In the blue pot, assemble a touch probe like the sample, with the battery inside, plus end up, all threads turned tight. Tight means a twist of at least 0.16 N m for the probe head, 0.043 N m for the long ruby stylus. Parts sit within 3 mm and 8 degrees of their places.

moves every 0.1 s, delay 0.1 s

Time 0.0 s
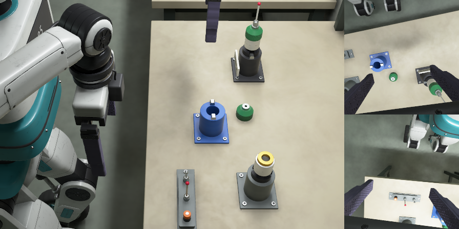C550 R463680380500600500505500600128e414613322 L517683472500600500505500600128e465628525

hold
B502500495
B509500481
B517499463
L502501498 B524499448
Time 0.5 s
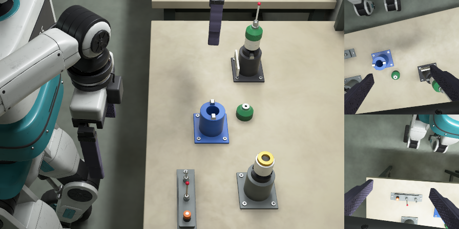C550 R462679378501600500509500600128e413613322 L520683467500600500509500600128e469628524

R501501498 B528499440
L500500499 B529499438
B527498442
B522499452
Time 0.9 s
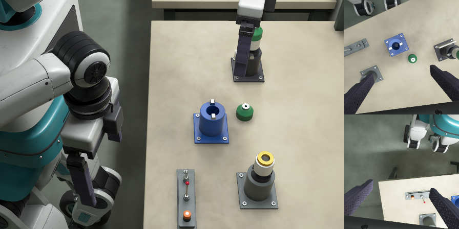C550 R463680362500600500528500596128e402613317 L537683438500600500528500596128e499628502

B514499468
B506500486
R499499502 L499499503
hold
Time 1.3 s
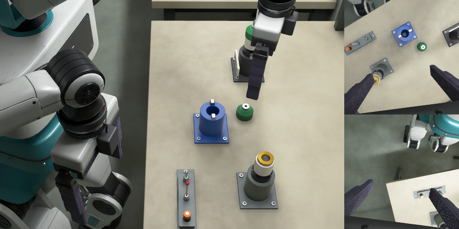C550 R462680357500600500534500594128e399613316 L541683428500600500534500594128e507628494

hold
hold
R492500489 L501506490500495500460
R483500480 L503513481500490500460
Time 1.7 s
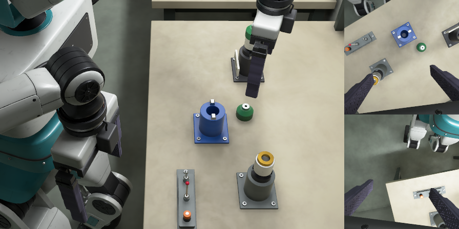C550 R461680356500600500534500594128e397614315 L541684428500600500531500595128e507628494

R479500475 L504518472500486500460
R479500473 L505521468500484500500
R479500474 L505522467500484500460
R479500475 L505522467500484499470
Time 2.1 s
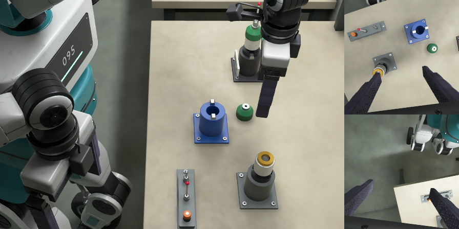C550 R452680346501600501534499594128e389622309 L542692417499600500512500599088e509631485

R480500476 L505522467500484499500
R483500479 L505523467499484499500
R490500488 L504525470499483500500
L504526474499484500500
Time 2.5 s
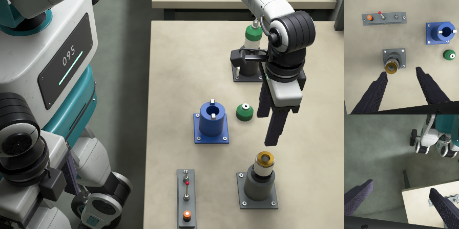C550 R444680337501600501534499594128e381635304 L544701402500600500487500599064e510636470

R500500500 L503524484500486499500
L502519493500488499500e500505493
L500510497e499500499
L500503499499498500500
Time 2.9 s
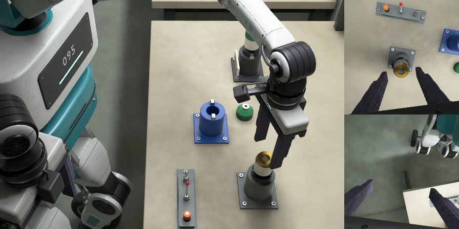C550 R444680336500600500534500594128e380635304 L545711396500600501467499595064e509641462

hold
hold
hold
L500511500
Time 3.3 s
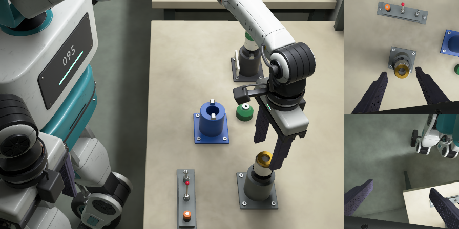C550 R444680336500600500534500594128e380635304 L545711396500600500467500594064e509641462

L500521500
L501527501
L501526501
L500520500
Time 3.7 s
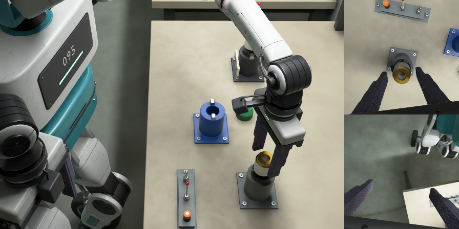C550 R444680336500600500534500594128e380635304 L545721396499600500467500594064e511645462

L500513499
L499507500
hold
L500500500500500499500
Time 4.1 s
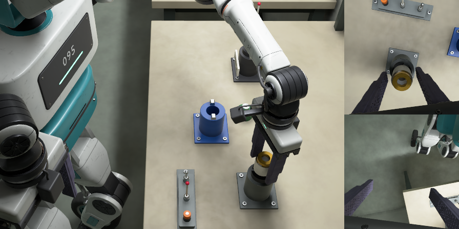C550 R444680336500600500534500594128e380635304 L545725396500600500467500594064e512647463

L500499500500500499467
hold
L501500500
hold
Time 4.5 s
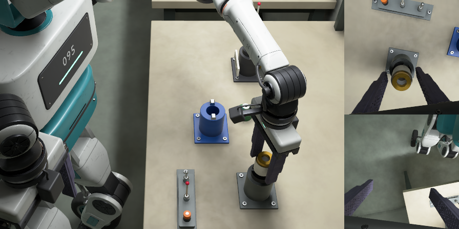C550 R444680336500600500534500594128e380635304 L545725396500600500467500594061e512647463

hold
hold
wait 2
L500484499500506500500
L500466499500512500500
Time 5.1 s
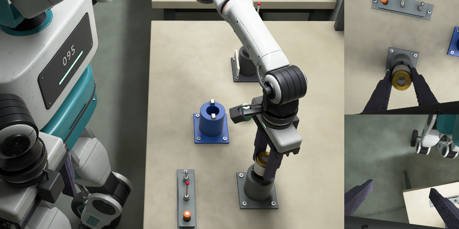C550 R444680336500600500534500594128e380635304 L545723396500600500470500595041e511646463

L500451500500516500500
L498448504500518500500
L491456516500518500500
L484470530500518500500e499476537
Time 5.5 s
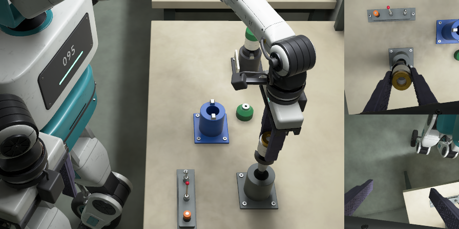C550 R444680336500600500534500594128e380635304 L544705397500600500492500600041e510640463

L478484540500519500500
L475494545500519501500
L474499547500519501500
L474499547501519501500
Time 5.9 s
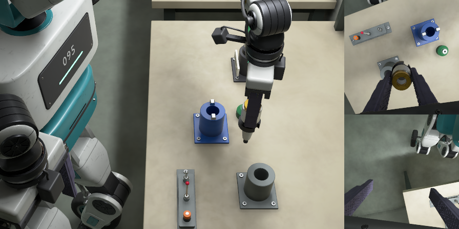C550 R444680336500600500534500594128e380635304 L534699417501600499524501597040e510632490

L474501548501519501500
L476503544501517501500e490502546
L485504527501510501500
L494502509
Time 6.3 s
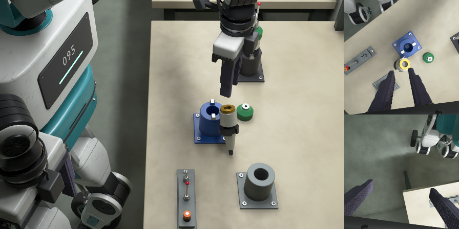C550 R444680336500600500534500594128e380635304 L525699434501600499546501589031e507633506

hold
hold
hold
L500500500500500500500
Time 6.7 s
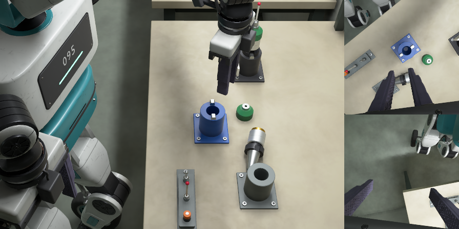C550 R444680336500600500534500594128e380635304 L525699435501600500546500589031e506633508

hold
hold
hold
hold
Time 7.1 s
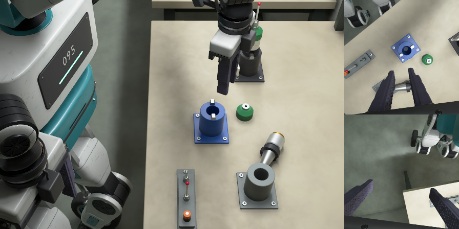C550 R444680336500600500534500594128e380635304 L525699435501600499546500589031e506633508

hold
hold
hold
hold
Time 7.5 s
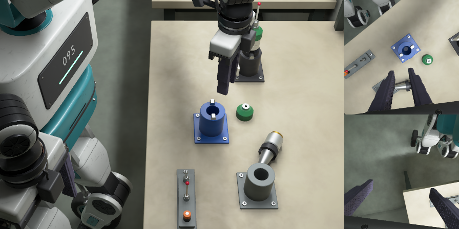C550 R444680336500600500534500594128e380635304 L525699435501600499546500589031e506633508

hold
hold
L505503501501495501537
L511507501501489503500
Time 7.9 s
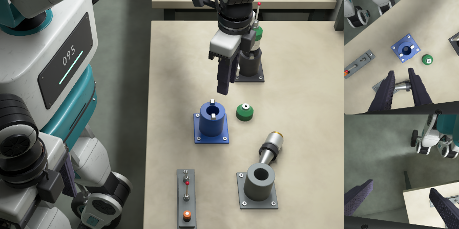C550 R444680336500600500534500594128e380635304 L525700435500600500544500590031e507633507

L517511501501485504500
L521513502501483505500
L522513501501482505500
L522514501501482505500
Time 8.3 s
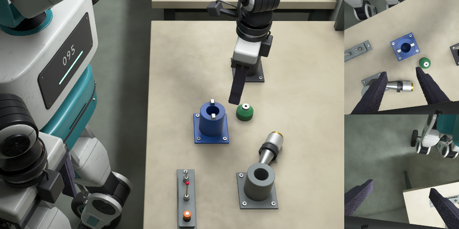C550 R444680336500600500534500594128e380635304 L533704435493600501524501597068e509635505

L523514501501482504500
L523514501501483504500
L523514501500483504500
L522515500499482505500e505510490
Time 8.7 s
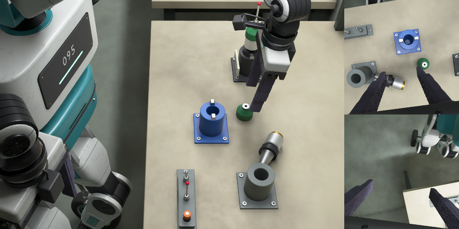C550 R444680336500600500534500594128e380635304 L543710435486599500497500600068e512640500

L521517500499482505500
L520518499499482504500
L517519498499482504500
L515519497498482504500
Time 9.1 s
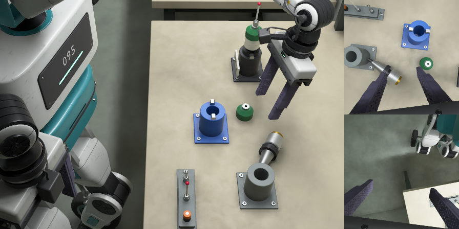C550 R444680336500600500534500594128e380635304 L552718435479598494470500595068e514646495

L512518497497483504500
L509516498497483504500
L508515498497482504500
L507515497497482503500
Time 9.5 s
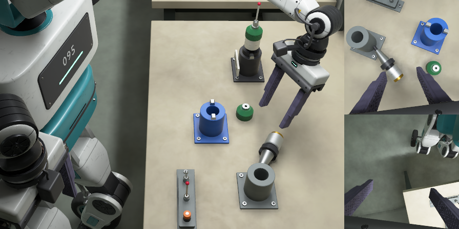C550 R444680336500600500534500594128e380635304 L556725434475595484446500584068e516652493

L505516496497482503500
L505516496496482504500
L505516496496482504500
L504515497496483503500e499505511
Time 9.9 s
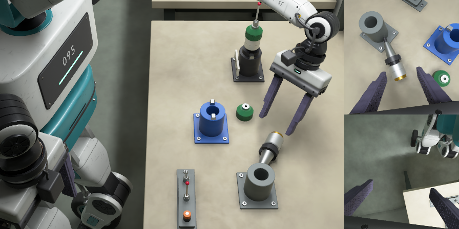C550 R444680336500600500534500594128e380635304 L559733432476592471422499563068e517658497

L503513496496485502500
L502510497497487501500
L501506498498493501500
L501502500499498500500
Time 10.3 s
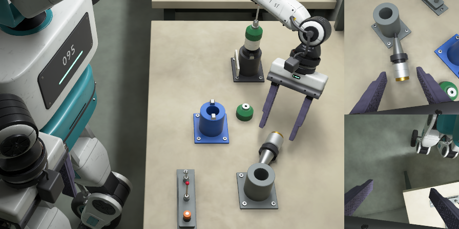C550 R444680336500600500534500594128e380635304 L560738431479590463412500548068e516660501

hold
hold
L498508497
L497517494
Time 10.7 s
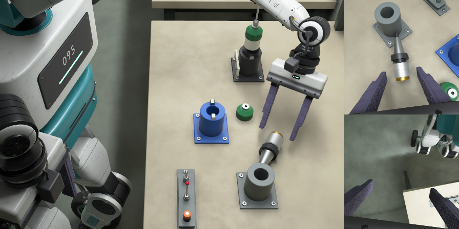C550 R444680336500600500534500594128e380635304 L560739430480590462412500548068e516660501

L496520492
L496517492500499500500
L497514494
L498510496
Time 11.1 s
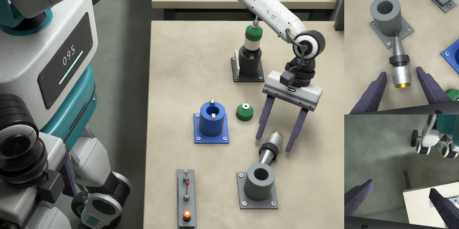C550 R444680336500600500534500594128e380635304 L558746427480590462412500547068e517663499

L499505497
hold
hold
L500500501500500500462
hold
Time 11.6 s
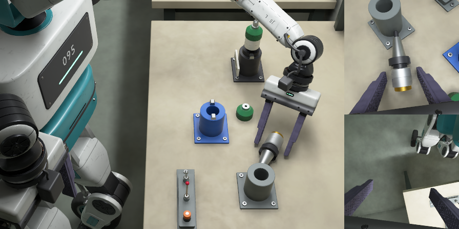C550 R444680336500600500534500594128e380635304 L558748426480590462412500547068e517665498

L500500500
hold
hold
hold
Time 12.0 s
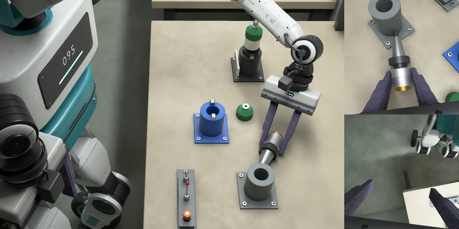C550 R444680336500600500534500594128e380635304 L558748426480590462412500547041e517665498

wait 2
L501492503504502498500
L502483506509504495500
L504472506512505492500
L504466508514506492500
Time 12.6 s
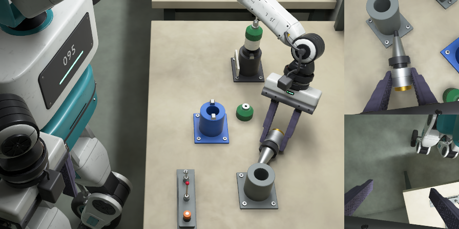C550 R444680336500600500534500594128e380635304 L558745428482593469413500550041e517661497

L505464509514506491500
L505465509514506491500
L504464509514507491500e493469486
L503464509514507490500e492469487
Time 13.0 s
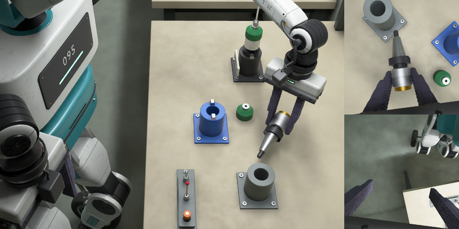C550 R444680336500600500534500594128e380635304 L560731432494599491418500558041e515648492

L498465509513506490500e490470492
L493467509513506490500
L487470510513506489500e490478501
L482472509513506489500e490480504
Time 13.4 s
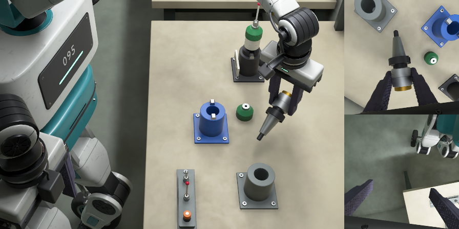C550 R444680336500600500534500594128e380635304 L559715436513598514425500566041e510633489

L477477508512506489500e488478502
L474482507512506489500e486476498
L472486507512506489500
L471487507512506488500
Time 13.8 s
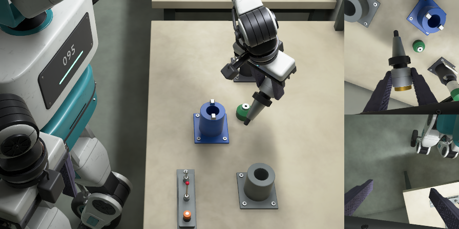C550 R444680336500600500534500594128e380635304 L551707440530591528431501573041e506625489

L470488507511506488500
L470488506511506488500
L470488505511506487500
L471489505511506487500
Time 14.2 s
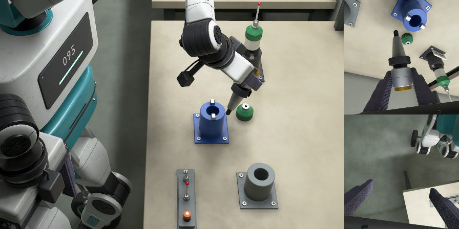C550 R444680336500600500534500594128e380635304 L538701443550578538439501579041e499616484

L475493504510506487500e483486471
L479498503510506487500
L484502502510506486500
L489505501509506486500
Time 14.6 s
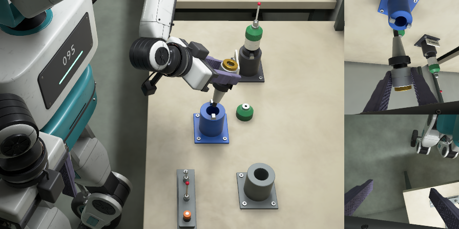C550 R444680336500600500534500594128e380635304 L527699445569558543447500585041e492611472

L492506500507505488500
L493507500506504490500
L495504500503503494500
L498501500501501498500
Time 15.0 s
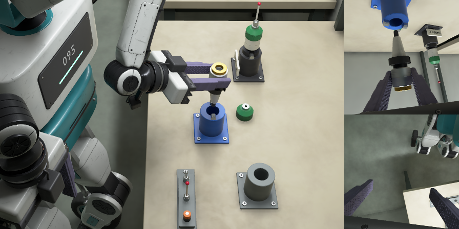C550 R444680336500600500534500594128e380635304 L523702445582539543454500589041e488614455

hold
hold
L500509500
L499518499
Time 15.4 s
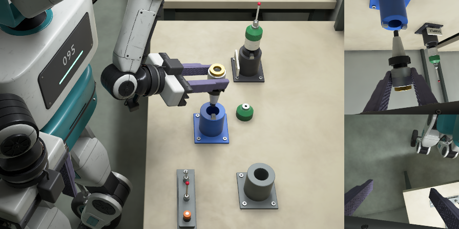C550 R444680336500600500534500594128e380635304 L523702445583537542454500589041e489616452

L499522499
L499522500
L500522500
L500521500e509521490
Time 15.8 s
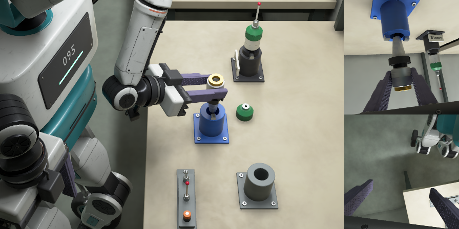C550 R444680336500600500534500594128e380635304 L523711445583537542454500589041e490622447

L499517500e512520496
L499513500e510516499
L500508500e506511499
L500505500
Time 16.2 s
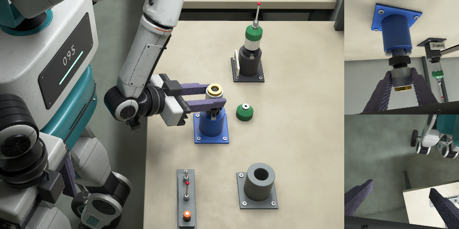C550 R444680336500600500534500594128e380635304 L523719445583537542455500589041e494630444

hold
L499500500
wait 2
L499501500500500500521
hold
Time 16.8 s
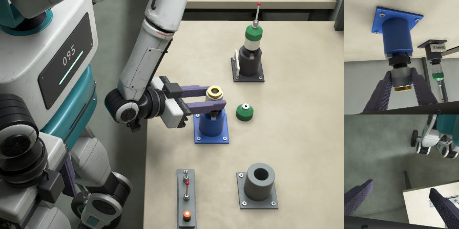C550 R444680336500600500534500594128e380635304 L523721445583537542454501589041e495632443

hold
hold
hold
hold
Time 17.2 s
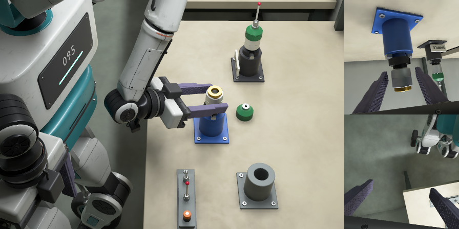C550 R444680336500600500534500594128e380635304 L523721445583537542454501589062e495632443

L500500500499501503500
L500500499497503507500
L500501499495505511500
L500501500494505513500
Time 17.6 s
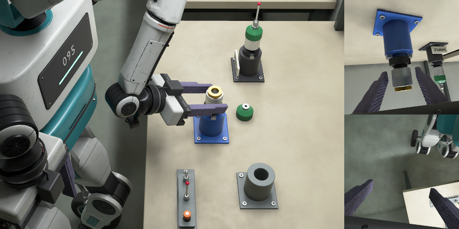C550 R444680336500600500534500594128e380635304 L523721445581544538457500590062e496629447

L500502500494506515500
L499502500494506516500
L499501499493506515500
L499501499494506515500
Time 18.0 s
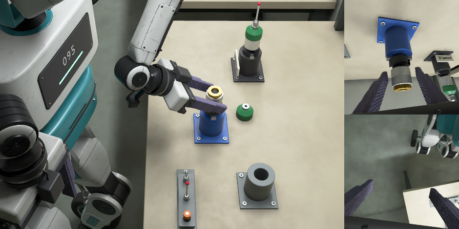C550 R444680336500600500534500594128e380635304 L522722445572564527465500594062e500622465

L499501499495506516500
L499502499495506516500
L499501499495506516500
L499501499496506516500e504513547
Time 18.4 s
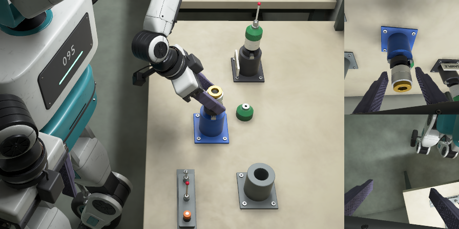C550 R444680336500600500534500594128e380635304 L522722444556582515474500597062e502619487

L499501499497506516500
L499502500497506516500
L498500500497506516500
L498500500497506516500
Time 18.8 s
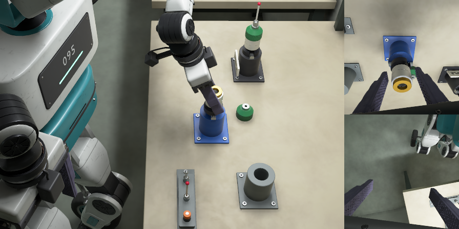C550 R444680336500600500534500594128e380635304 L521723444532594505485500599062e503626508

L499501500498506516500
L499501500498507517500
L498500499498506516500
L498500500499505513500
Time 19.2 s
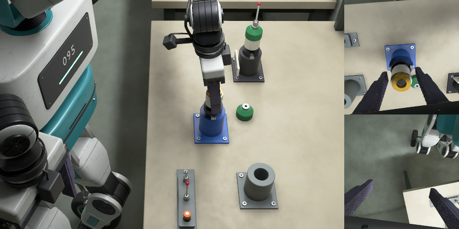C550 R444680336500600500534500594128e380635304 L520723444511599501493500600062e503631513

L498500500500504509500
hold
L500500500
hold
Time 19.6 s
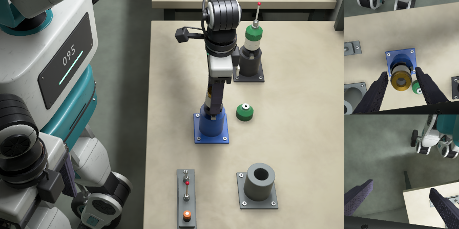C550 R444680336500600500534500594128e380635304 L520723444500600500497500600062e505634514

hold
L500500500500500500469
hold
hold
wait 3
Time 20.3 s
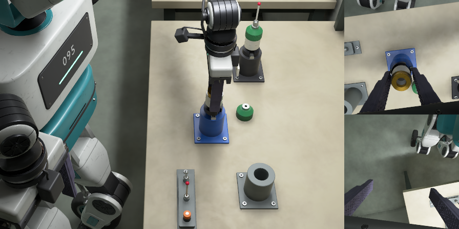C550 R444680336500600500534500594128e380635304 L520723444500600500497500600041e505634514

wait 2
L500499500
L500498500
L500497500500511500500
L500497500500531500500
L500498500500542500500e502507503
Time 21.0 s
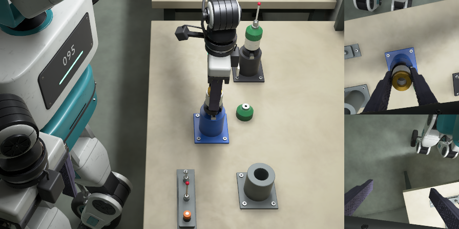C550 R444680336500600500534500594128e380635304 L520722444500600500511500599042e505635514

L500499501500543500500
L500500500500532500500
L500502500500515500500
L500503500e500498499
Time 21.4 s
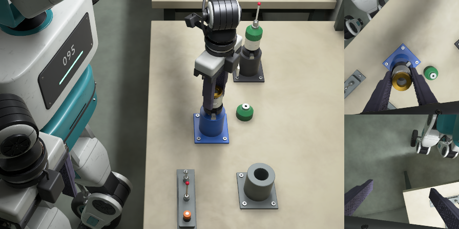C550 R444680336500600500534500594128e380635304 L520723444500600500561500580042e506638516

L500504500
L500503499
L500504500
L500503500
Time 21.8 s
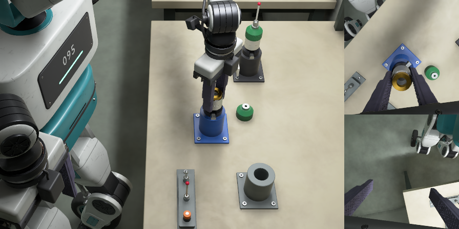C550 R444680336500600500534500594128e380635304 L520725444500600500561500580042e506638515

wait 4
L500501500500500500514
hold
hold
hold
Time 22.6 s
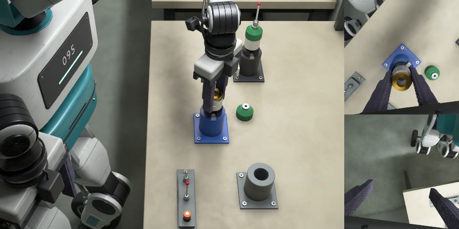C550 R444680336500600500534500594128e380635304 L520725444500600500561500580043e506638515

hold
hold
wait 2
L500483500
L499465499500501500500
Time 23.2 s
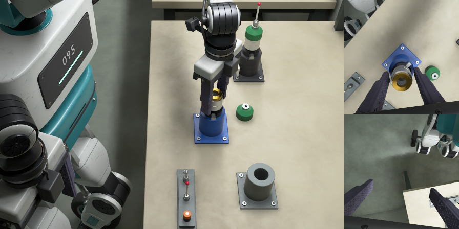C550 R444680336500600500534500594128e380635304 L520723444500600500561500580056e506638515

L498458490500502500500
L495463480500502500474e498482483
L492482465500502500500e504484468
L489503454500502500500e510491456
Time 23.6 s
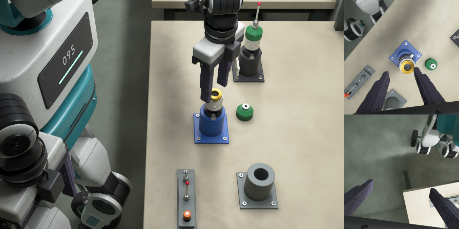C550 R444680336500600500534500594128e380635304 L518708438500600500563500578056e504632513

L487513449500502500500e512497449
L488514448499502500500e509501449
L488514448499502500500e506504450
L488514448499502500500e504507449
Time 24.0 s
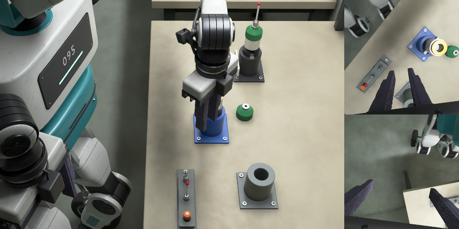C550 R444680336500600500534500594128e380635304 L512714413500600501565499576030e509630485

L487514448499502500500e501508450
L488514449499502500500e497510450
L488515449499502500500e494513451
L488517450499502499500e491515453
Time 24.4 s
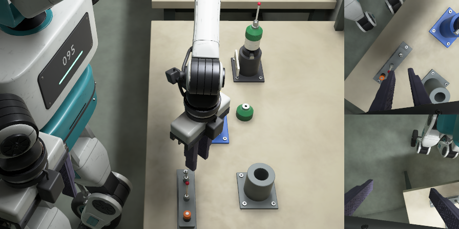C550 R444680336500600500534500594128e380635304 L507720393500600501567500574030e508633468

L491524458499502499500e492519459
L494532468499502500500e494522469
L497535482498502500500
L499531494
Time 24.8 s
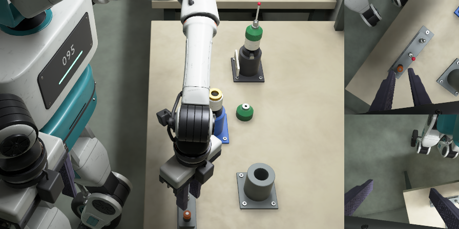C550 R444680336500600500534500594128e380635304 L502731377499600501570500572030e504642450

L501518500499501499500
L501506500
hold
hold
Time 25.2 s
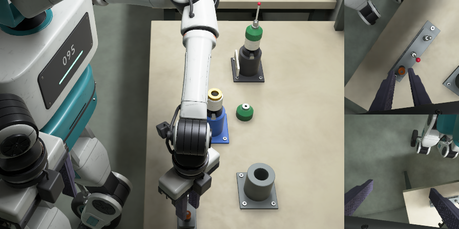C550 R444680336500600500534500594128e380635304 L503737376500600500570500571030e505646447

L500507501
L500513500
L500513500
L500509500
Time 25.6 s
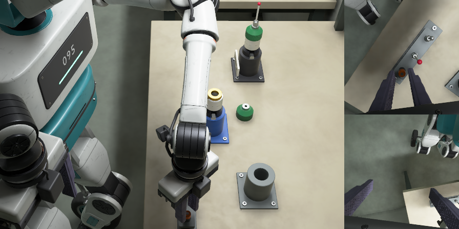C550 R444680336500600500534500594128e380635304 L502741376500600500570500571030e505648447

L500505500
L500502500
hold
L500500500500500500480
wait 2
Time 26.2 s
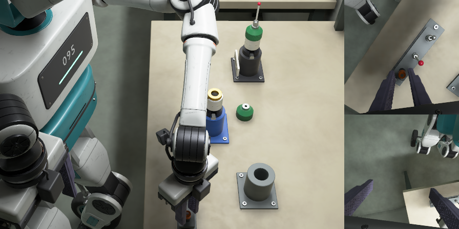C550 R444680336500600500534500594128e380635304 L502743376500600500570500571030e505649447

hold
hold
hold
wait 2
L500484500
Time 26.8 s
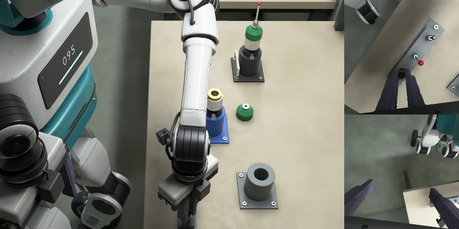C550 R444680336500600500534500594128e380635304 L502743376500600500570500571016e505649447

L500466501
L501455504
L502452510
L505455521e501473524
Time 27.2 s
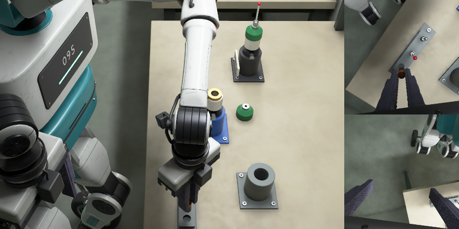C550 R444680336500600500534500594128e380635304 L503725378501600499570500571016e505640451

L508463532e503475533
L510473541e506481541
L512482547e507487546
L513487550e506491548
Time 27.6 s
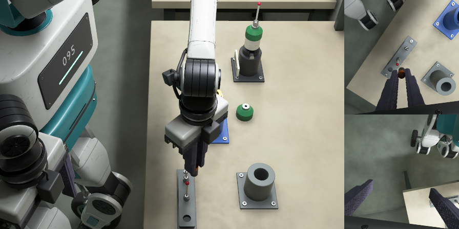C550 R444680336500600500534500594128e380635304 L507712395501600499570500571016e507631469

L512489551e503493548
L512489550e500495548
L513489550e498498548
L513489551e495500548
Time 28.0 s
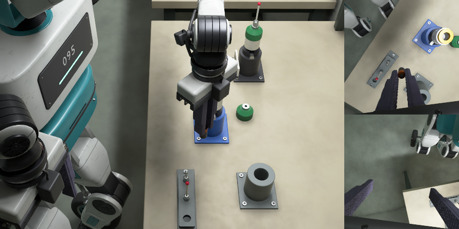C550 R444680336500600500534500594128e380635304 L513707416501600499570500571016e508629491

L513489551e492502547
L512490550e490504545
L511493548e489507542
L509504536e492509531
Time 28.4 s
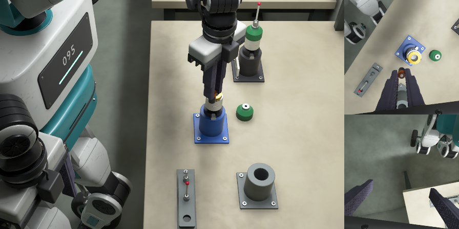C550 R444680336500600500534500594128e380635304 L518703436500600499570501571016e505630508

L506515521
L502513509
hold
L500500500
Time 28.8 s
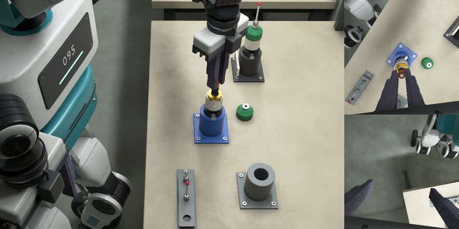C550 R444680336500600500534500594128e380635304 L520707444500600500570500571016e503634517

hold
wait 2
L500504500
L501508500
L501510500
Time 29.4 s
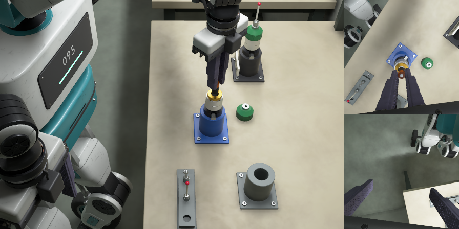C550 R444680336500600500534500594128e380635304 L520708444500600500570500571016e503634517

L500510500
L500510500
L500510500
L500509500
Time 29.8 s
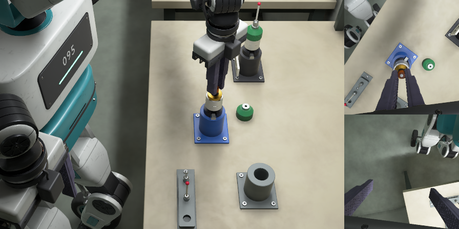C550 R444680336500600500534500594128e380635304 L520712444500600500570500571016e504636517

L500507500
L500504500
hold
hold
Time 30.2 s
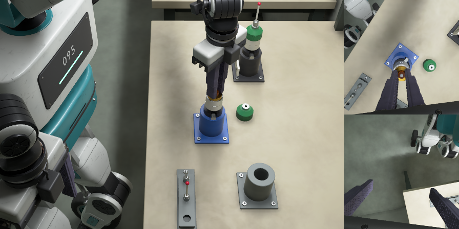C550 R444680336500600500534500594128e380635304 L520715444500600500570500571016e505637517

L500501500500500501513
hold
hold
hold
hold
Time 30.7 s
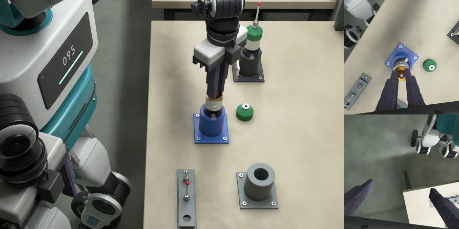C550 R444680336500600500534500594128e380635304 L520715444500600500570501571017e505637517

hold
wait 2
L500488500500495500539
L503478501500490500500
L513488507500486500500e495493503
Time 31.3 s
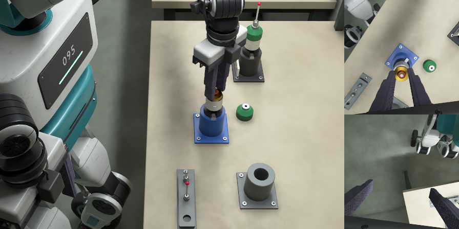C550 R444680336500600500534500594128e380635304 L520712444500600500567500574030e504636517

L522506512500485500500
L527520514500484500500
L527528514500484500500
L526532515501484500500
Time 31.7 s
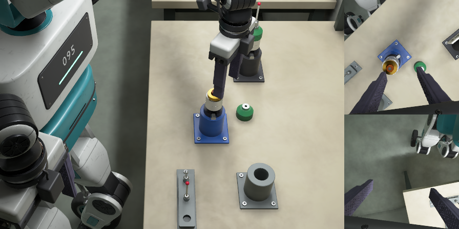C550 R444680336500600500534500594128e380635304 L528714448500600499550501586068e504637518

L530540517502483499500
L535554519504482497500
L525540512502484497500
L512527507501486497500e504507497
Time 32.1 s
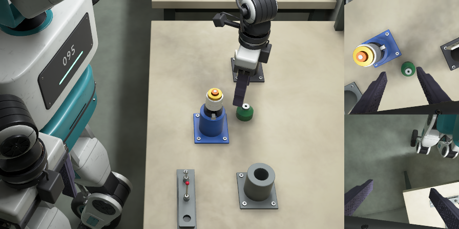C550 R445680336500600500534500594128e380636304 L540729454497600499528501596068e507644519

L505521503500488498500
L503513501500493499500
hold
hold
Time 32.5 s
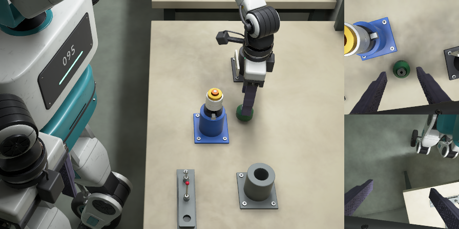C550 R444680336500600500534500594128e380635304 L543738456499600500511500599068e508647518

L500499499
L501502499
L500515499
L500527500e505518499
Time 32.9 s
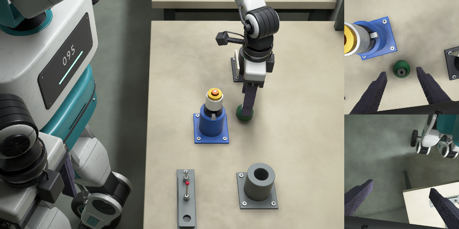C550 R444680336500600500534500594128e380635304 L543738456500600500511500599068e508647518

L500527500e504519501
L500520500
L500510500500500499500
hold
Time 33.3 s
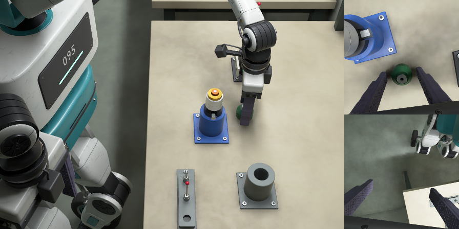C550 R444680336500600500534500594128e380635304 L543749456500600500511500599068e510654517

hold
L501500500500500500466
hold
hold
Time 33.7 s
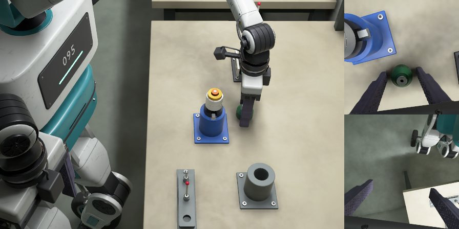C550 R444680336500600500534500594128e380635304 L543750456500600500511500599068e510654517

hold
hold
hold
hold
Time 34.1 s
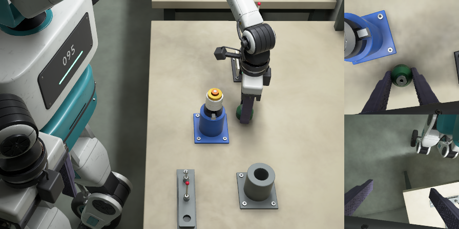C550 R444680336500600500534500594128e380635304 L543750456500600500511500599044e510654517

hold
L500482500500494500500
L500464500500489500500
L499451500500485500500
L499447500500483500500
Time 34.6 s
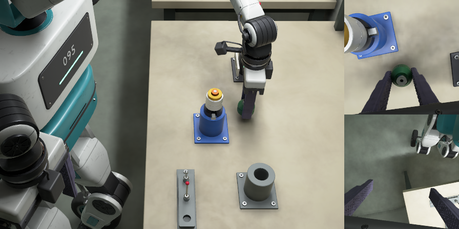C550 R444680336500600500534500594128e380635304 L543739456500600500500500600044e508649519

L498445499500483500500e492476501
L493447497500482501500e492475499
L481454490501482501500e492477498
L469463483500482501500e493479496
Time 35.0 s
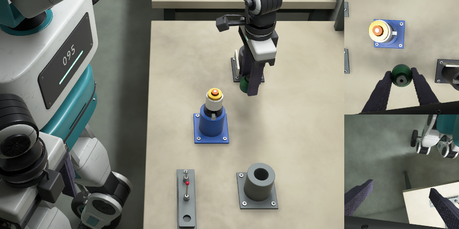C550 R444680336500600500534500594128e380635304 L542719455501600499477501597044e505641520

L460475478500483500500
L457486477500483500500
L465503482500484501500
L478515488500487501500
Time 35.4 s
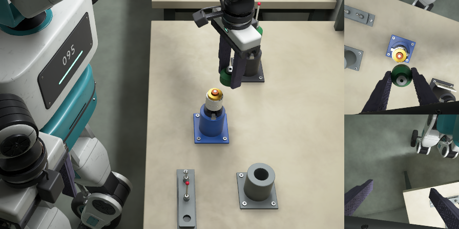C550 R444680336500600500534500594128e380635304 L524707446501600500449500586044e502632517

L490513495500493501500
hold
L500501500
hold
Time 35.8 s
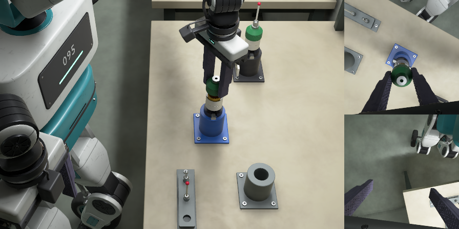C550 R444680336500600500534500594128e380635304 L520711444500600501442500581044e503633516

hold
hold
L500505500
L500510500
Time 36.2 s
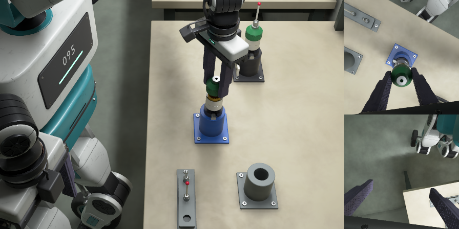C550 R444680336500600500534500594128e380635304 L520712444500600500442500581044e503633516

L500511500
L501508500
hold
L500501500
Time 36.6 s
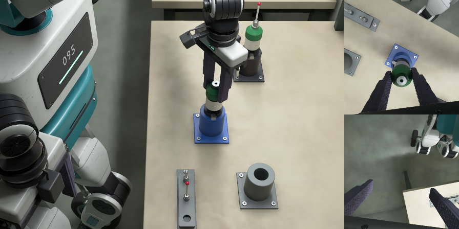C550 R444680336500600500534500594128e380635304 L520715444500600500442500581044e504635516

hold
hold
L500501500500520500500e500501501
L500501500500540500500
L500501500500547500500
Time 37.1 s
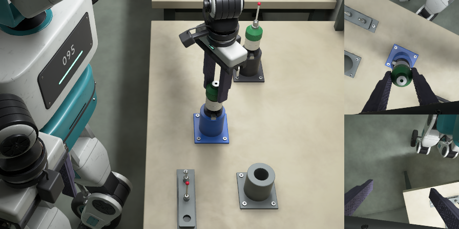C550 R444680336500600500534500594128e380635304 L520715444500600500459500591044e505636516

L500501500500548500500e502507502
L500501500500548500500
L500501500500548500500
L500501500500548500500e502506502
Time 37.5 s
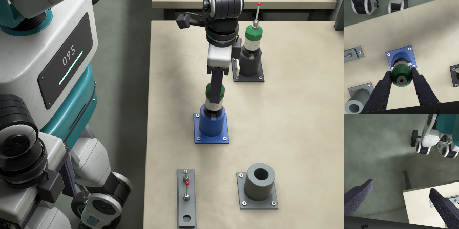C550 R444680336500600500534500594128e380635304 L520715444500600500521500598044e505638517

L500501500500548500500
L500501500500548500500
L500501500500545500500e502506500
L500501500500528500500
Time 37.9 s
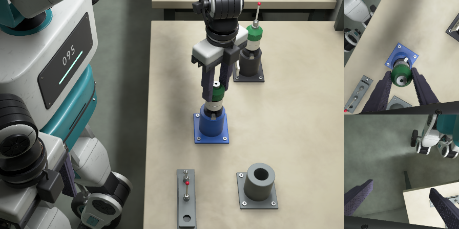C550 R444680336500600500534500594128e380635304 L520715444500600500581500559044e506641517

hold
L500501501500501500500
hold
L500501500500500500510
L500501500500500500509
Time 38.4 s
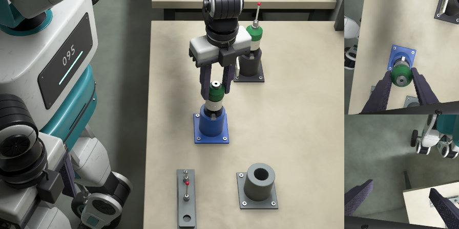C550 R444680336500600500534500594128e380635304 L520715444500600500593500537044e507642517

hold
hold
L501500500500496500500
L500500500500477500500
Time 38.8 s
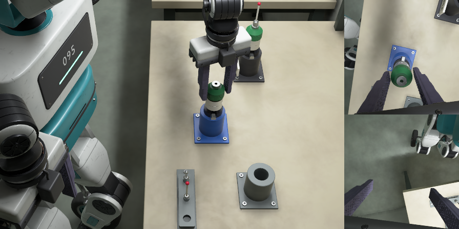C550 R444680336500600500534500594128e380635304 L520716444500600500593500537053e507642517

L500499500500456500500e498493499
L500499500500447500500
L500500500500445500500e497491498
L500500500500445500500
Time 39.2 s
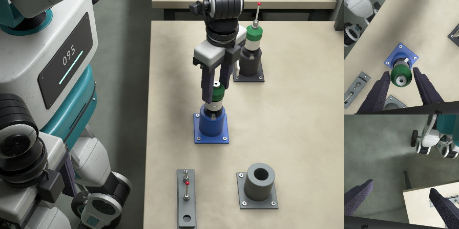C550 R444680336500600500534500594128e380635304 L520716444500600500552500586053e506639517

L500499500500446500500
L500500500500446500500e497491498
L500500500500445500500
L500500500500445500500
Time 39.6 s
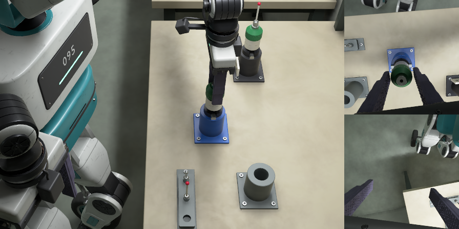C550 R444680336500600500534500594128e380635304 L520716444500600500482500598053e505636516

L500500500500445500500e496490498
L500500500499445500500
L500499500499446500500e495489498
L500500500500446500500
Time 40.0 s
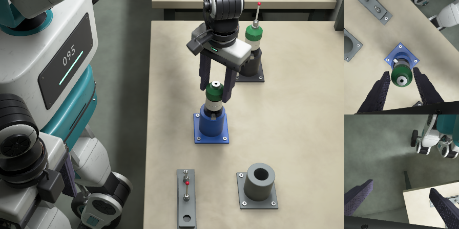C550 R444680336500600500534500594128e380635304 L520716444500600500415500553053e503632515

L500500500500445500500
L500500500500445500500e499497499
L500500500500445500500
L500500500500445500500e500500500
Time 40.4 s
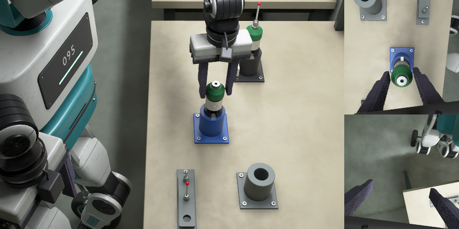C550 R444680336500600500534500594128e380635304 L520715444500600500407500464053e502629514

L500500500500446500500e500502501
L500500500500446500500
L500500500500445500500e501501500
L500499500500445500500
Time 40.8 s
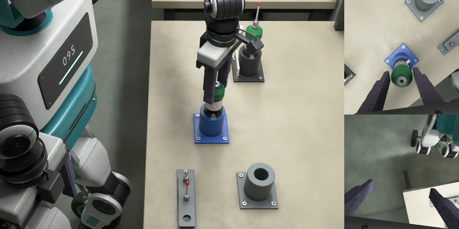C550 R444680336500600500534500594128e380635304 L520716444499600500454500411053e502628514

L500500500500445500500e501503501
L500500500501445500500
L500500500501446500500e499497498
L500500500500446499500e500500501
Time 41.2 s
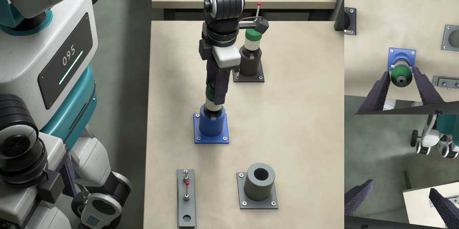C550 R444680336500600500534500594128e380635304 L520715444499600500535500406053e502629514

L500500500500445500500
L500500500500445500500
L500500500500449500500
L499500500500468500500
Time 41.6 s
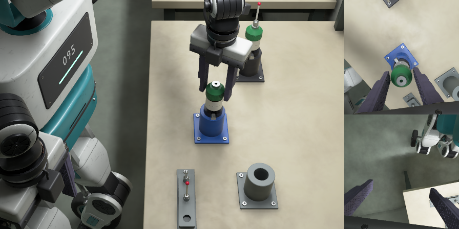C550 R444680336500600500534500594128e380635304 L520715444500600500593500462053e501627513

hold
hold
L500500500500500500480
hold
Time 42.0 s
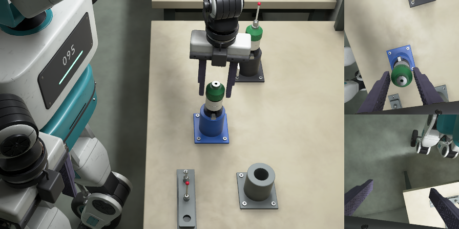C550 R444680336500600500534500594128e380635304 L520715444500600500599500490053e500626513

hold
hold
L500500500500504500500
L500500500500523500500
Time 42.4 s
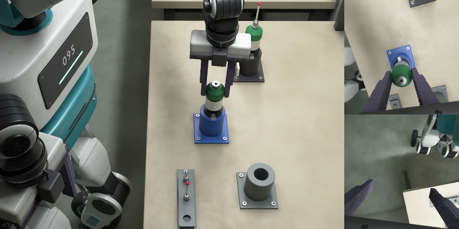C550 R444680336500600500534500594128e380635304 L520715444500600500599500489044e500626513

L500500500500544500500
L500500500500554500500e504510504
L500500500500555500500
L500500500500555500500
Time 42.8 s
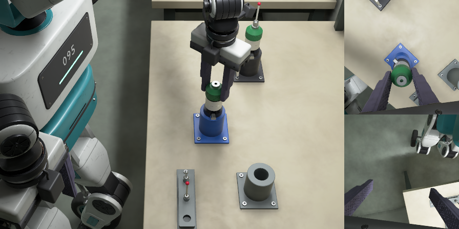C550 R444680336500600500534500594128e380635304 L520715444500600500573500431044e502629514

L500500500500555500500
L500500500500555500500e503508502
L500500500500555500500
L500500500500555500500
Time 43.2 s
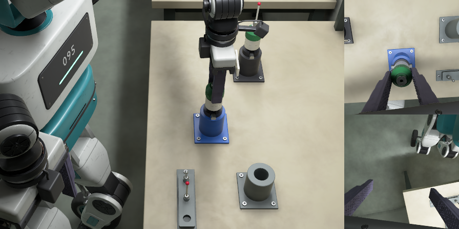C550 R444680336500600500534500594128e380635304 L520715444500600500488500401044e504635516

L500500500500555500500
L500500500500555500500e503507501
L501500500500555500500
L501500500500555500500
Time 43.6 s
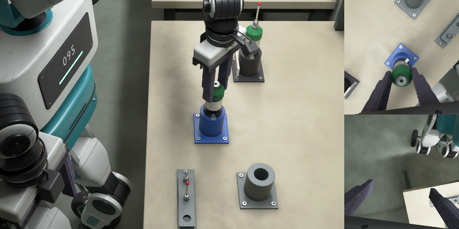C550 R444680336500600500534500594128e380635304 L520715444500600500425500434044e505638517

L501500500500555500500e502506500
L500500500500555500500
L500501500500555500500
L501501500500555500500e502505500
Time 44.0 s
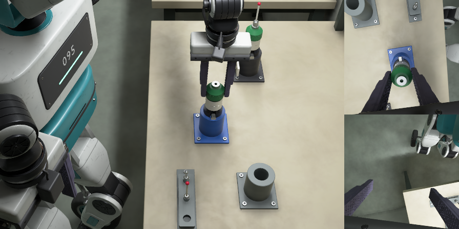C550 R444680336500600500534500594128e380635304 L520715444500600500401500511044e506641517

L501500500500555500500
L501501500500555500500
L501501500500555499500
L501501500500555499500e501504500
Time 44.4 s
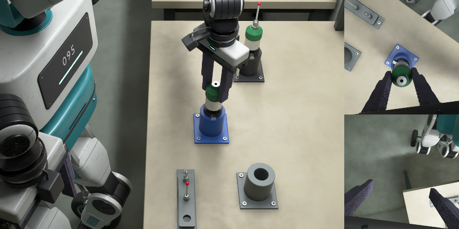C550 R444680336500600500534500594128e380635304 L520716444500600500441500581044e507644518

L501501500500556500500
L501501500500556500500
L501501500500555500500
L501501500500555499500e501503500
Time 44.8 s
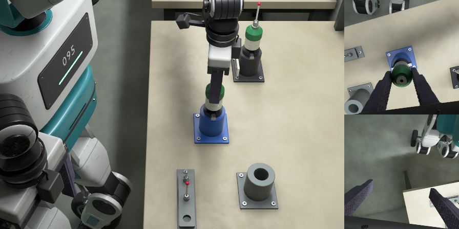C550 R444680336500600500534500594128e380635304 L520716444500600500521500598044e508647518

L501501500500555499500
L501501500500555500500
L501501500500551500500
L500501500500532500500
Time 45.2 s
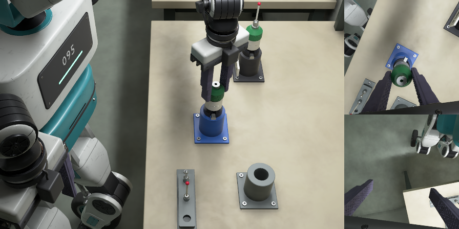C550 R444680336500600500534500594128e380635304 L520716444500600500590501543044e509650518

hold
L500501500500502500500
hold
hold
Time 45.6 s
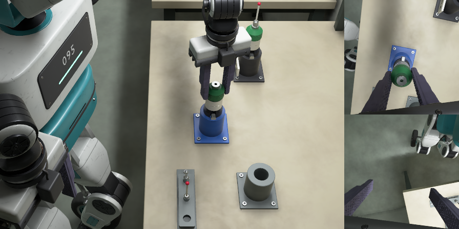C550 R444680336500600500534500594128e380635304 L520716444500600500594500534044e509650518

L501501500500500500510
L501501500500500500509
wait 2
L500500500500496500500e499495499
L499499500500477500500
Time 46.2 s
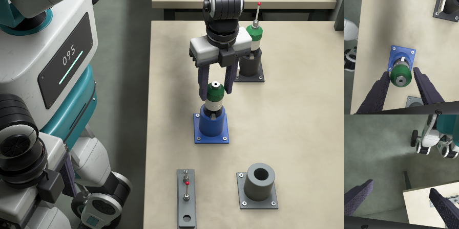C550 R444680336500600500534500594128e380635304 L520716444500600500594500534054e509651518

L499499499500456500500
L500500500500447500500
L501500500500446500500e498492499
L500500500500445500500
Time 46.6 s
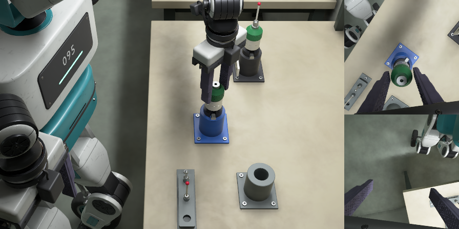C550 R444680336500600500534500594128e380635304 L520716444500600500563500578053e508649518

L499500500500445500500
L500500500500445500500
L500500500500445500500e498492500
L500500500500446500500
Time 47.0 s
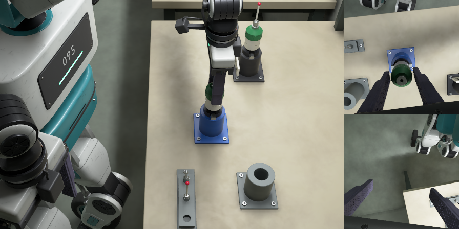C550 R444680336500600500534500594128e380635304 L520716444500600500485500599053e508646518

L500500500500446500500
L500500500499445500500
L500500500499445500500e497492500
L500500500500445500500
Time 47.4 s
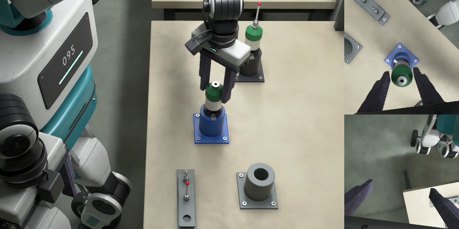C550 R444680336500600500534500594128e380635304 L520716444500600500417500556053e507644517

L500499500500445500500
L500500500500445500500
L500500500500446500500e497491499
L500500500500446500500
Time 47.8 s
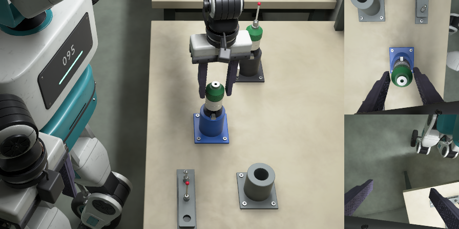C550 R444680336500600500534500594128e380635304 L520716444500600500403500476053e506641517

L500500500500445500500
L500500500500445500500e497491498
L500500500500445500500
L500500500500445499500
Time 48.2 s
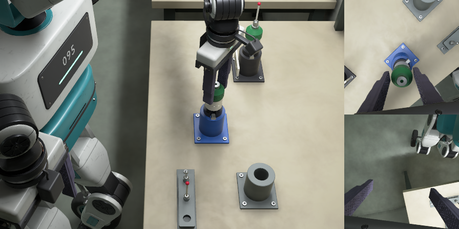C550 R444680336500600500534500594128e380635304 L520716444499600500461500408053e505636516

L500500500500446500500
L500499500500446500500e496489496
L500500500500445500500
L500500500500445500500
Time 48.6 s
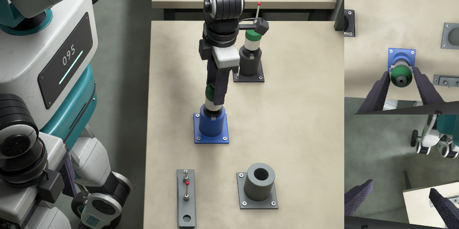C550 R444680336500600500534500594128e380635304 L520716444500600500541500409053e503632515

L500500500500445500500e495489496
L500500500500445500500
L500500500500449500500
L500500500500469500500
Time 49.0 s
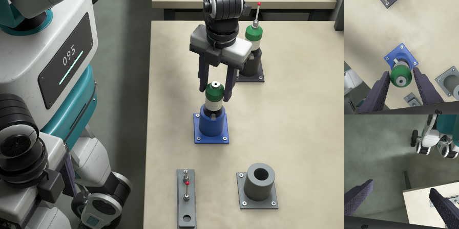C550 R444680336500600500534500594128e380635304 L520716444500600500591500459053e501628514

L500500500500489500500
hold
L500500500500501500480
hold
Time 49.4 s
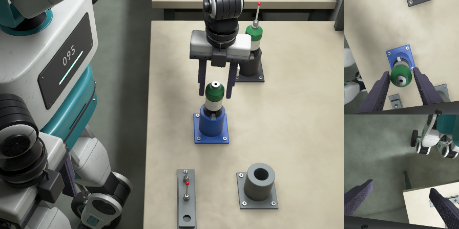C550 R444680336500600500534500594128e380635304 L520716444500600500599500487053e501627513

hold
hold
L500500500
hold
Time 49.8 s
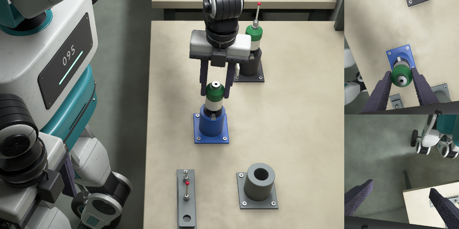C550 R444680336500600500534500594128e380635304 L520716444500600500599500486044e501627513

L500500500500503500500
L500500500500523500500
L500500500500544500500
L500500500500553500500e504509502
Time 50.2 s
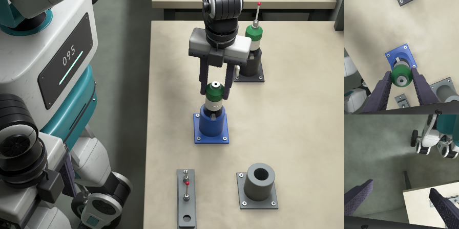C550 R444680336500600500534500594128e380635304 L520716444500600500593500463044e501628514

L500500500501555500500
L500500500501555500500
L501500500500555500500
L501500500500555500500e503508503
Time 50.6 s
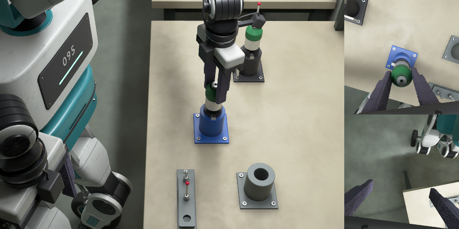C550 R444680336500600500534500594128e380635304 L520716443500600500536500407044e503632515

L501500500500555500500
L501500500500555500500
L501500500500555499500
L500500500500555499500e502505501
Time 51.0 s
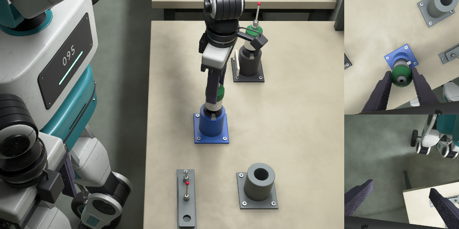C550 R444680336500600500534500594128e380635304 L520716444499600500455500411044e505637516

L501500500500555499500
L501500500500555500500
L501500500500555500500
L501500500500555499500e501504501
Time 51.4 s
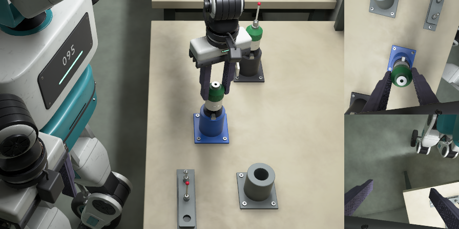C550 R444680336500600500534500594128e380635304 L520716444499600500401499483044e507641517

L501500500500555499500
L501500500500555499500
L501500500500555499500
L501500500500556499500e501504501
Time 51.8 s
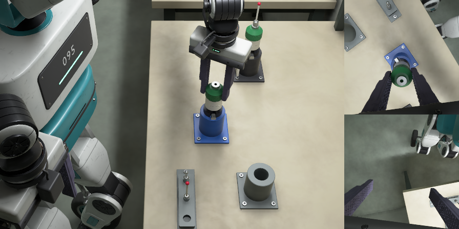C550 R444680336500600500534500594128e380635304 L520716444500600500421500561044e507644517

L501500500500556500500
L501500499500555500500
L500500500499555500500e501506501
L500500500499555500500
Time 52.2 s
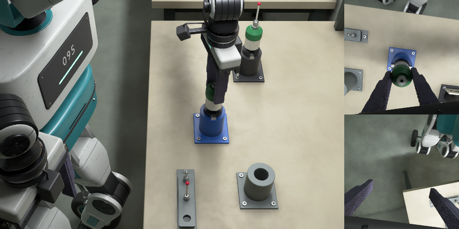C550 R444680336500600500534500594128e380635304 L520716444500600500493500600044e508646518

L500500499500555500500
L500500499500555499500e501504500
L500500500500555500500
L500500500500555500500
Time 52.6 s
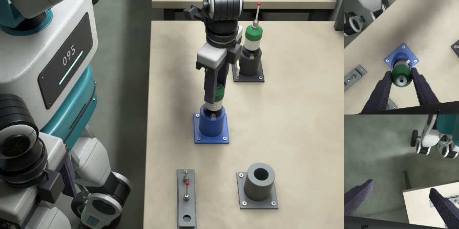C550 R444680336500600500534500594128e380635304 L520716444500600500561500579044e508648518

L500500500500551500500e501504500
L500500500500532500500
L500500500500512500500
hold
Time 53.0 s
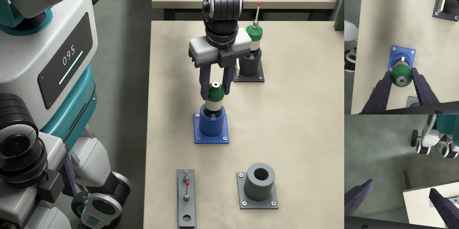C550 R444680336500600500534500594128e380635304 L520716444500600500595500532044e509650518

hold
L500500500500500500510
L500500500500500500509
hold
hold
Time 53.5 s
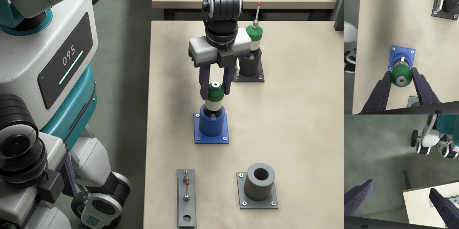C550 R444680336500600500534500594128e380635304 L520716444500600500595500531054e509650518

L500500500500496500500
L500500500500477500500
L500500500500456500500e499495500
L500500500500447500500
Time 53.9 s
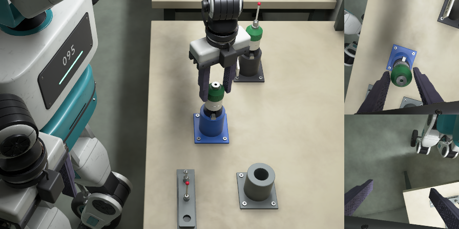C550 R444680336500600500534500594128e380635304 L520716444500600500579500561053e509649518

L500500500500445500500
L500500500499445500500e498494500
L500500500499445500500
L500500500500445500500
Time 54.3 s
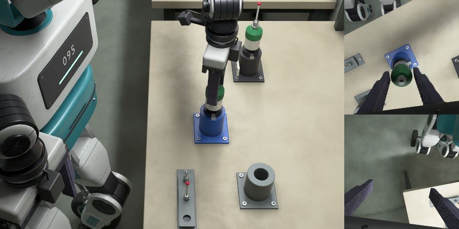C550 R444680336500600500534500594128e380635304 L520716444501600500519500598053e508647518

L500500500500445500500e498492499
L500500500500445500500
L500500500499445500500
L500500500499445500500
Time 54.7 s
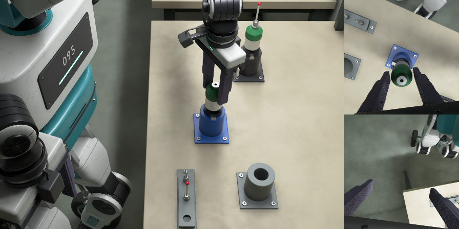C550 R444680336500600500534500594128e380635304 L520716444500600500432500573053e507644518

L500500500500445500500e498492499
L500500500500445500500
L500500500500445500500
L500500500500445500500e497491499
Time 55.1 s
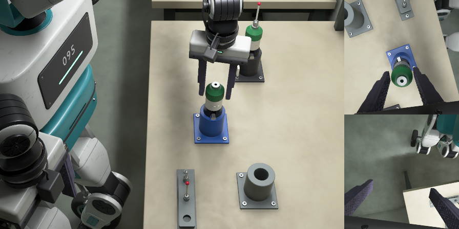C550 R444680336500600500534500594128e380635304 L520716444500600501400500499053e507642517

L500500500499445500500
L500499500500445500500
L500500500500445500500
L500500499500445500500e497490498
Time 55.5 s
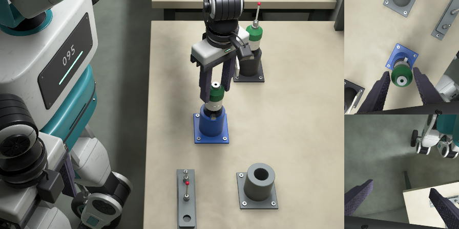C550 R444680336500600500534500594128e380635304 L520716444500600500433500425053e506639517

L500500500500445500500
L500499500500445500500
L500500500500445500500
L500500500500445500500e496489497
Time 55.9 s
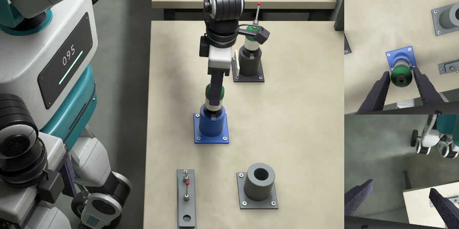C550 R444680336500600500534500594128e380635304 L520716444500600500511500401053e504635516

L500500500500445500500
L500499500500445500500
L500500500500445500500
L500500500501445500500e495487494
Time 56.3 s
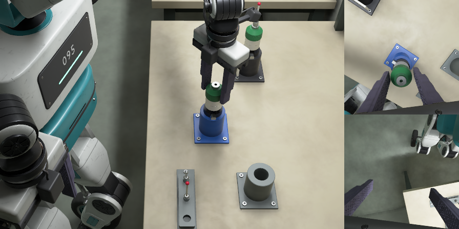C550 R444680336500600500534500594128e380635304 L520716444500600499574500433053e503632515

L500500500500449500500
L500500500500468500500
L500500500500489500500
L500500500
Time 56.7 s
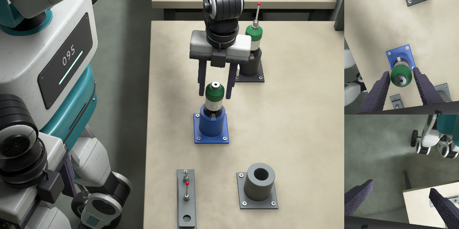C550 R444680336500600500534500594128e380635304 L520716444500600500599500486053e501627513

L500500500500500500480
hold
L500500500
hold
hold
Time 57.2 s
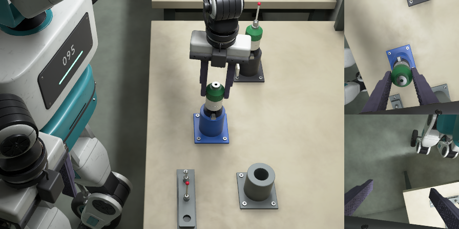C550 R444680336500600500534500594128e380635304 L520716444500600500599500487044e501627513

hold
L500500500500504500500
L500500500500522500500
L500500500500541500500
L500500500500550500500
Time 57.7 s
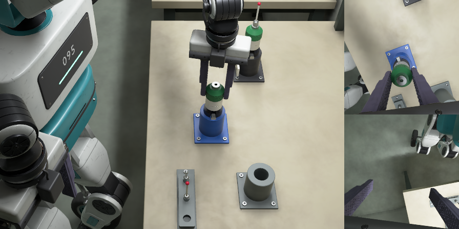C550 R444680336500600500534500594128e380635304 L520716444500600500593500464044e502629514

L500500500500552500500e504509502
L500500500500552500500
L500500500500551500500
L500500500500551500500
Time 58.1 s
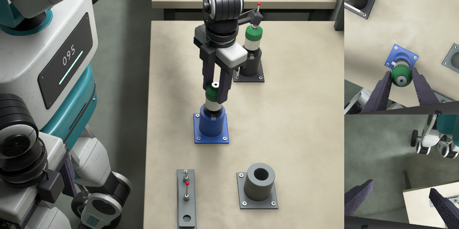C550 R444680336500600500534500594128e380635304 L520716444500600500550500413044e503633515

L500500500500552500500e503507500
L501500500500552500500
L501500500500552500500
L501500500500552500500e502506501
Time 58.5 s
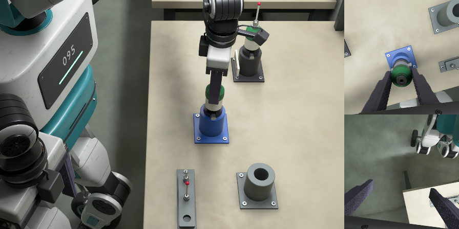C550 R444680336500600500534500594128e380635304 L520716444499600500465500406044e505638516

L500500500500551499500
L500500500500551499500
L501500500500552500500
L501500500500552500500e502505500
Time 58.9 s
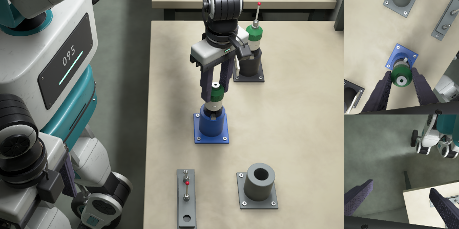C550 R444680336500600500534500594128e380635304 L520716444500600500409500457044e506641517

L501500500500552499500
L501500500500552499500
L501500500500551499500
L501500500500551499500e501504500
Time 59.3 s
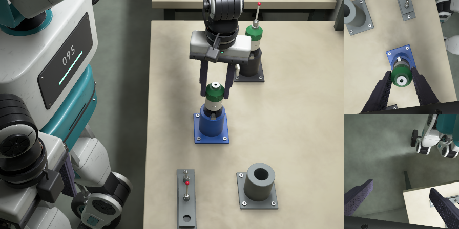C550 R444680336500600500534500594128e380635304 L520716444500600500403500525044e507643517

L500500500500552500500
L500500500500552500500
L500500500500552500500e501504501
L500500500500552500500
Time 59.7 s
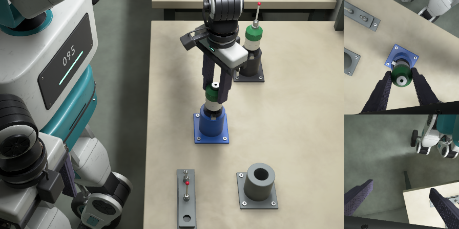C550 R444680336500600500534500594128e380635304 L520716444500600500448500586044e508645518

L500500500500551500500
L500500500500551500500e501504501
L500500500500551500500
L500500500500547500500
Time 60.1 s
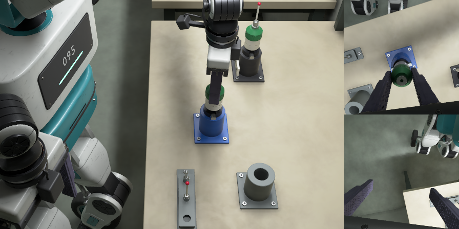C550 R444680336500600500534500594128e380635304 L520716444500600500532500595044e508648518

L501500500500541500500
L500500500500535500500e500501501
L500501500500529500500
L500501500500521500500
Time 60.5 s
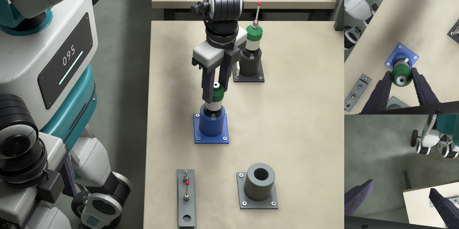C550 R444680336500600500534500594128e380635304 L520716444500600500579500562044e509649518

L501501500500514500500
L500501500500510500500
L500501500500506500500
hold
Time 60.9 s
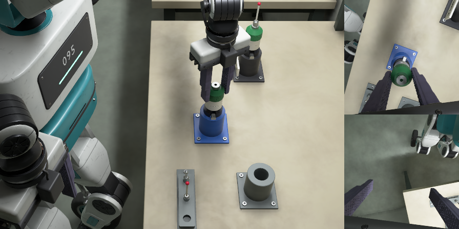C550 R444680336500600500534500594128e380635304 L520716443500600500588500547045e509650518

hold
L500500500500501500511
hold
hold
hold
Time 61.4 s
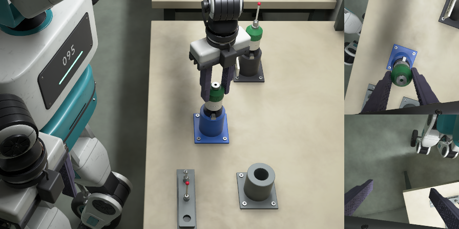C550 R444680336500600500534500594128e380635304 L520716443500600500589500546052e509650518

hold
hold
L500485500500498500500
L500469499500496500500
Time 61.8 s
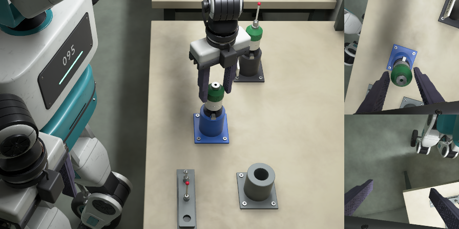C550 R444680336500600500534500594128e380635304 L520716444500600500589500545055e509650518

L498463491500495500500
L494467482500494500473e502480481
L491486469501494500500e507485471
L488506459500494500500e511493461
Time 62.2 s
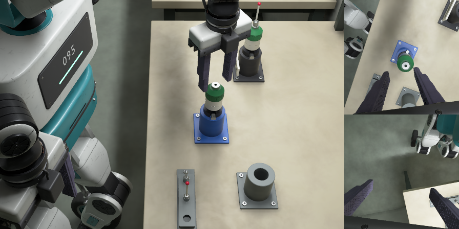C550 R444680336500600500534500594128e380635304 L518701438500600500585500552055e509643514

L486517455500494500500e511497459
L486518455499493500500e509499458
L486518455499493500500e507502457
L487518454499494500500e504502456
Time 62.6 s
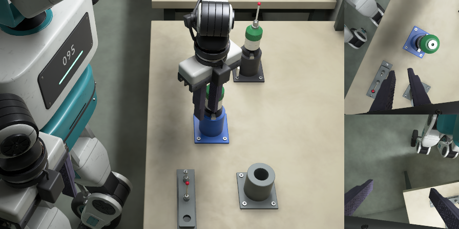C550 R444680336500600500534500594128e380635304 L511709416500600501579500562028e513641491

L487518454499494500500
L487518455499494500500
L487519456499494500500
L487521459499494500500
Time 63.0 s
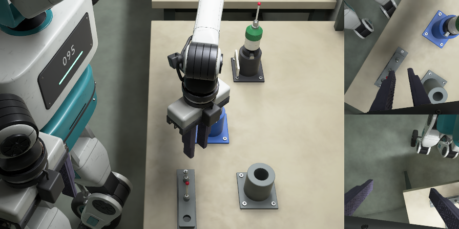C550 R444680336500600500534500594128e380635304 L505717397500600501573500569028e513644471

L491523472499494500500
L496523486499495499500
L499515495
hold
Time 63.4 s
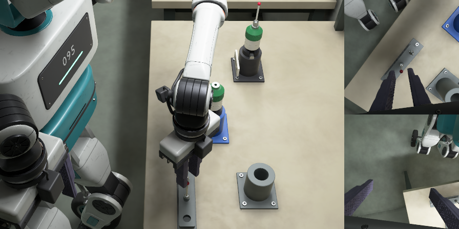C550 R444680336500600500534500594128e380635304 L503726389500600501568500573028e512648463

hold
hold
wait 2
L501515500
L501530500
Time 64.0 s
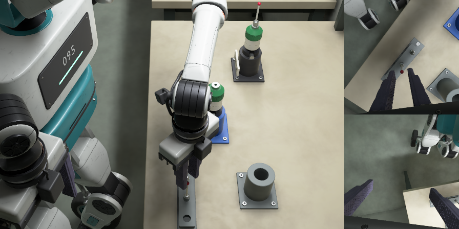C550 R444680336500600500534500594128e380635304 L502726389500600500568500573028e512648462

L500538500
L500537500e502517497
L500530500e501513497
L500520500e500508497
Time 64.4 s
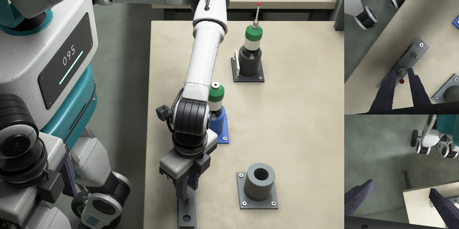C550 R444680336500600500534500594128e380635304 L503742389500600500568500573028e513657460

L500510500
hold
hold
L500500500500500500480
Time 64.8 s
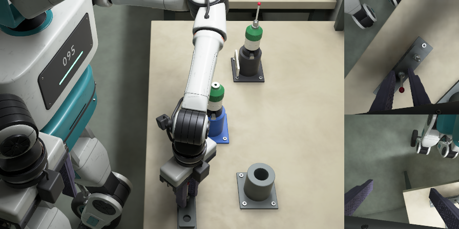C550 R444680336500600500534500594128e380635304 L503746389500600500568500573028e513658460

hold
hold
hold
hold
hold
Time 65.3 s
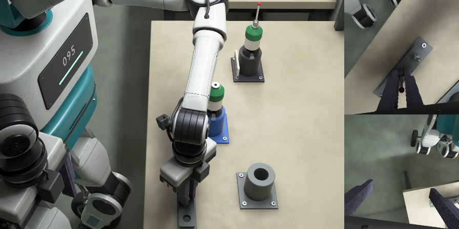C550 R444680336500600500534500594128e380635304 L503746389500600500568500573013e513658460

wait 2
L500492500500494500500
L500483501500489500500
L501475502500485500500
L501472503500482501500
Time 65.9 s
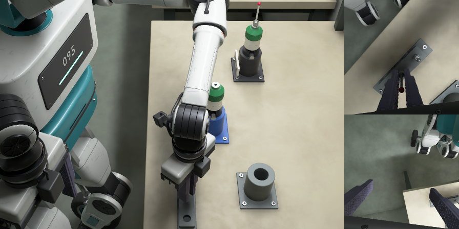C550 R444680336500600500534500594128e380635304 L503741389500600500560500580013e513656461

L502471507500481501500
L503472512500481500500
L505474517501481500500
L507478521501482500500
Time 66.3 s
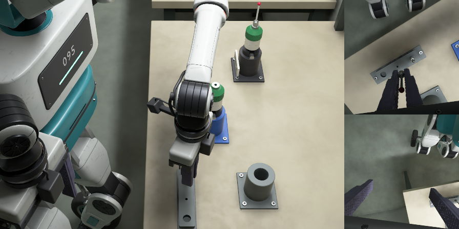C550 R444680336500600500534500594128e380635304 L504729393500600500534500594013e513649465

L507482524500482501500
L508484526500481501500
L508485527500481500500e499486527
L508485527501482500500
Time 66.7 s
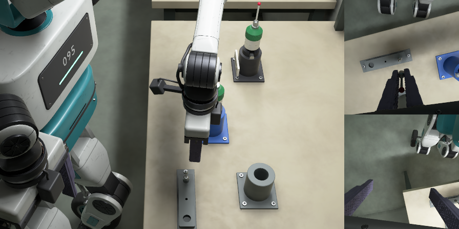C550 R444680336500600500534500594128e380635304 L508720405500600499502501600013e513642479

L508485527501482500500
L508486527501481500500
L508486527500481500500
L508485527500481500500
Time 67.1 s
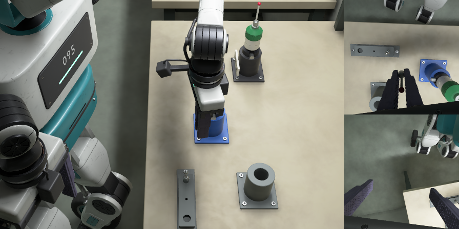C550 R444680336500600500534500594128e380635304 L511714415500600500478500597013e513639488

L508485527500482501500
L508485527501482501500
L508485527501481500500e490491524
L508485527501481500500
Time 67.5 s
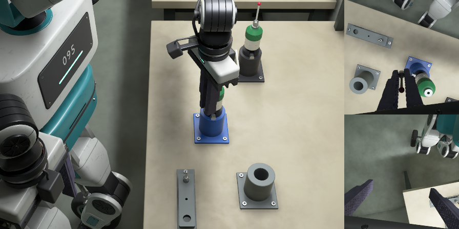C550 R444680336500600500534500594128e380635304 L515708427500600499451500587013e510636501

L508485527500482500500
L508487526500482500500
L508492525501481500500
L507498523501481500500
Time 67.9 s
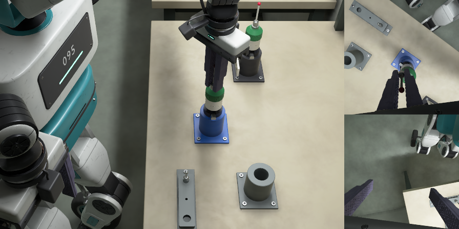C550 R444680336500600500534500594128e380635304 L519702440500600499426500567013e505634514

L504505515501484500500
L502510506500487500500
L501508501500493500500
hold
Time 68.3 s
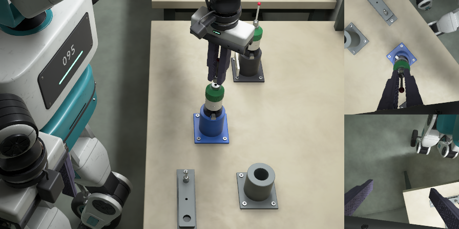C550 R444680336500600500534500594128e380635304 L520705444500600500414500552013e504636517

hold
L500502500500500500500
L500504500
L500504500
L500504500
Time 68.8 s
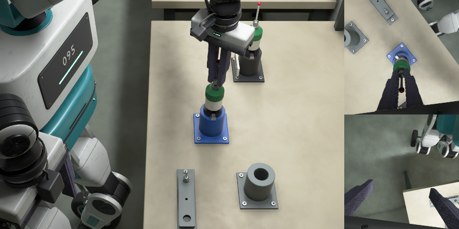C550 R444680336500600500534500594128e380635304 L520706444500600500414500552013e504636517

hold
hold
hold
L500501500500520500500e500500500
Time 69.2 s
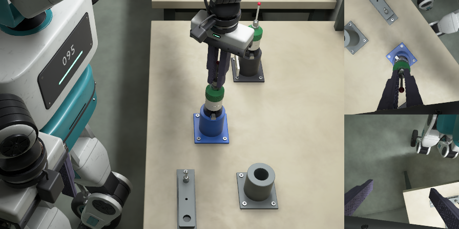C550 R444680336500600500534500594128e380635304 L520706444500600500414500552013e504636517

L500501500500541500500
L500501500500549500500
L500501500500549500500e503507501
L500501500500549500500
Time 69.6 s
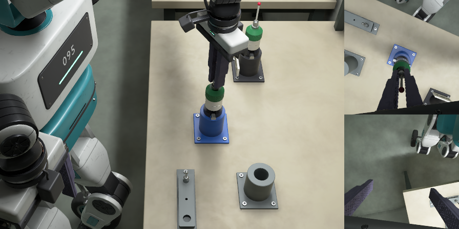C550 R444680336500600500534500594128e380635304 L520706444500600500465500594013e505639518

L500501500500549500500
L500501500500549500500e502506500
L500501501500548500500
L500501501500548500500
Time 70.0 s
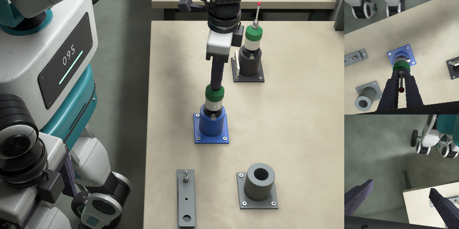C550 R444680336500600500534500594128e380635304 L520706444500600500529500596013e506641518

L500501501501549500500e502505500
L500501501501549500500
L500501501501545500500
L500501501500528500500
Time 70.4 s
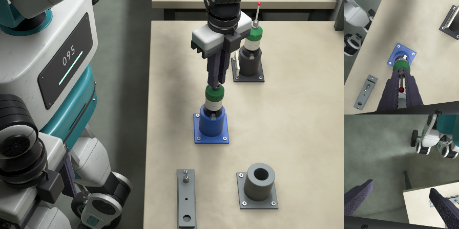C550 R444680336500600500534500594128e380635304 L520706444500600500589500545013e507644518

L500501501500510500500
hold
hold
L500501501501500500510
L500501501501500500508
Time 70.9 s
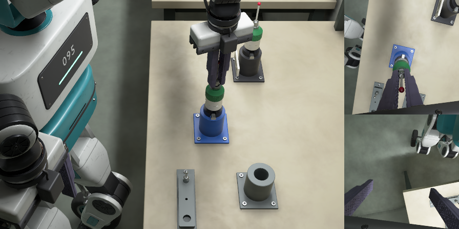C550 R444680336500600500534500594128e380635304 L520706444500600500593500537013e507645518

hold
hold
L500501501500499500500
hold
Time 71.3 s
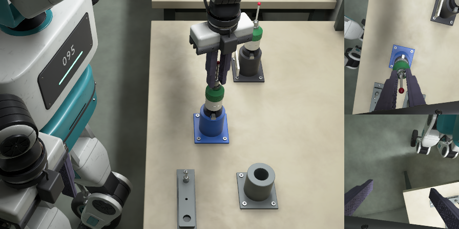C550 R444680336500600500534500594128e380635304 L520706444500600500593500537021e507645518

L500500500500487500500
L500500499500466500500e498493499
L500500499500451500500
L500499500500446500500
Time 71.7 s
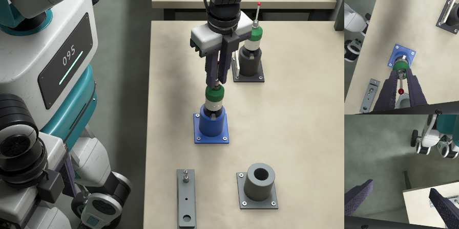C550 R444680336500600500534500594128e380635304 L520707444500600500582500558021e507644518

L501500500500445500500e497492500
L501500500500445500500
L500499500500445500500
L499500500500445500500e497492500
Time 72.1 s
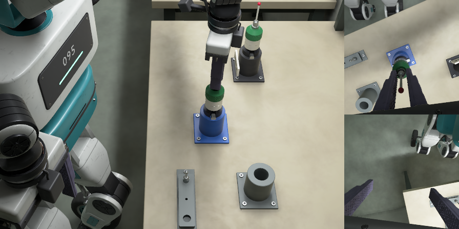C550 R444680336500600500534500594128e380635304 L520706444500600500513500599021e506641517

L500500500500445500500
L500500500499446500500
L500500500499446500500e496491500
L500500500500445500500
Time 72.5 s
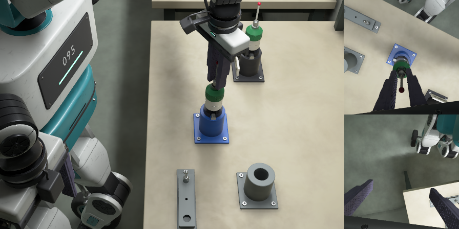C550 R444680336500600500534500594128e380635304 L520706444500600500428500570021e504637517

L500499499500445500500
L500500499500445500500e495489498
L500500500500446500500
L500499500500446500500
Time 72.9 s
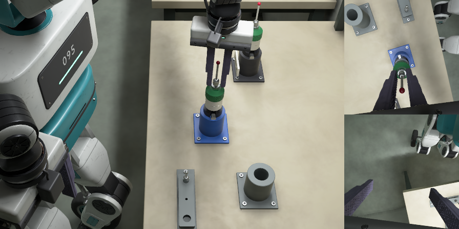C550 R444680336500600500534500594128e380635304 L520706444500600500400500505021e503633517

L500500500500445500500
L500500500500445500500e495489497
L500500500500446499500
L500500500500446499500
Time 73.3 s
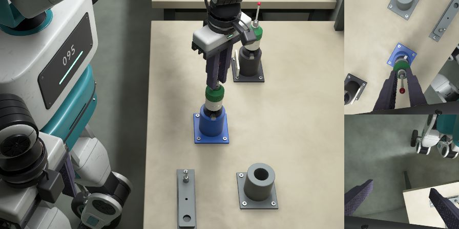C550 R444680336500600500534500594128e380635304 L520706444500600500429500430021e501629516

L500500500500445500500e493487496
L500500500500445500500
L500499500500445500500e498496499
L499500500500446500500
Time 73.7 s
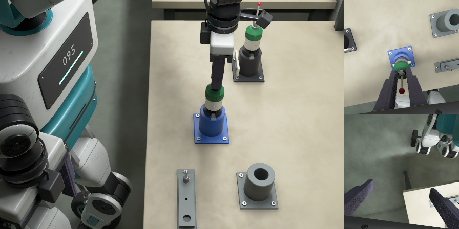C550 R444680336500600500534500594128e380635304 L520706444500600500514500401021e499624514

L500500501500446500500e501502501
L500500500500445500500
L500500500500445500500
L500500500500446500500
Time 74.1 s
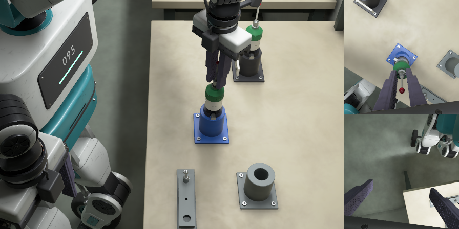C550 R444680336500600500534500594128e380635304 L520706444500600500582500443021e498623514

L500500500500458500500
L500500500500479500500
L500500500
hold
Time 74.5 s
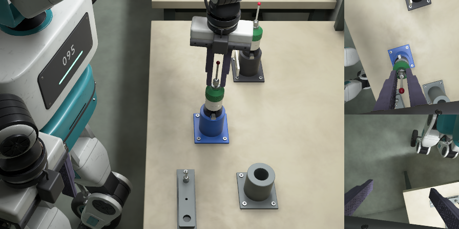C550 R444680336500600500534500594128e380635304 L520706444500600500599500489021e496620513

L500500500500501500486
L500500500
hold
hold
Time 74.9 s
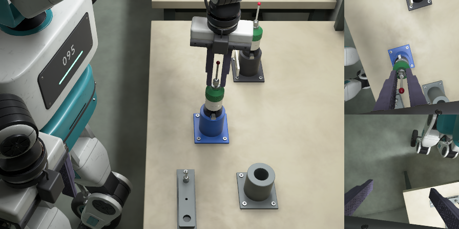C550 R444680336500600500534500594128e380635304 L520706444500600500599500488021e496620513

hold
hold
L500500500500512500500
L500500500500534500500
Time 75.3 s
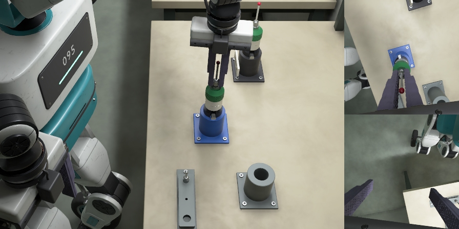C550 R444680336500600500534500594128e380635304 L520706444500600500598500481013e497621513

L500500500500550500500e506510504
L500500500500554500500
L500500500500555500500
L500500500500555500500
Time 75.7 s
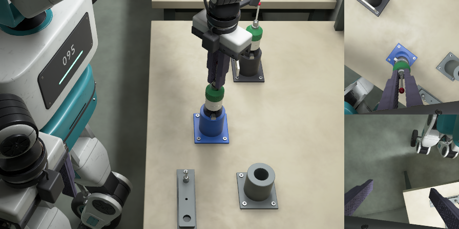C550 R444680336500600500534500594128e380635304 L520706444500600500556500417013e500626515

L500500500500555500500e505510503
L500500500500555500500
L500500500500555500500
L500500500500555500500
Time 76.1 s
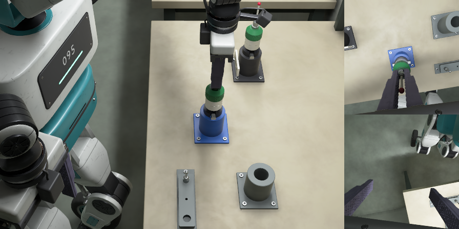C550 R444680336500600500534500594128e380635304 L520706444500600500487500401013e501630516

L500500500500555500500e504509501
L500500500500555500500
L500500500500555500500
L500500500500555500500e503507501
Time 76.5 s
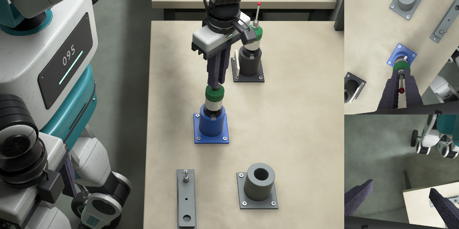C550 R444680336500600500534500594128e380635304 L520706444500600500418500443013e503634517

L500500500500555500500
L500500500500555500500
L500500501500555500500
L500500501500555500500e502506500
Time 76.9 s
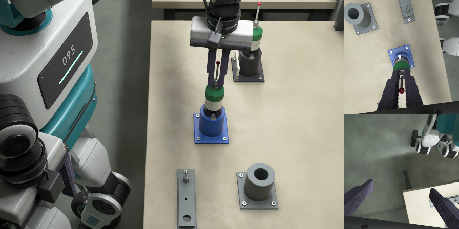C550 R444680336500600500534500594128e380635304 L520706444500600500403500523013e505638518

L500500500501555500500
L501500500501555499500
L501500500500555500500e503507500
L500500500500555500500
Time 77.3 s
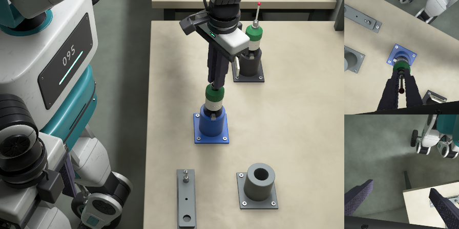C550 R444680336500600500534500594128e380635304 L520706444500600500460500592013e507642518

L500500500500555500500
L500500500500555500500e502506500
L500500500500555500500
L500500500500555500500
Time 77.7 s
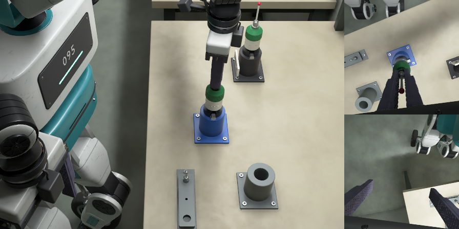C550 R444680336500600500534500594128e380635304 L520706444500600500541500591013e508645518

L500500500500555500500e502505498
L500500500500555500500
L500500500500543500500
L500500500500521500500
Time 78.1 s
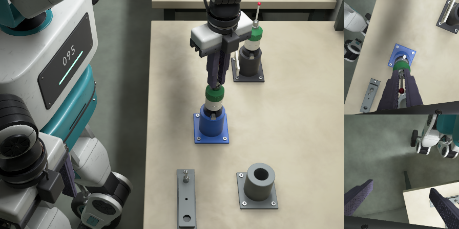C550 R444680336500600500534500594128e380635304 L520706444500600500590500543013e508647518

hold
hold
L500500500500500500510
L500500500500500500508
hold
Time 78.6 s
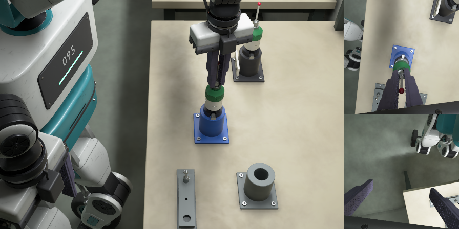C550 R444680336500600500534500594128e380635304 L520706444500600500594500533016e508648518

hold
L500500500500496500500
L500500500500477500500e499495499
L500500500500457500500
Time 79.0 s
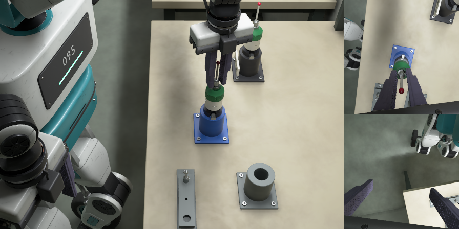C550 R444680336500600500534500594128e380635304 L520706444500600500592500539021e508647518

L500500500500447500500
L500500500500445500500e497491500
L500500500500445500500
L500500500500445500500
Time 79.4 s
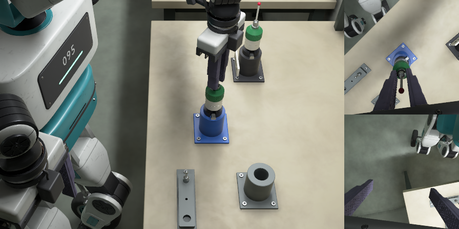C550 R444680336500600500534500594128e380635304 L520706444500600500537500593021e507644518

L500500500500445500500
L500500500500445500500e497492500
L500500500499445500500
L500500500499445500500
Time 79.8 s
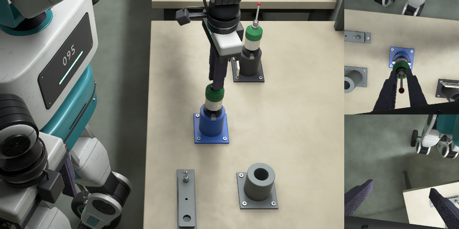C550 R444680336500600500534500594128e380635304 L520707444500600500456500590021e506642518

L500500500500445500500e497491500
L500500500500445500500
L500499499500445500500
L500500500500445500500e497492499
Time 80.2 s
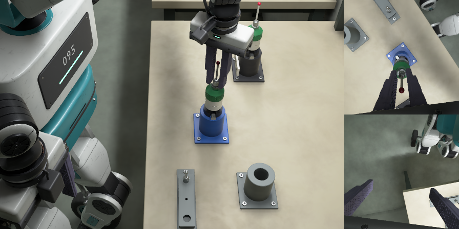C550 R444680336500600500534500594128e380635304 L520706444500600500407500538021e505639517

L500500500500445500500
L500500500499446500500
L500500500499446500500e495490500
L500500501500445500500
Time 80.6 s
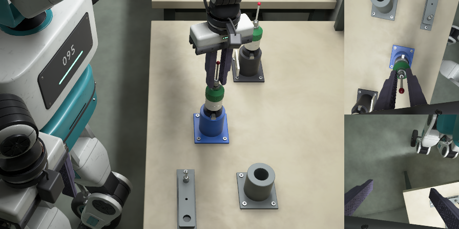C550 R444680336500600500534500594128e380635304 L520707444500600500414500449021e504635517

L500499500500445500500
L500500500500445500500
L500500500500445500500e495488496
L500500500500445500500
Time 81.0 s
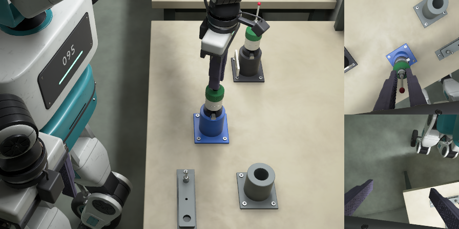C550 R444680336500600500534500594128e380635304 L520706444500600500480500402021e502630516

L500500499500445500500
L500500500500445500500
L501500500501445500500e493486495
L500500500501446500500
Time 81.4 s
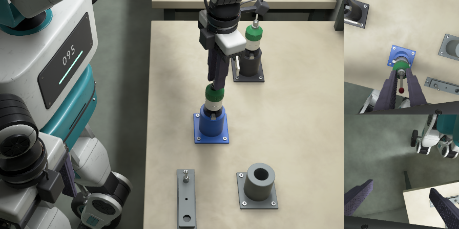C550 R444680336500600500534500594128e380635304 L520706444500600500559500420021e499625514

L500499500500445500500
L499500500500449500500
L500500500500468500500
hold
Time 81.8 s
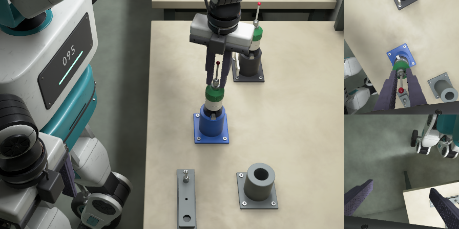C550 R444680336500600500534500594128e380635304 L520706444500600500598500483021e497621513

hold
L500500501500500500486
hold
L500500500
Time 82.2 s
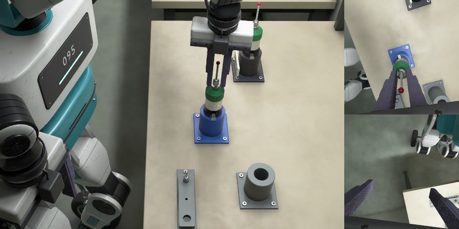C550 R444680336500600500534500594128e380635304 L520706444500600500599500487021e497621513

hold
L500500500500504500500
L500500500500524500500
L500500500500544500500e505508503
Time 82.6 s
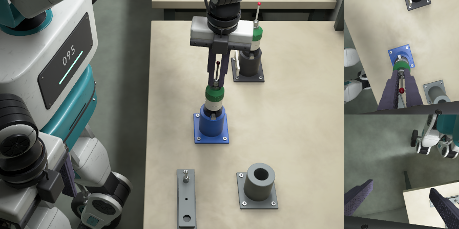C550 R444680336500600500534500594128e380635304 L520706444500600500599500485013e497621513

L500500500500553500500
L500500500500555500500
L500500500500555500500
L500500500500555500500e505510503
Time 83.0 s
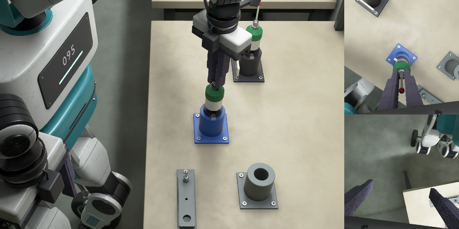C550 R444680336500600500534500594128e380635304 L520706444500600500554500416013e500628515

L500500500500555500500
L500500500500555500500
L500500500500555500500
L500500500500555500500e504508501
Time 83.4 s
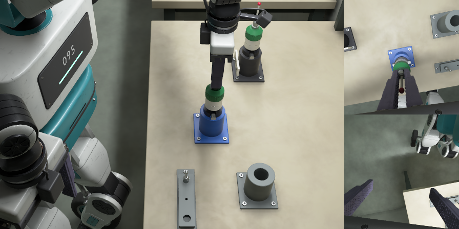C550 R444680336500600500534500594128e380635304 L520706444500600500485500401013e502631516

L500500500500555500500
L500500500500555500500
L500500501500555500500
L500500501500555500500e502506500
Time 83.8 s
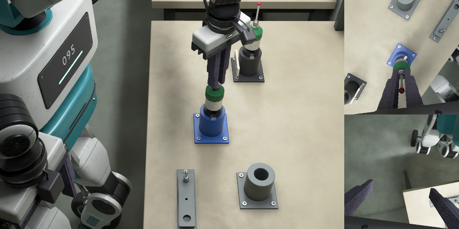C550 R444680336500600500534500594128e380635304 L520706444500600500417500445013e504635517

L500501500501555500500
L500501500501555500500
L500501501500555500500
L501501501500555500500e502506501
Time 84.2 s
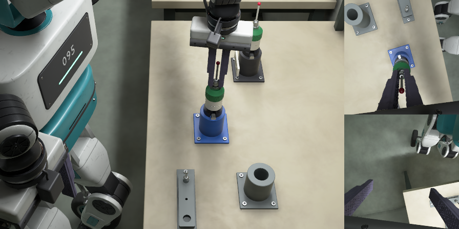C550 R444680336500600500534500594128e380635304 L520706444500600500403500524013e505639517

L501501500500555500500
L501501500500555500500
L501501500500555499500
L500501500500555499500e502505500
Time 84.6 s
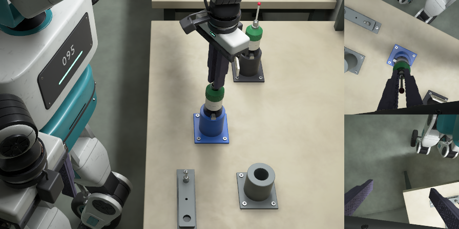C550 R444680336500600500534500594128e380635304 L520706444499600500462500593013e507643518

L500501500500555500500
L501501500500555500500
L501501500500555500500e502505499
L501501500500555500500
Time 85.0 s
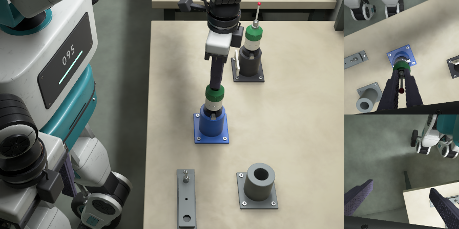C550 R444680336500600500534500594128e380635304 L520706444500600500533500594013e508645518

L500501500500555499500
L500501500500551499500
L501501500500532500500
L501501499500512500500
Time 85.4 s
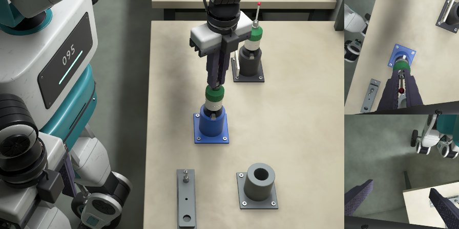C550 R444680336500600500534500594128e380635304 L520706444500600500591500541013e509648518

hold
hold
L500501500500499500510
L500501500500499500508
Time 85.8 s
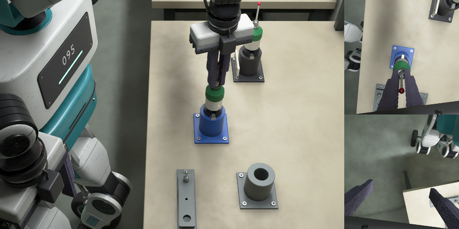C550 R444680336500600500534500594128e380635304 L520706444500600500595500531013e509649517

hold
hold
L500500500500496500500e498494500
L500500500500477500500e498493500
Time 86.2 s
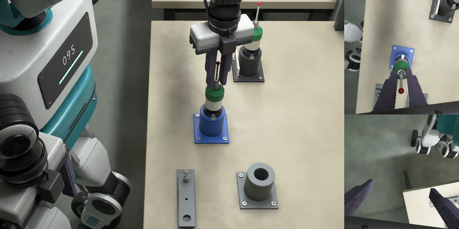C550 R444680336500600500534500594128e380635304 L520707444499600500594500534021e508648518

L500499499500456500500
L500499500500447500500
L500500500500446500500
L500500500500445500500e497492500
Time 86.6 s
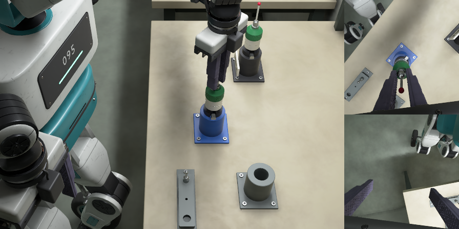C550 R444680336500600500534500594128e380635304 L520707444500600500557500582021e508646518

L500500500500445500500
L500499500500445500500
L500500500500445500500e497492500
L500500500500444500500
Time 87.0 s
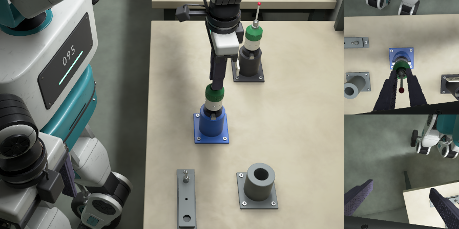C550 R444680336500600500534500594128e380635304 L520707444500600500467500594021e507643518

L500500500500444500500
L500500500500445500500e497492500
L500500500500445500500
L500499500500445499500
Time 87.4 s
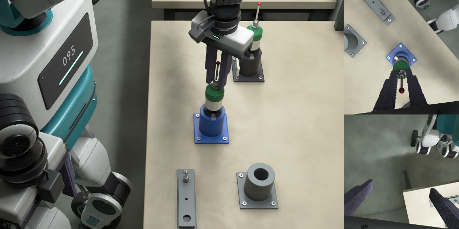C550 R444680336500600500534500594128e380635304 L520707444500600500408500539021e506639517

L500500500500445500500e497492500
L500500500499445500500
L500500500500445500500
L500500500500445500500e496490498
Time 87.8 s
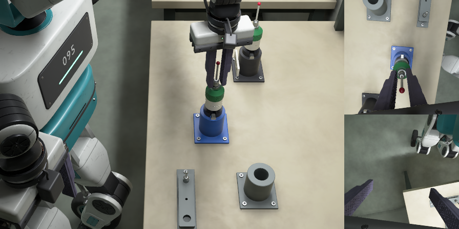C550 R444680336500600500534500594128e380635304 L520707444500600500409500458021e504636517

L500500500500445500500
L500499500500445499500
L500500500500445499500e495490498
L500500500500445500500
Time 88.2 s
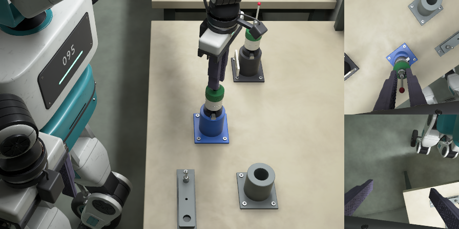C550 R444680336500600500534500594128e380635304 L520707444500600500470500405021e502632516

L500500500500445500500
L500500500500445500500e495488497
L500500500500445500500
L500499500500445500500
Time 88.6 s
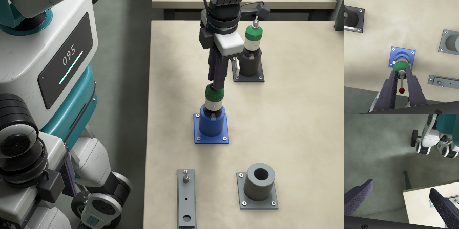C550 R444680336500600500534500594128e380635304 L520707444500600500541500409021e501628515

L500500500500445500500e493488495
L500500500500445500500
L500500500500449500500
L500500500500468500500
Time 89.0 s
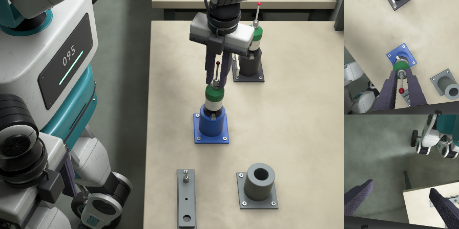C550 R444680336500600500534500594128e380635304 L520707444500600500597500477021e497622513

L500500500
hold
L500500500500500500486
hold
hold
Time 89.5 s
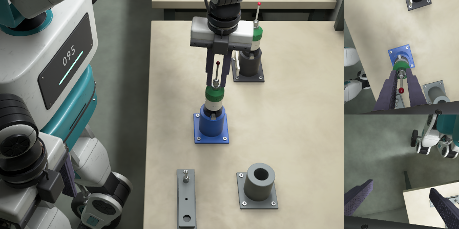C550 R444680336500600500534500594128e380635304 L520707444500600500599500487021e497622513

hold
hold
hold
L500500500500504500500
L500500500500523500500
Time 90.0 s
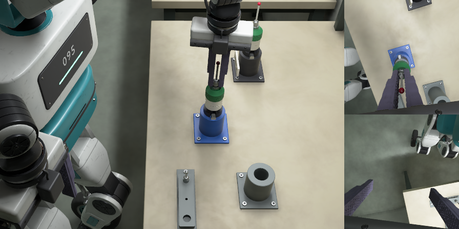C550 R444680336500600500534500594128e380635304 L520707444500600500599500487013e497622513

L500500500500544500500
L500500500500553500500e506510504
L500500500500555500500
L500500500500555500500
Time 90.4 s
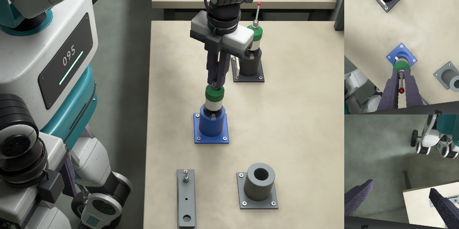C550 R444680336500600500534500594128e380635304 L520707444500600500571500430013e500626515

L500500500500555500500
L500500500500555500500e504509503
L500500500500555500500
L500500500500555500500
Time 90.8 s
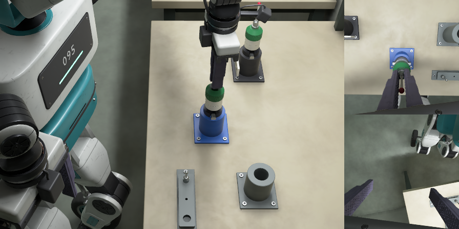C550 R444680336500600500534500594128e380635304 L520707444500600500506500400013e502630516

L500500500500555500500
L500500500500555500500e503507501
L500500500500555500500
L500500500500555500500
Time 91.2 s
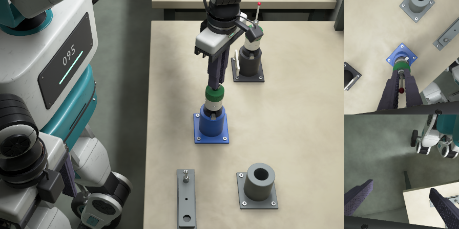C550 R444680336500600500534500594128e380635304 L520707444500600500423500436013e504635517

L500500500500555500500
L500500500500555500500e503506500
L500500500500555500500
L500500500500555500500
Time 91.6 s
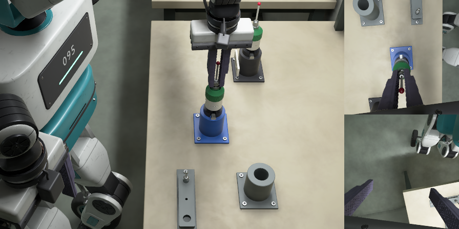C550 R444680336500600500534500594128e380635304 L520707444500600500400500503013e505638517

L501500500500555500500
L501500500500555500500e502506500
L500500500500555500500
L500500500500555499500
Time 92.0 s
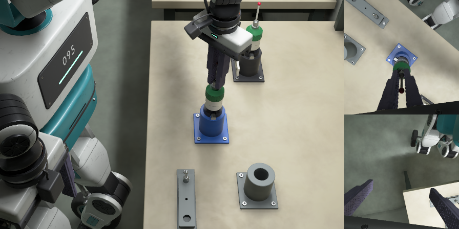C550 R444680336500600500534500594128e380635304 L520707444499600500435500576013e506642518

L501500500500555499500e502505500
L501500500500555500500
L501500500500555500500
L500500500500555500500e502505499
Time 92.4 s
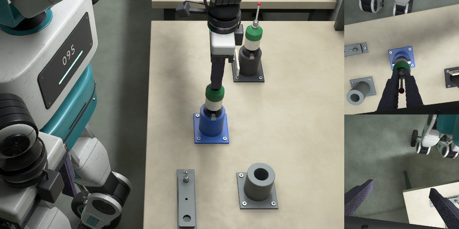C550 R444680336500600500534500594128e380635304 L520707444499600500523500597013e508646518

L500501500500555499500
L500501500500556499500
L500500500500552500500
L501500500500532500500e501502498
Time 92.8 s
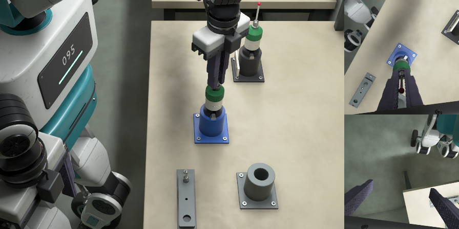C550 R444680336500600500534500594128e380635304 L520707444500600500582500557013e508648518

hold
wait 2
L500500500500500500510
L500500500500500500508
hold
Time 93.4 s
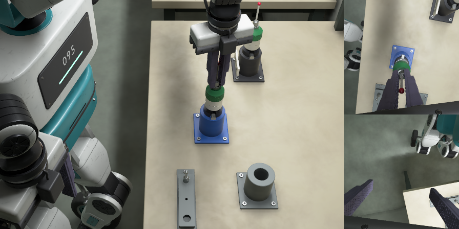C550 R444680336500600500534500594128e380635304 L520707444499600500595501532013e509648517

hold
L500500500500496500500
L500500500500477500500
L500500500500457500500e498494500
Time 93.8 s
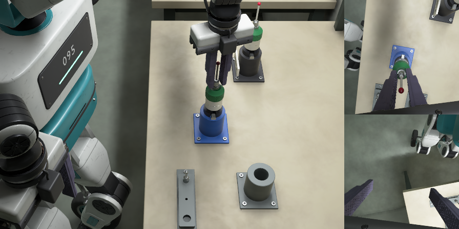C550 R444680336500600500534500594128e380635304 L520707444500600500594500534021e509648518

L500500500500447500500
L500500500500445500500
L500500500500445500500e498493500
L500500500500445500500
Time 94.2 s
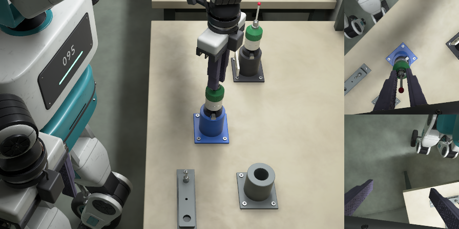C550 R444680336500600500534500594128e380635304 L520707444500600500547500588021e508646518

L500500500500445500500
L499501500500445500500e497492500
L500500500500445500500
L500499500500445500500
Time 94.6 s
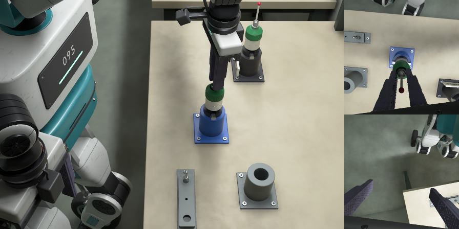C550 R444680336500600500534500594128e380635304 L520707444500600500467500594021e507643518

L500500499499445500500e497492500
L500500500499445500500
L500500500500445500500
L500500500500445500500
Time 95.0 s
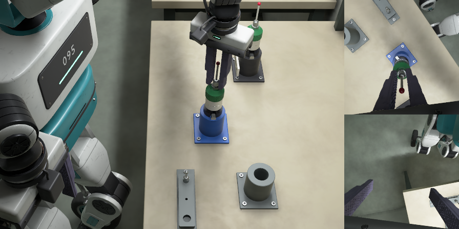C550 R444680336500600500534500594128e380635304 L520707444500600500408500539021e506640518

L500500500500445500500e496490499
L500500500500445500500
L500499500500445500500
L500500500500445500500e496491499
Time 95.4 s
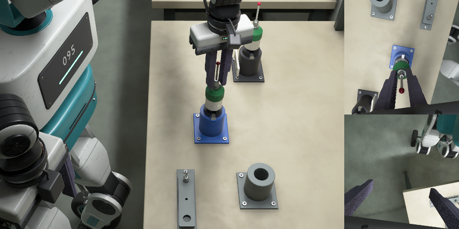C550 R444680336500600500534500594128e380635304 L520707444500600500409500458021e504636517

L500500500500445500500
L500500500500445500500
L500500500500445499500e495489498
L500500500500445499500
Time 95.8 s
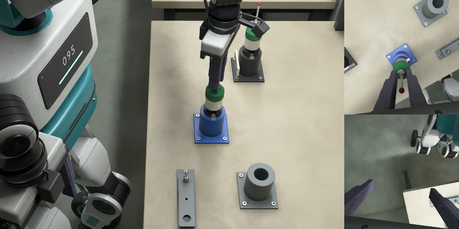C550 R444680336500600500534500594128e380635304 L520707444500600500470500405021e503633516

L500500500500445500500
L500500500500445500500e494488496
L500500500500445500500
L500499500500445500500
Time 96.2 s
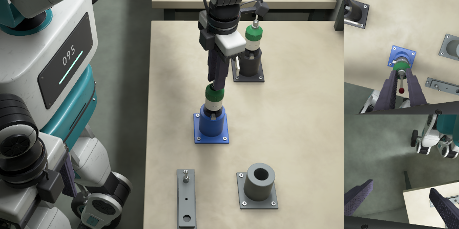C550 R444680336500600500534500594128e380635304 L520707444500600500550500414021e500628515

L500500500500445500500
L500500501500449500500e493487495
L500500500500468500500
L500499500500489500500
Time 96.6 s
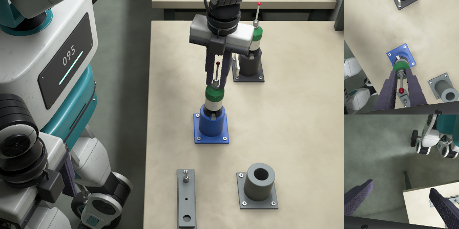C550 R444680336500600500534500594128e380635304 L520707444500600500598500483021e497622513

L500500500
L500500500500500500486
hold
hold
hold
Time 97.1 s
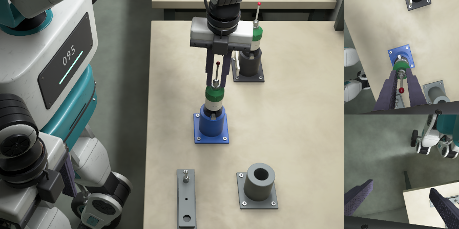C550 R444680336500600500534500594128e380635304 L520707444500600500599500487021e497622513

hold
hold
L500500500500504500500
L500500500500522500500
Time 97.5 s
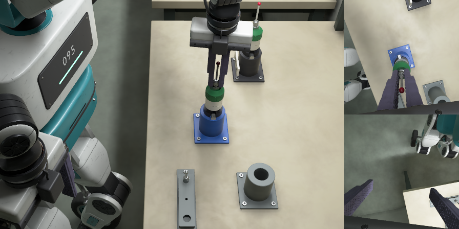C550 R444680336500600500534500594128e380635304 L520707444500600500599500486013e497622513

L500500500500541500500
L500500500500550500500
L500500500500552500500e505510504
L500500500500552500500
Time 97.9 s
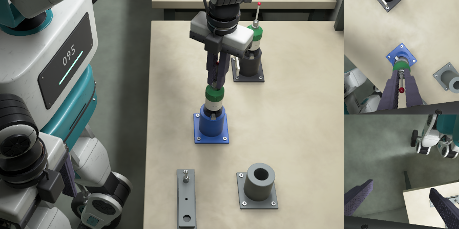C550 R444680336500600500534500594128e380635304 L520707444500600500573500432013e500626515

L500500500500552500500
L500500500500552500500
L500500500500552500500e504509502
L500500500500552500500
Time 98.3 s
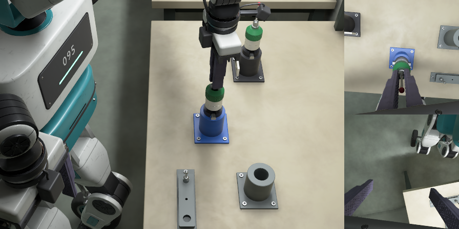C550 R444680336500600500534500594128e380635304 L520707444500600500503500400013e502631516

L500500500500552500500
L500500500500552500500
L500500500500552500500e503506500
L500500500501552500500
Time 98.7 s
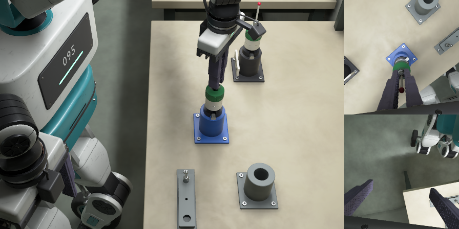C550 R444680336500600500534500594128e380635304 L520707444500600500432500427013e504635517

L500500500501552500500
L500500500500552500500
L500500500500552500500e502507502
L500500500500552500500
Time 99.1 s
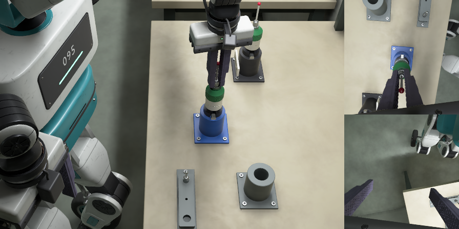C550 R444680336500600500534500594128e380635304 L520707444500600500400500497013e505639517

L500500500500552500500
L500500500500552500500e502505501
L500500500500553500500
L500501500500553500500
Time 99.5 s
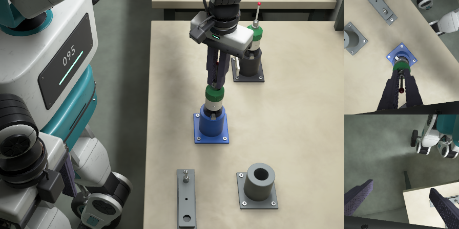C550 R444680336500600500534500594128e380635304 L520707444500600500421500561013e506641518

L500501500500552500500
L500501500500552500500e502505499
L500501500500552500500
L500501500500552500500
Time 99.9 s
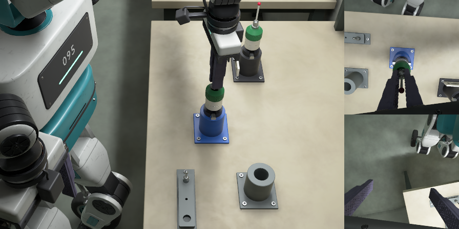C550 R444680336500600500534500594128e380635304 L520707444500600500498500600013e507645518

L500501500500551500500
L500501500501547500500e502504499
L500501500501541500500
L500501500500535500500
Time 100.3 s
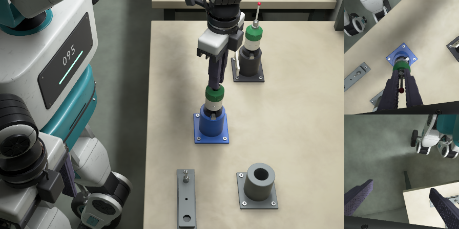C550 R444680336500600500534500594128e380635304 L520707444500600500559500581013e508647518

L500501500500528500500
L500501500500520500500
L500500500500514500500e499497500
L500500500500508500500
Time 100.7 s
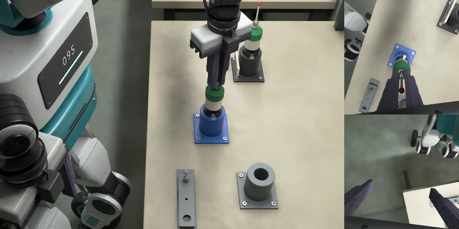C550 R444680336500600500534500594128e380635304 L520707444500600500589500546013e508648518

L500500500500504500500
hold
hold
L500500500500500500522
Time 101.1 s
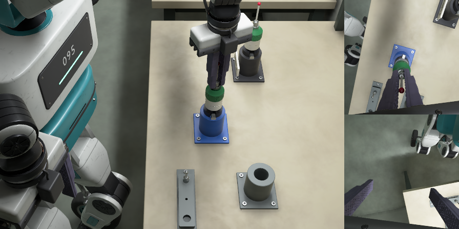C550 R444680336500600500534500594128e380635304 L520707444500600500591500541013e508648518

hold
hold
hold
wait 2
L500485500
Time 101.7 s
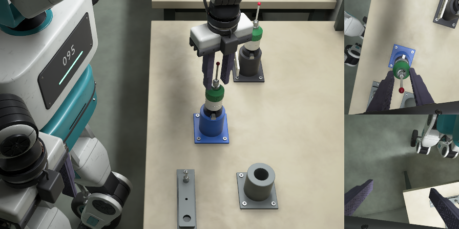C550 R444680336500600500534500594128e380635304 L520707444500600500591500541035e508648518

L500468500
L500457500
L499453501
L491455503
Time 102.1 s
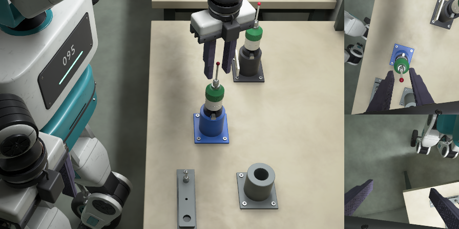C550 R444680336500600500534500594128e380635304 L520693444500600500591500541035e507641516

L481461506e492481501
L476473508e491485505
L476485509e492491507
L486494505
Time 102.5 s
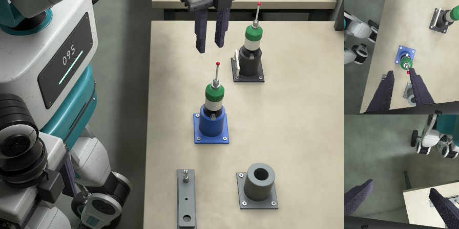C550 R444680336500600500534500594128e380635304 L512678447500600500591500541035e504635518

L496498502
hold
hold
hold
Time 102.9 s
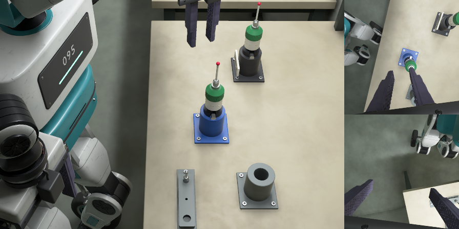C550 R444680336500600500534500594128e380635304 L509677448500600500591500541035e503635518

hold
hold
hold
hold
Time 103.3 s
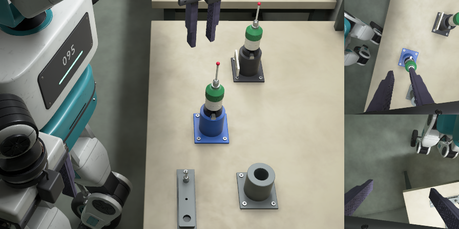C550 R444680336500600500534500594128e380635304 L509677448500600500591500541035e503635518

hold
hold
hold
hold
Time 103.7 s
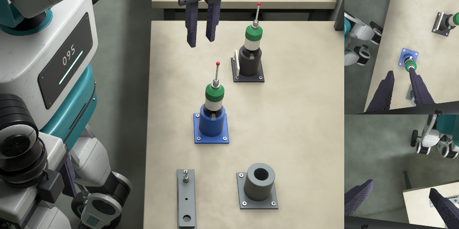C550 R444680336500600500534500594128e380635304 L510677448500600500591500541035e503635518

done
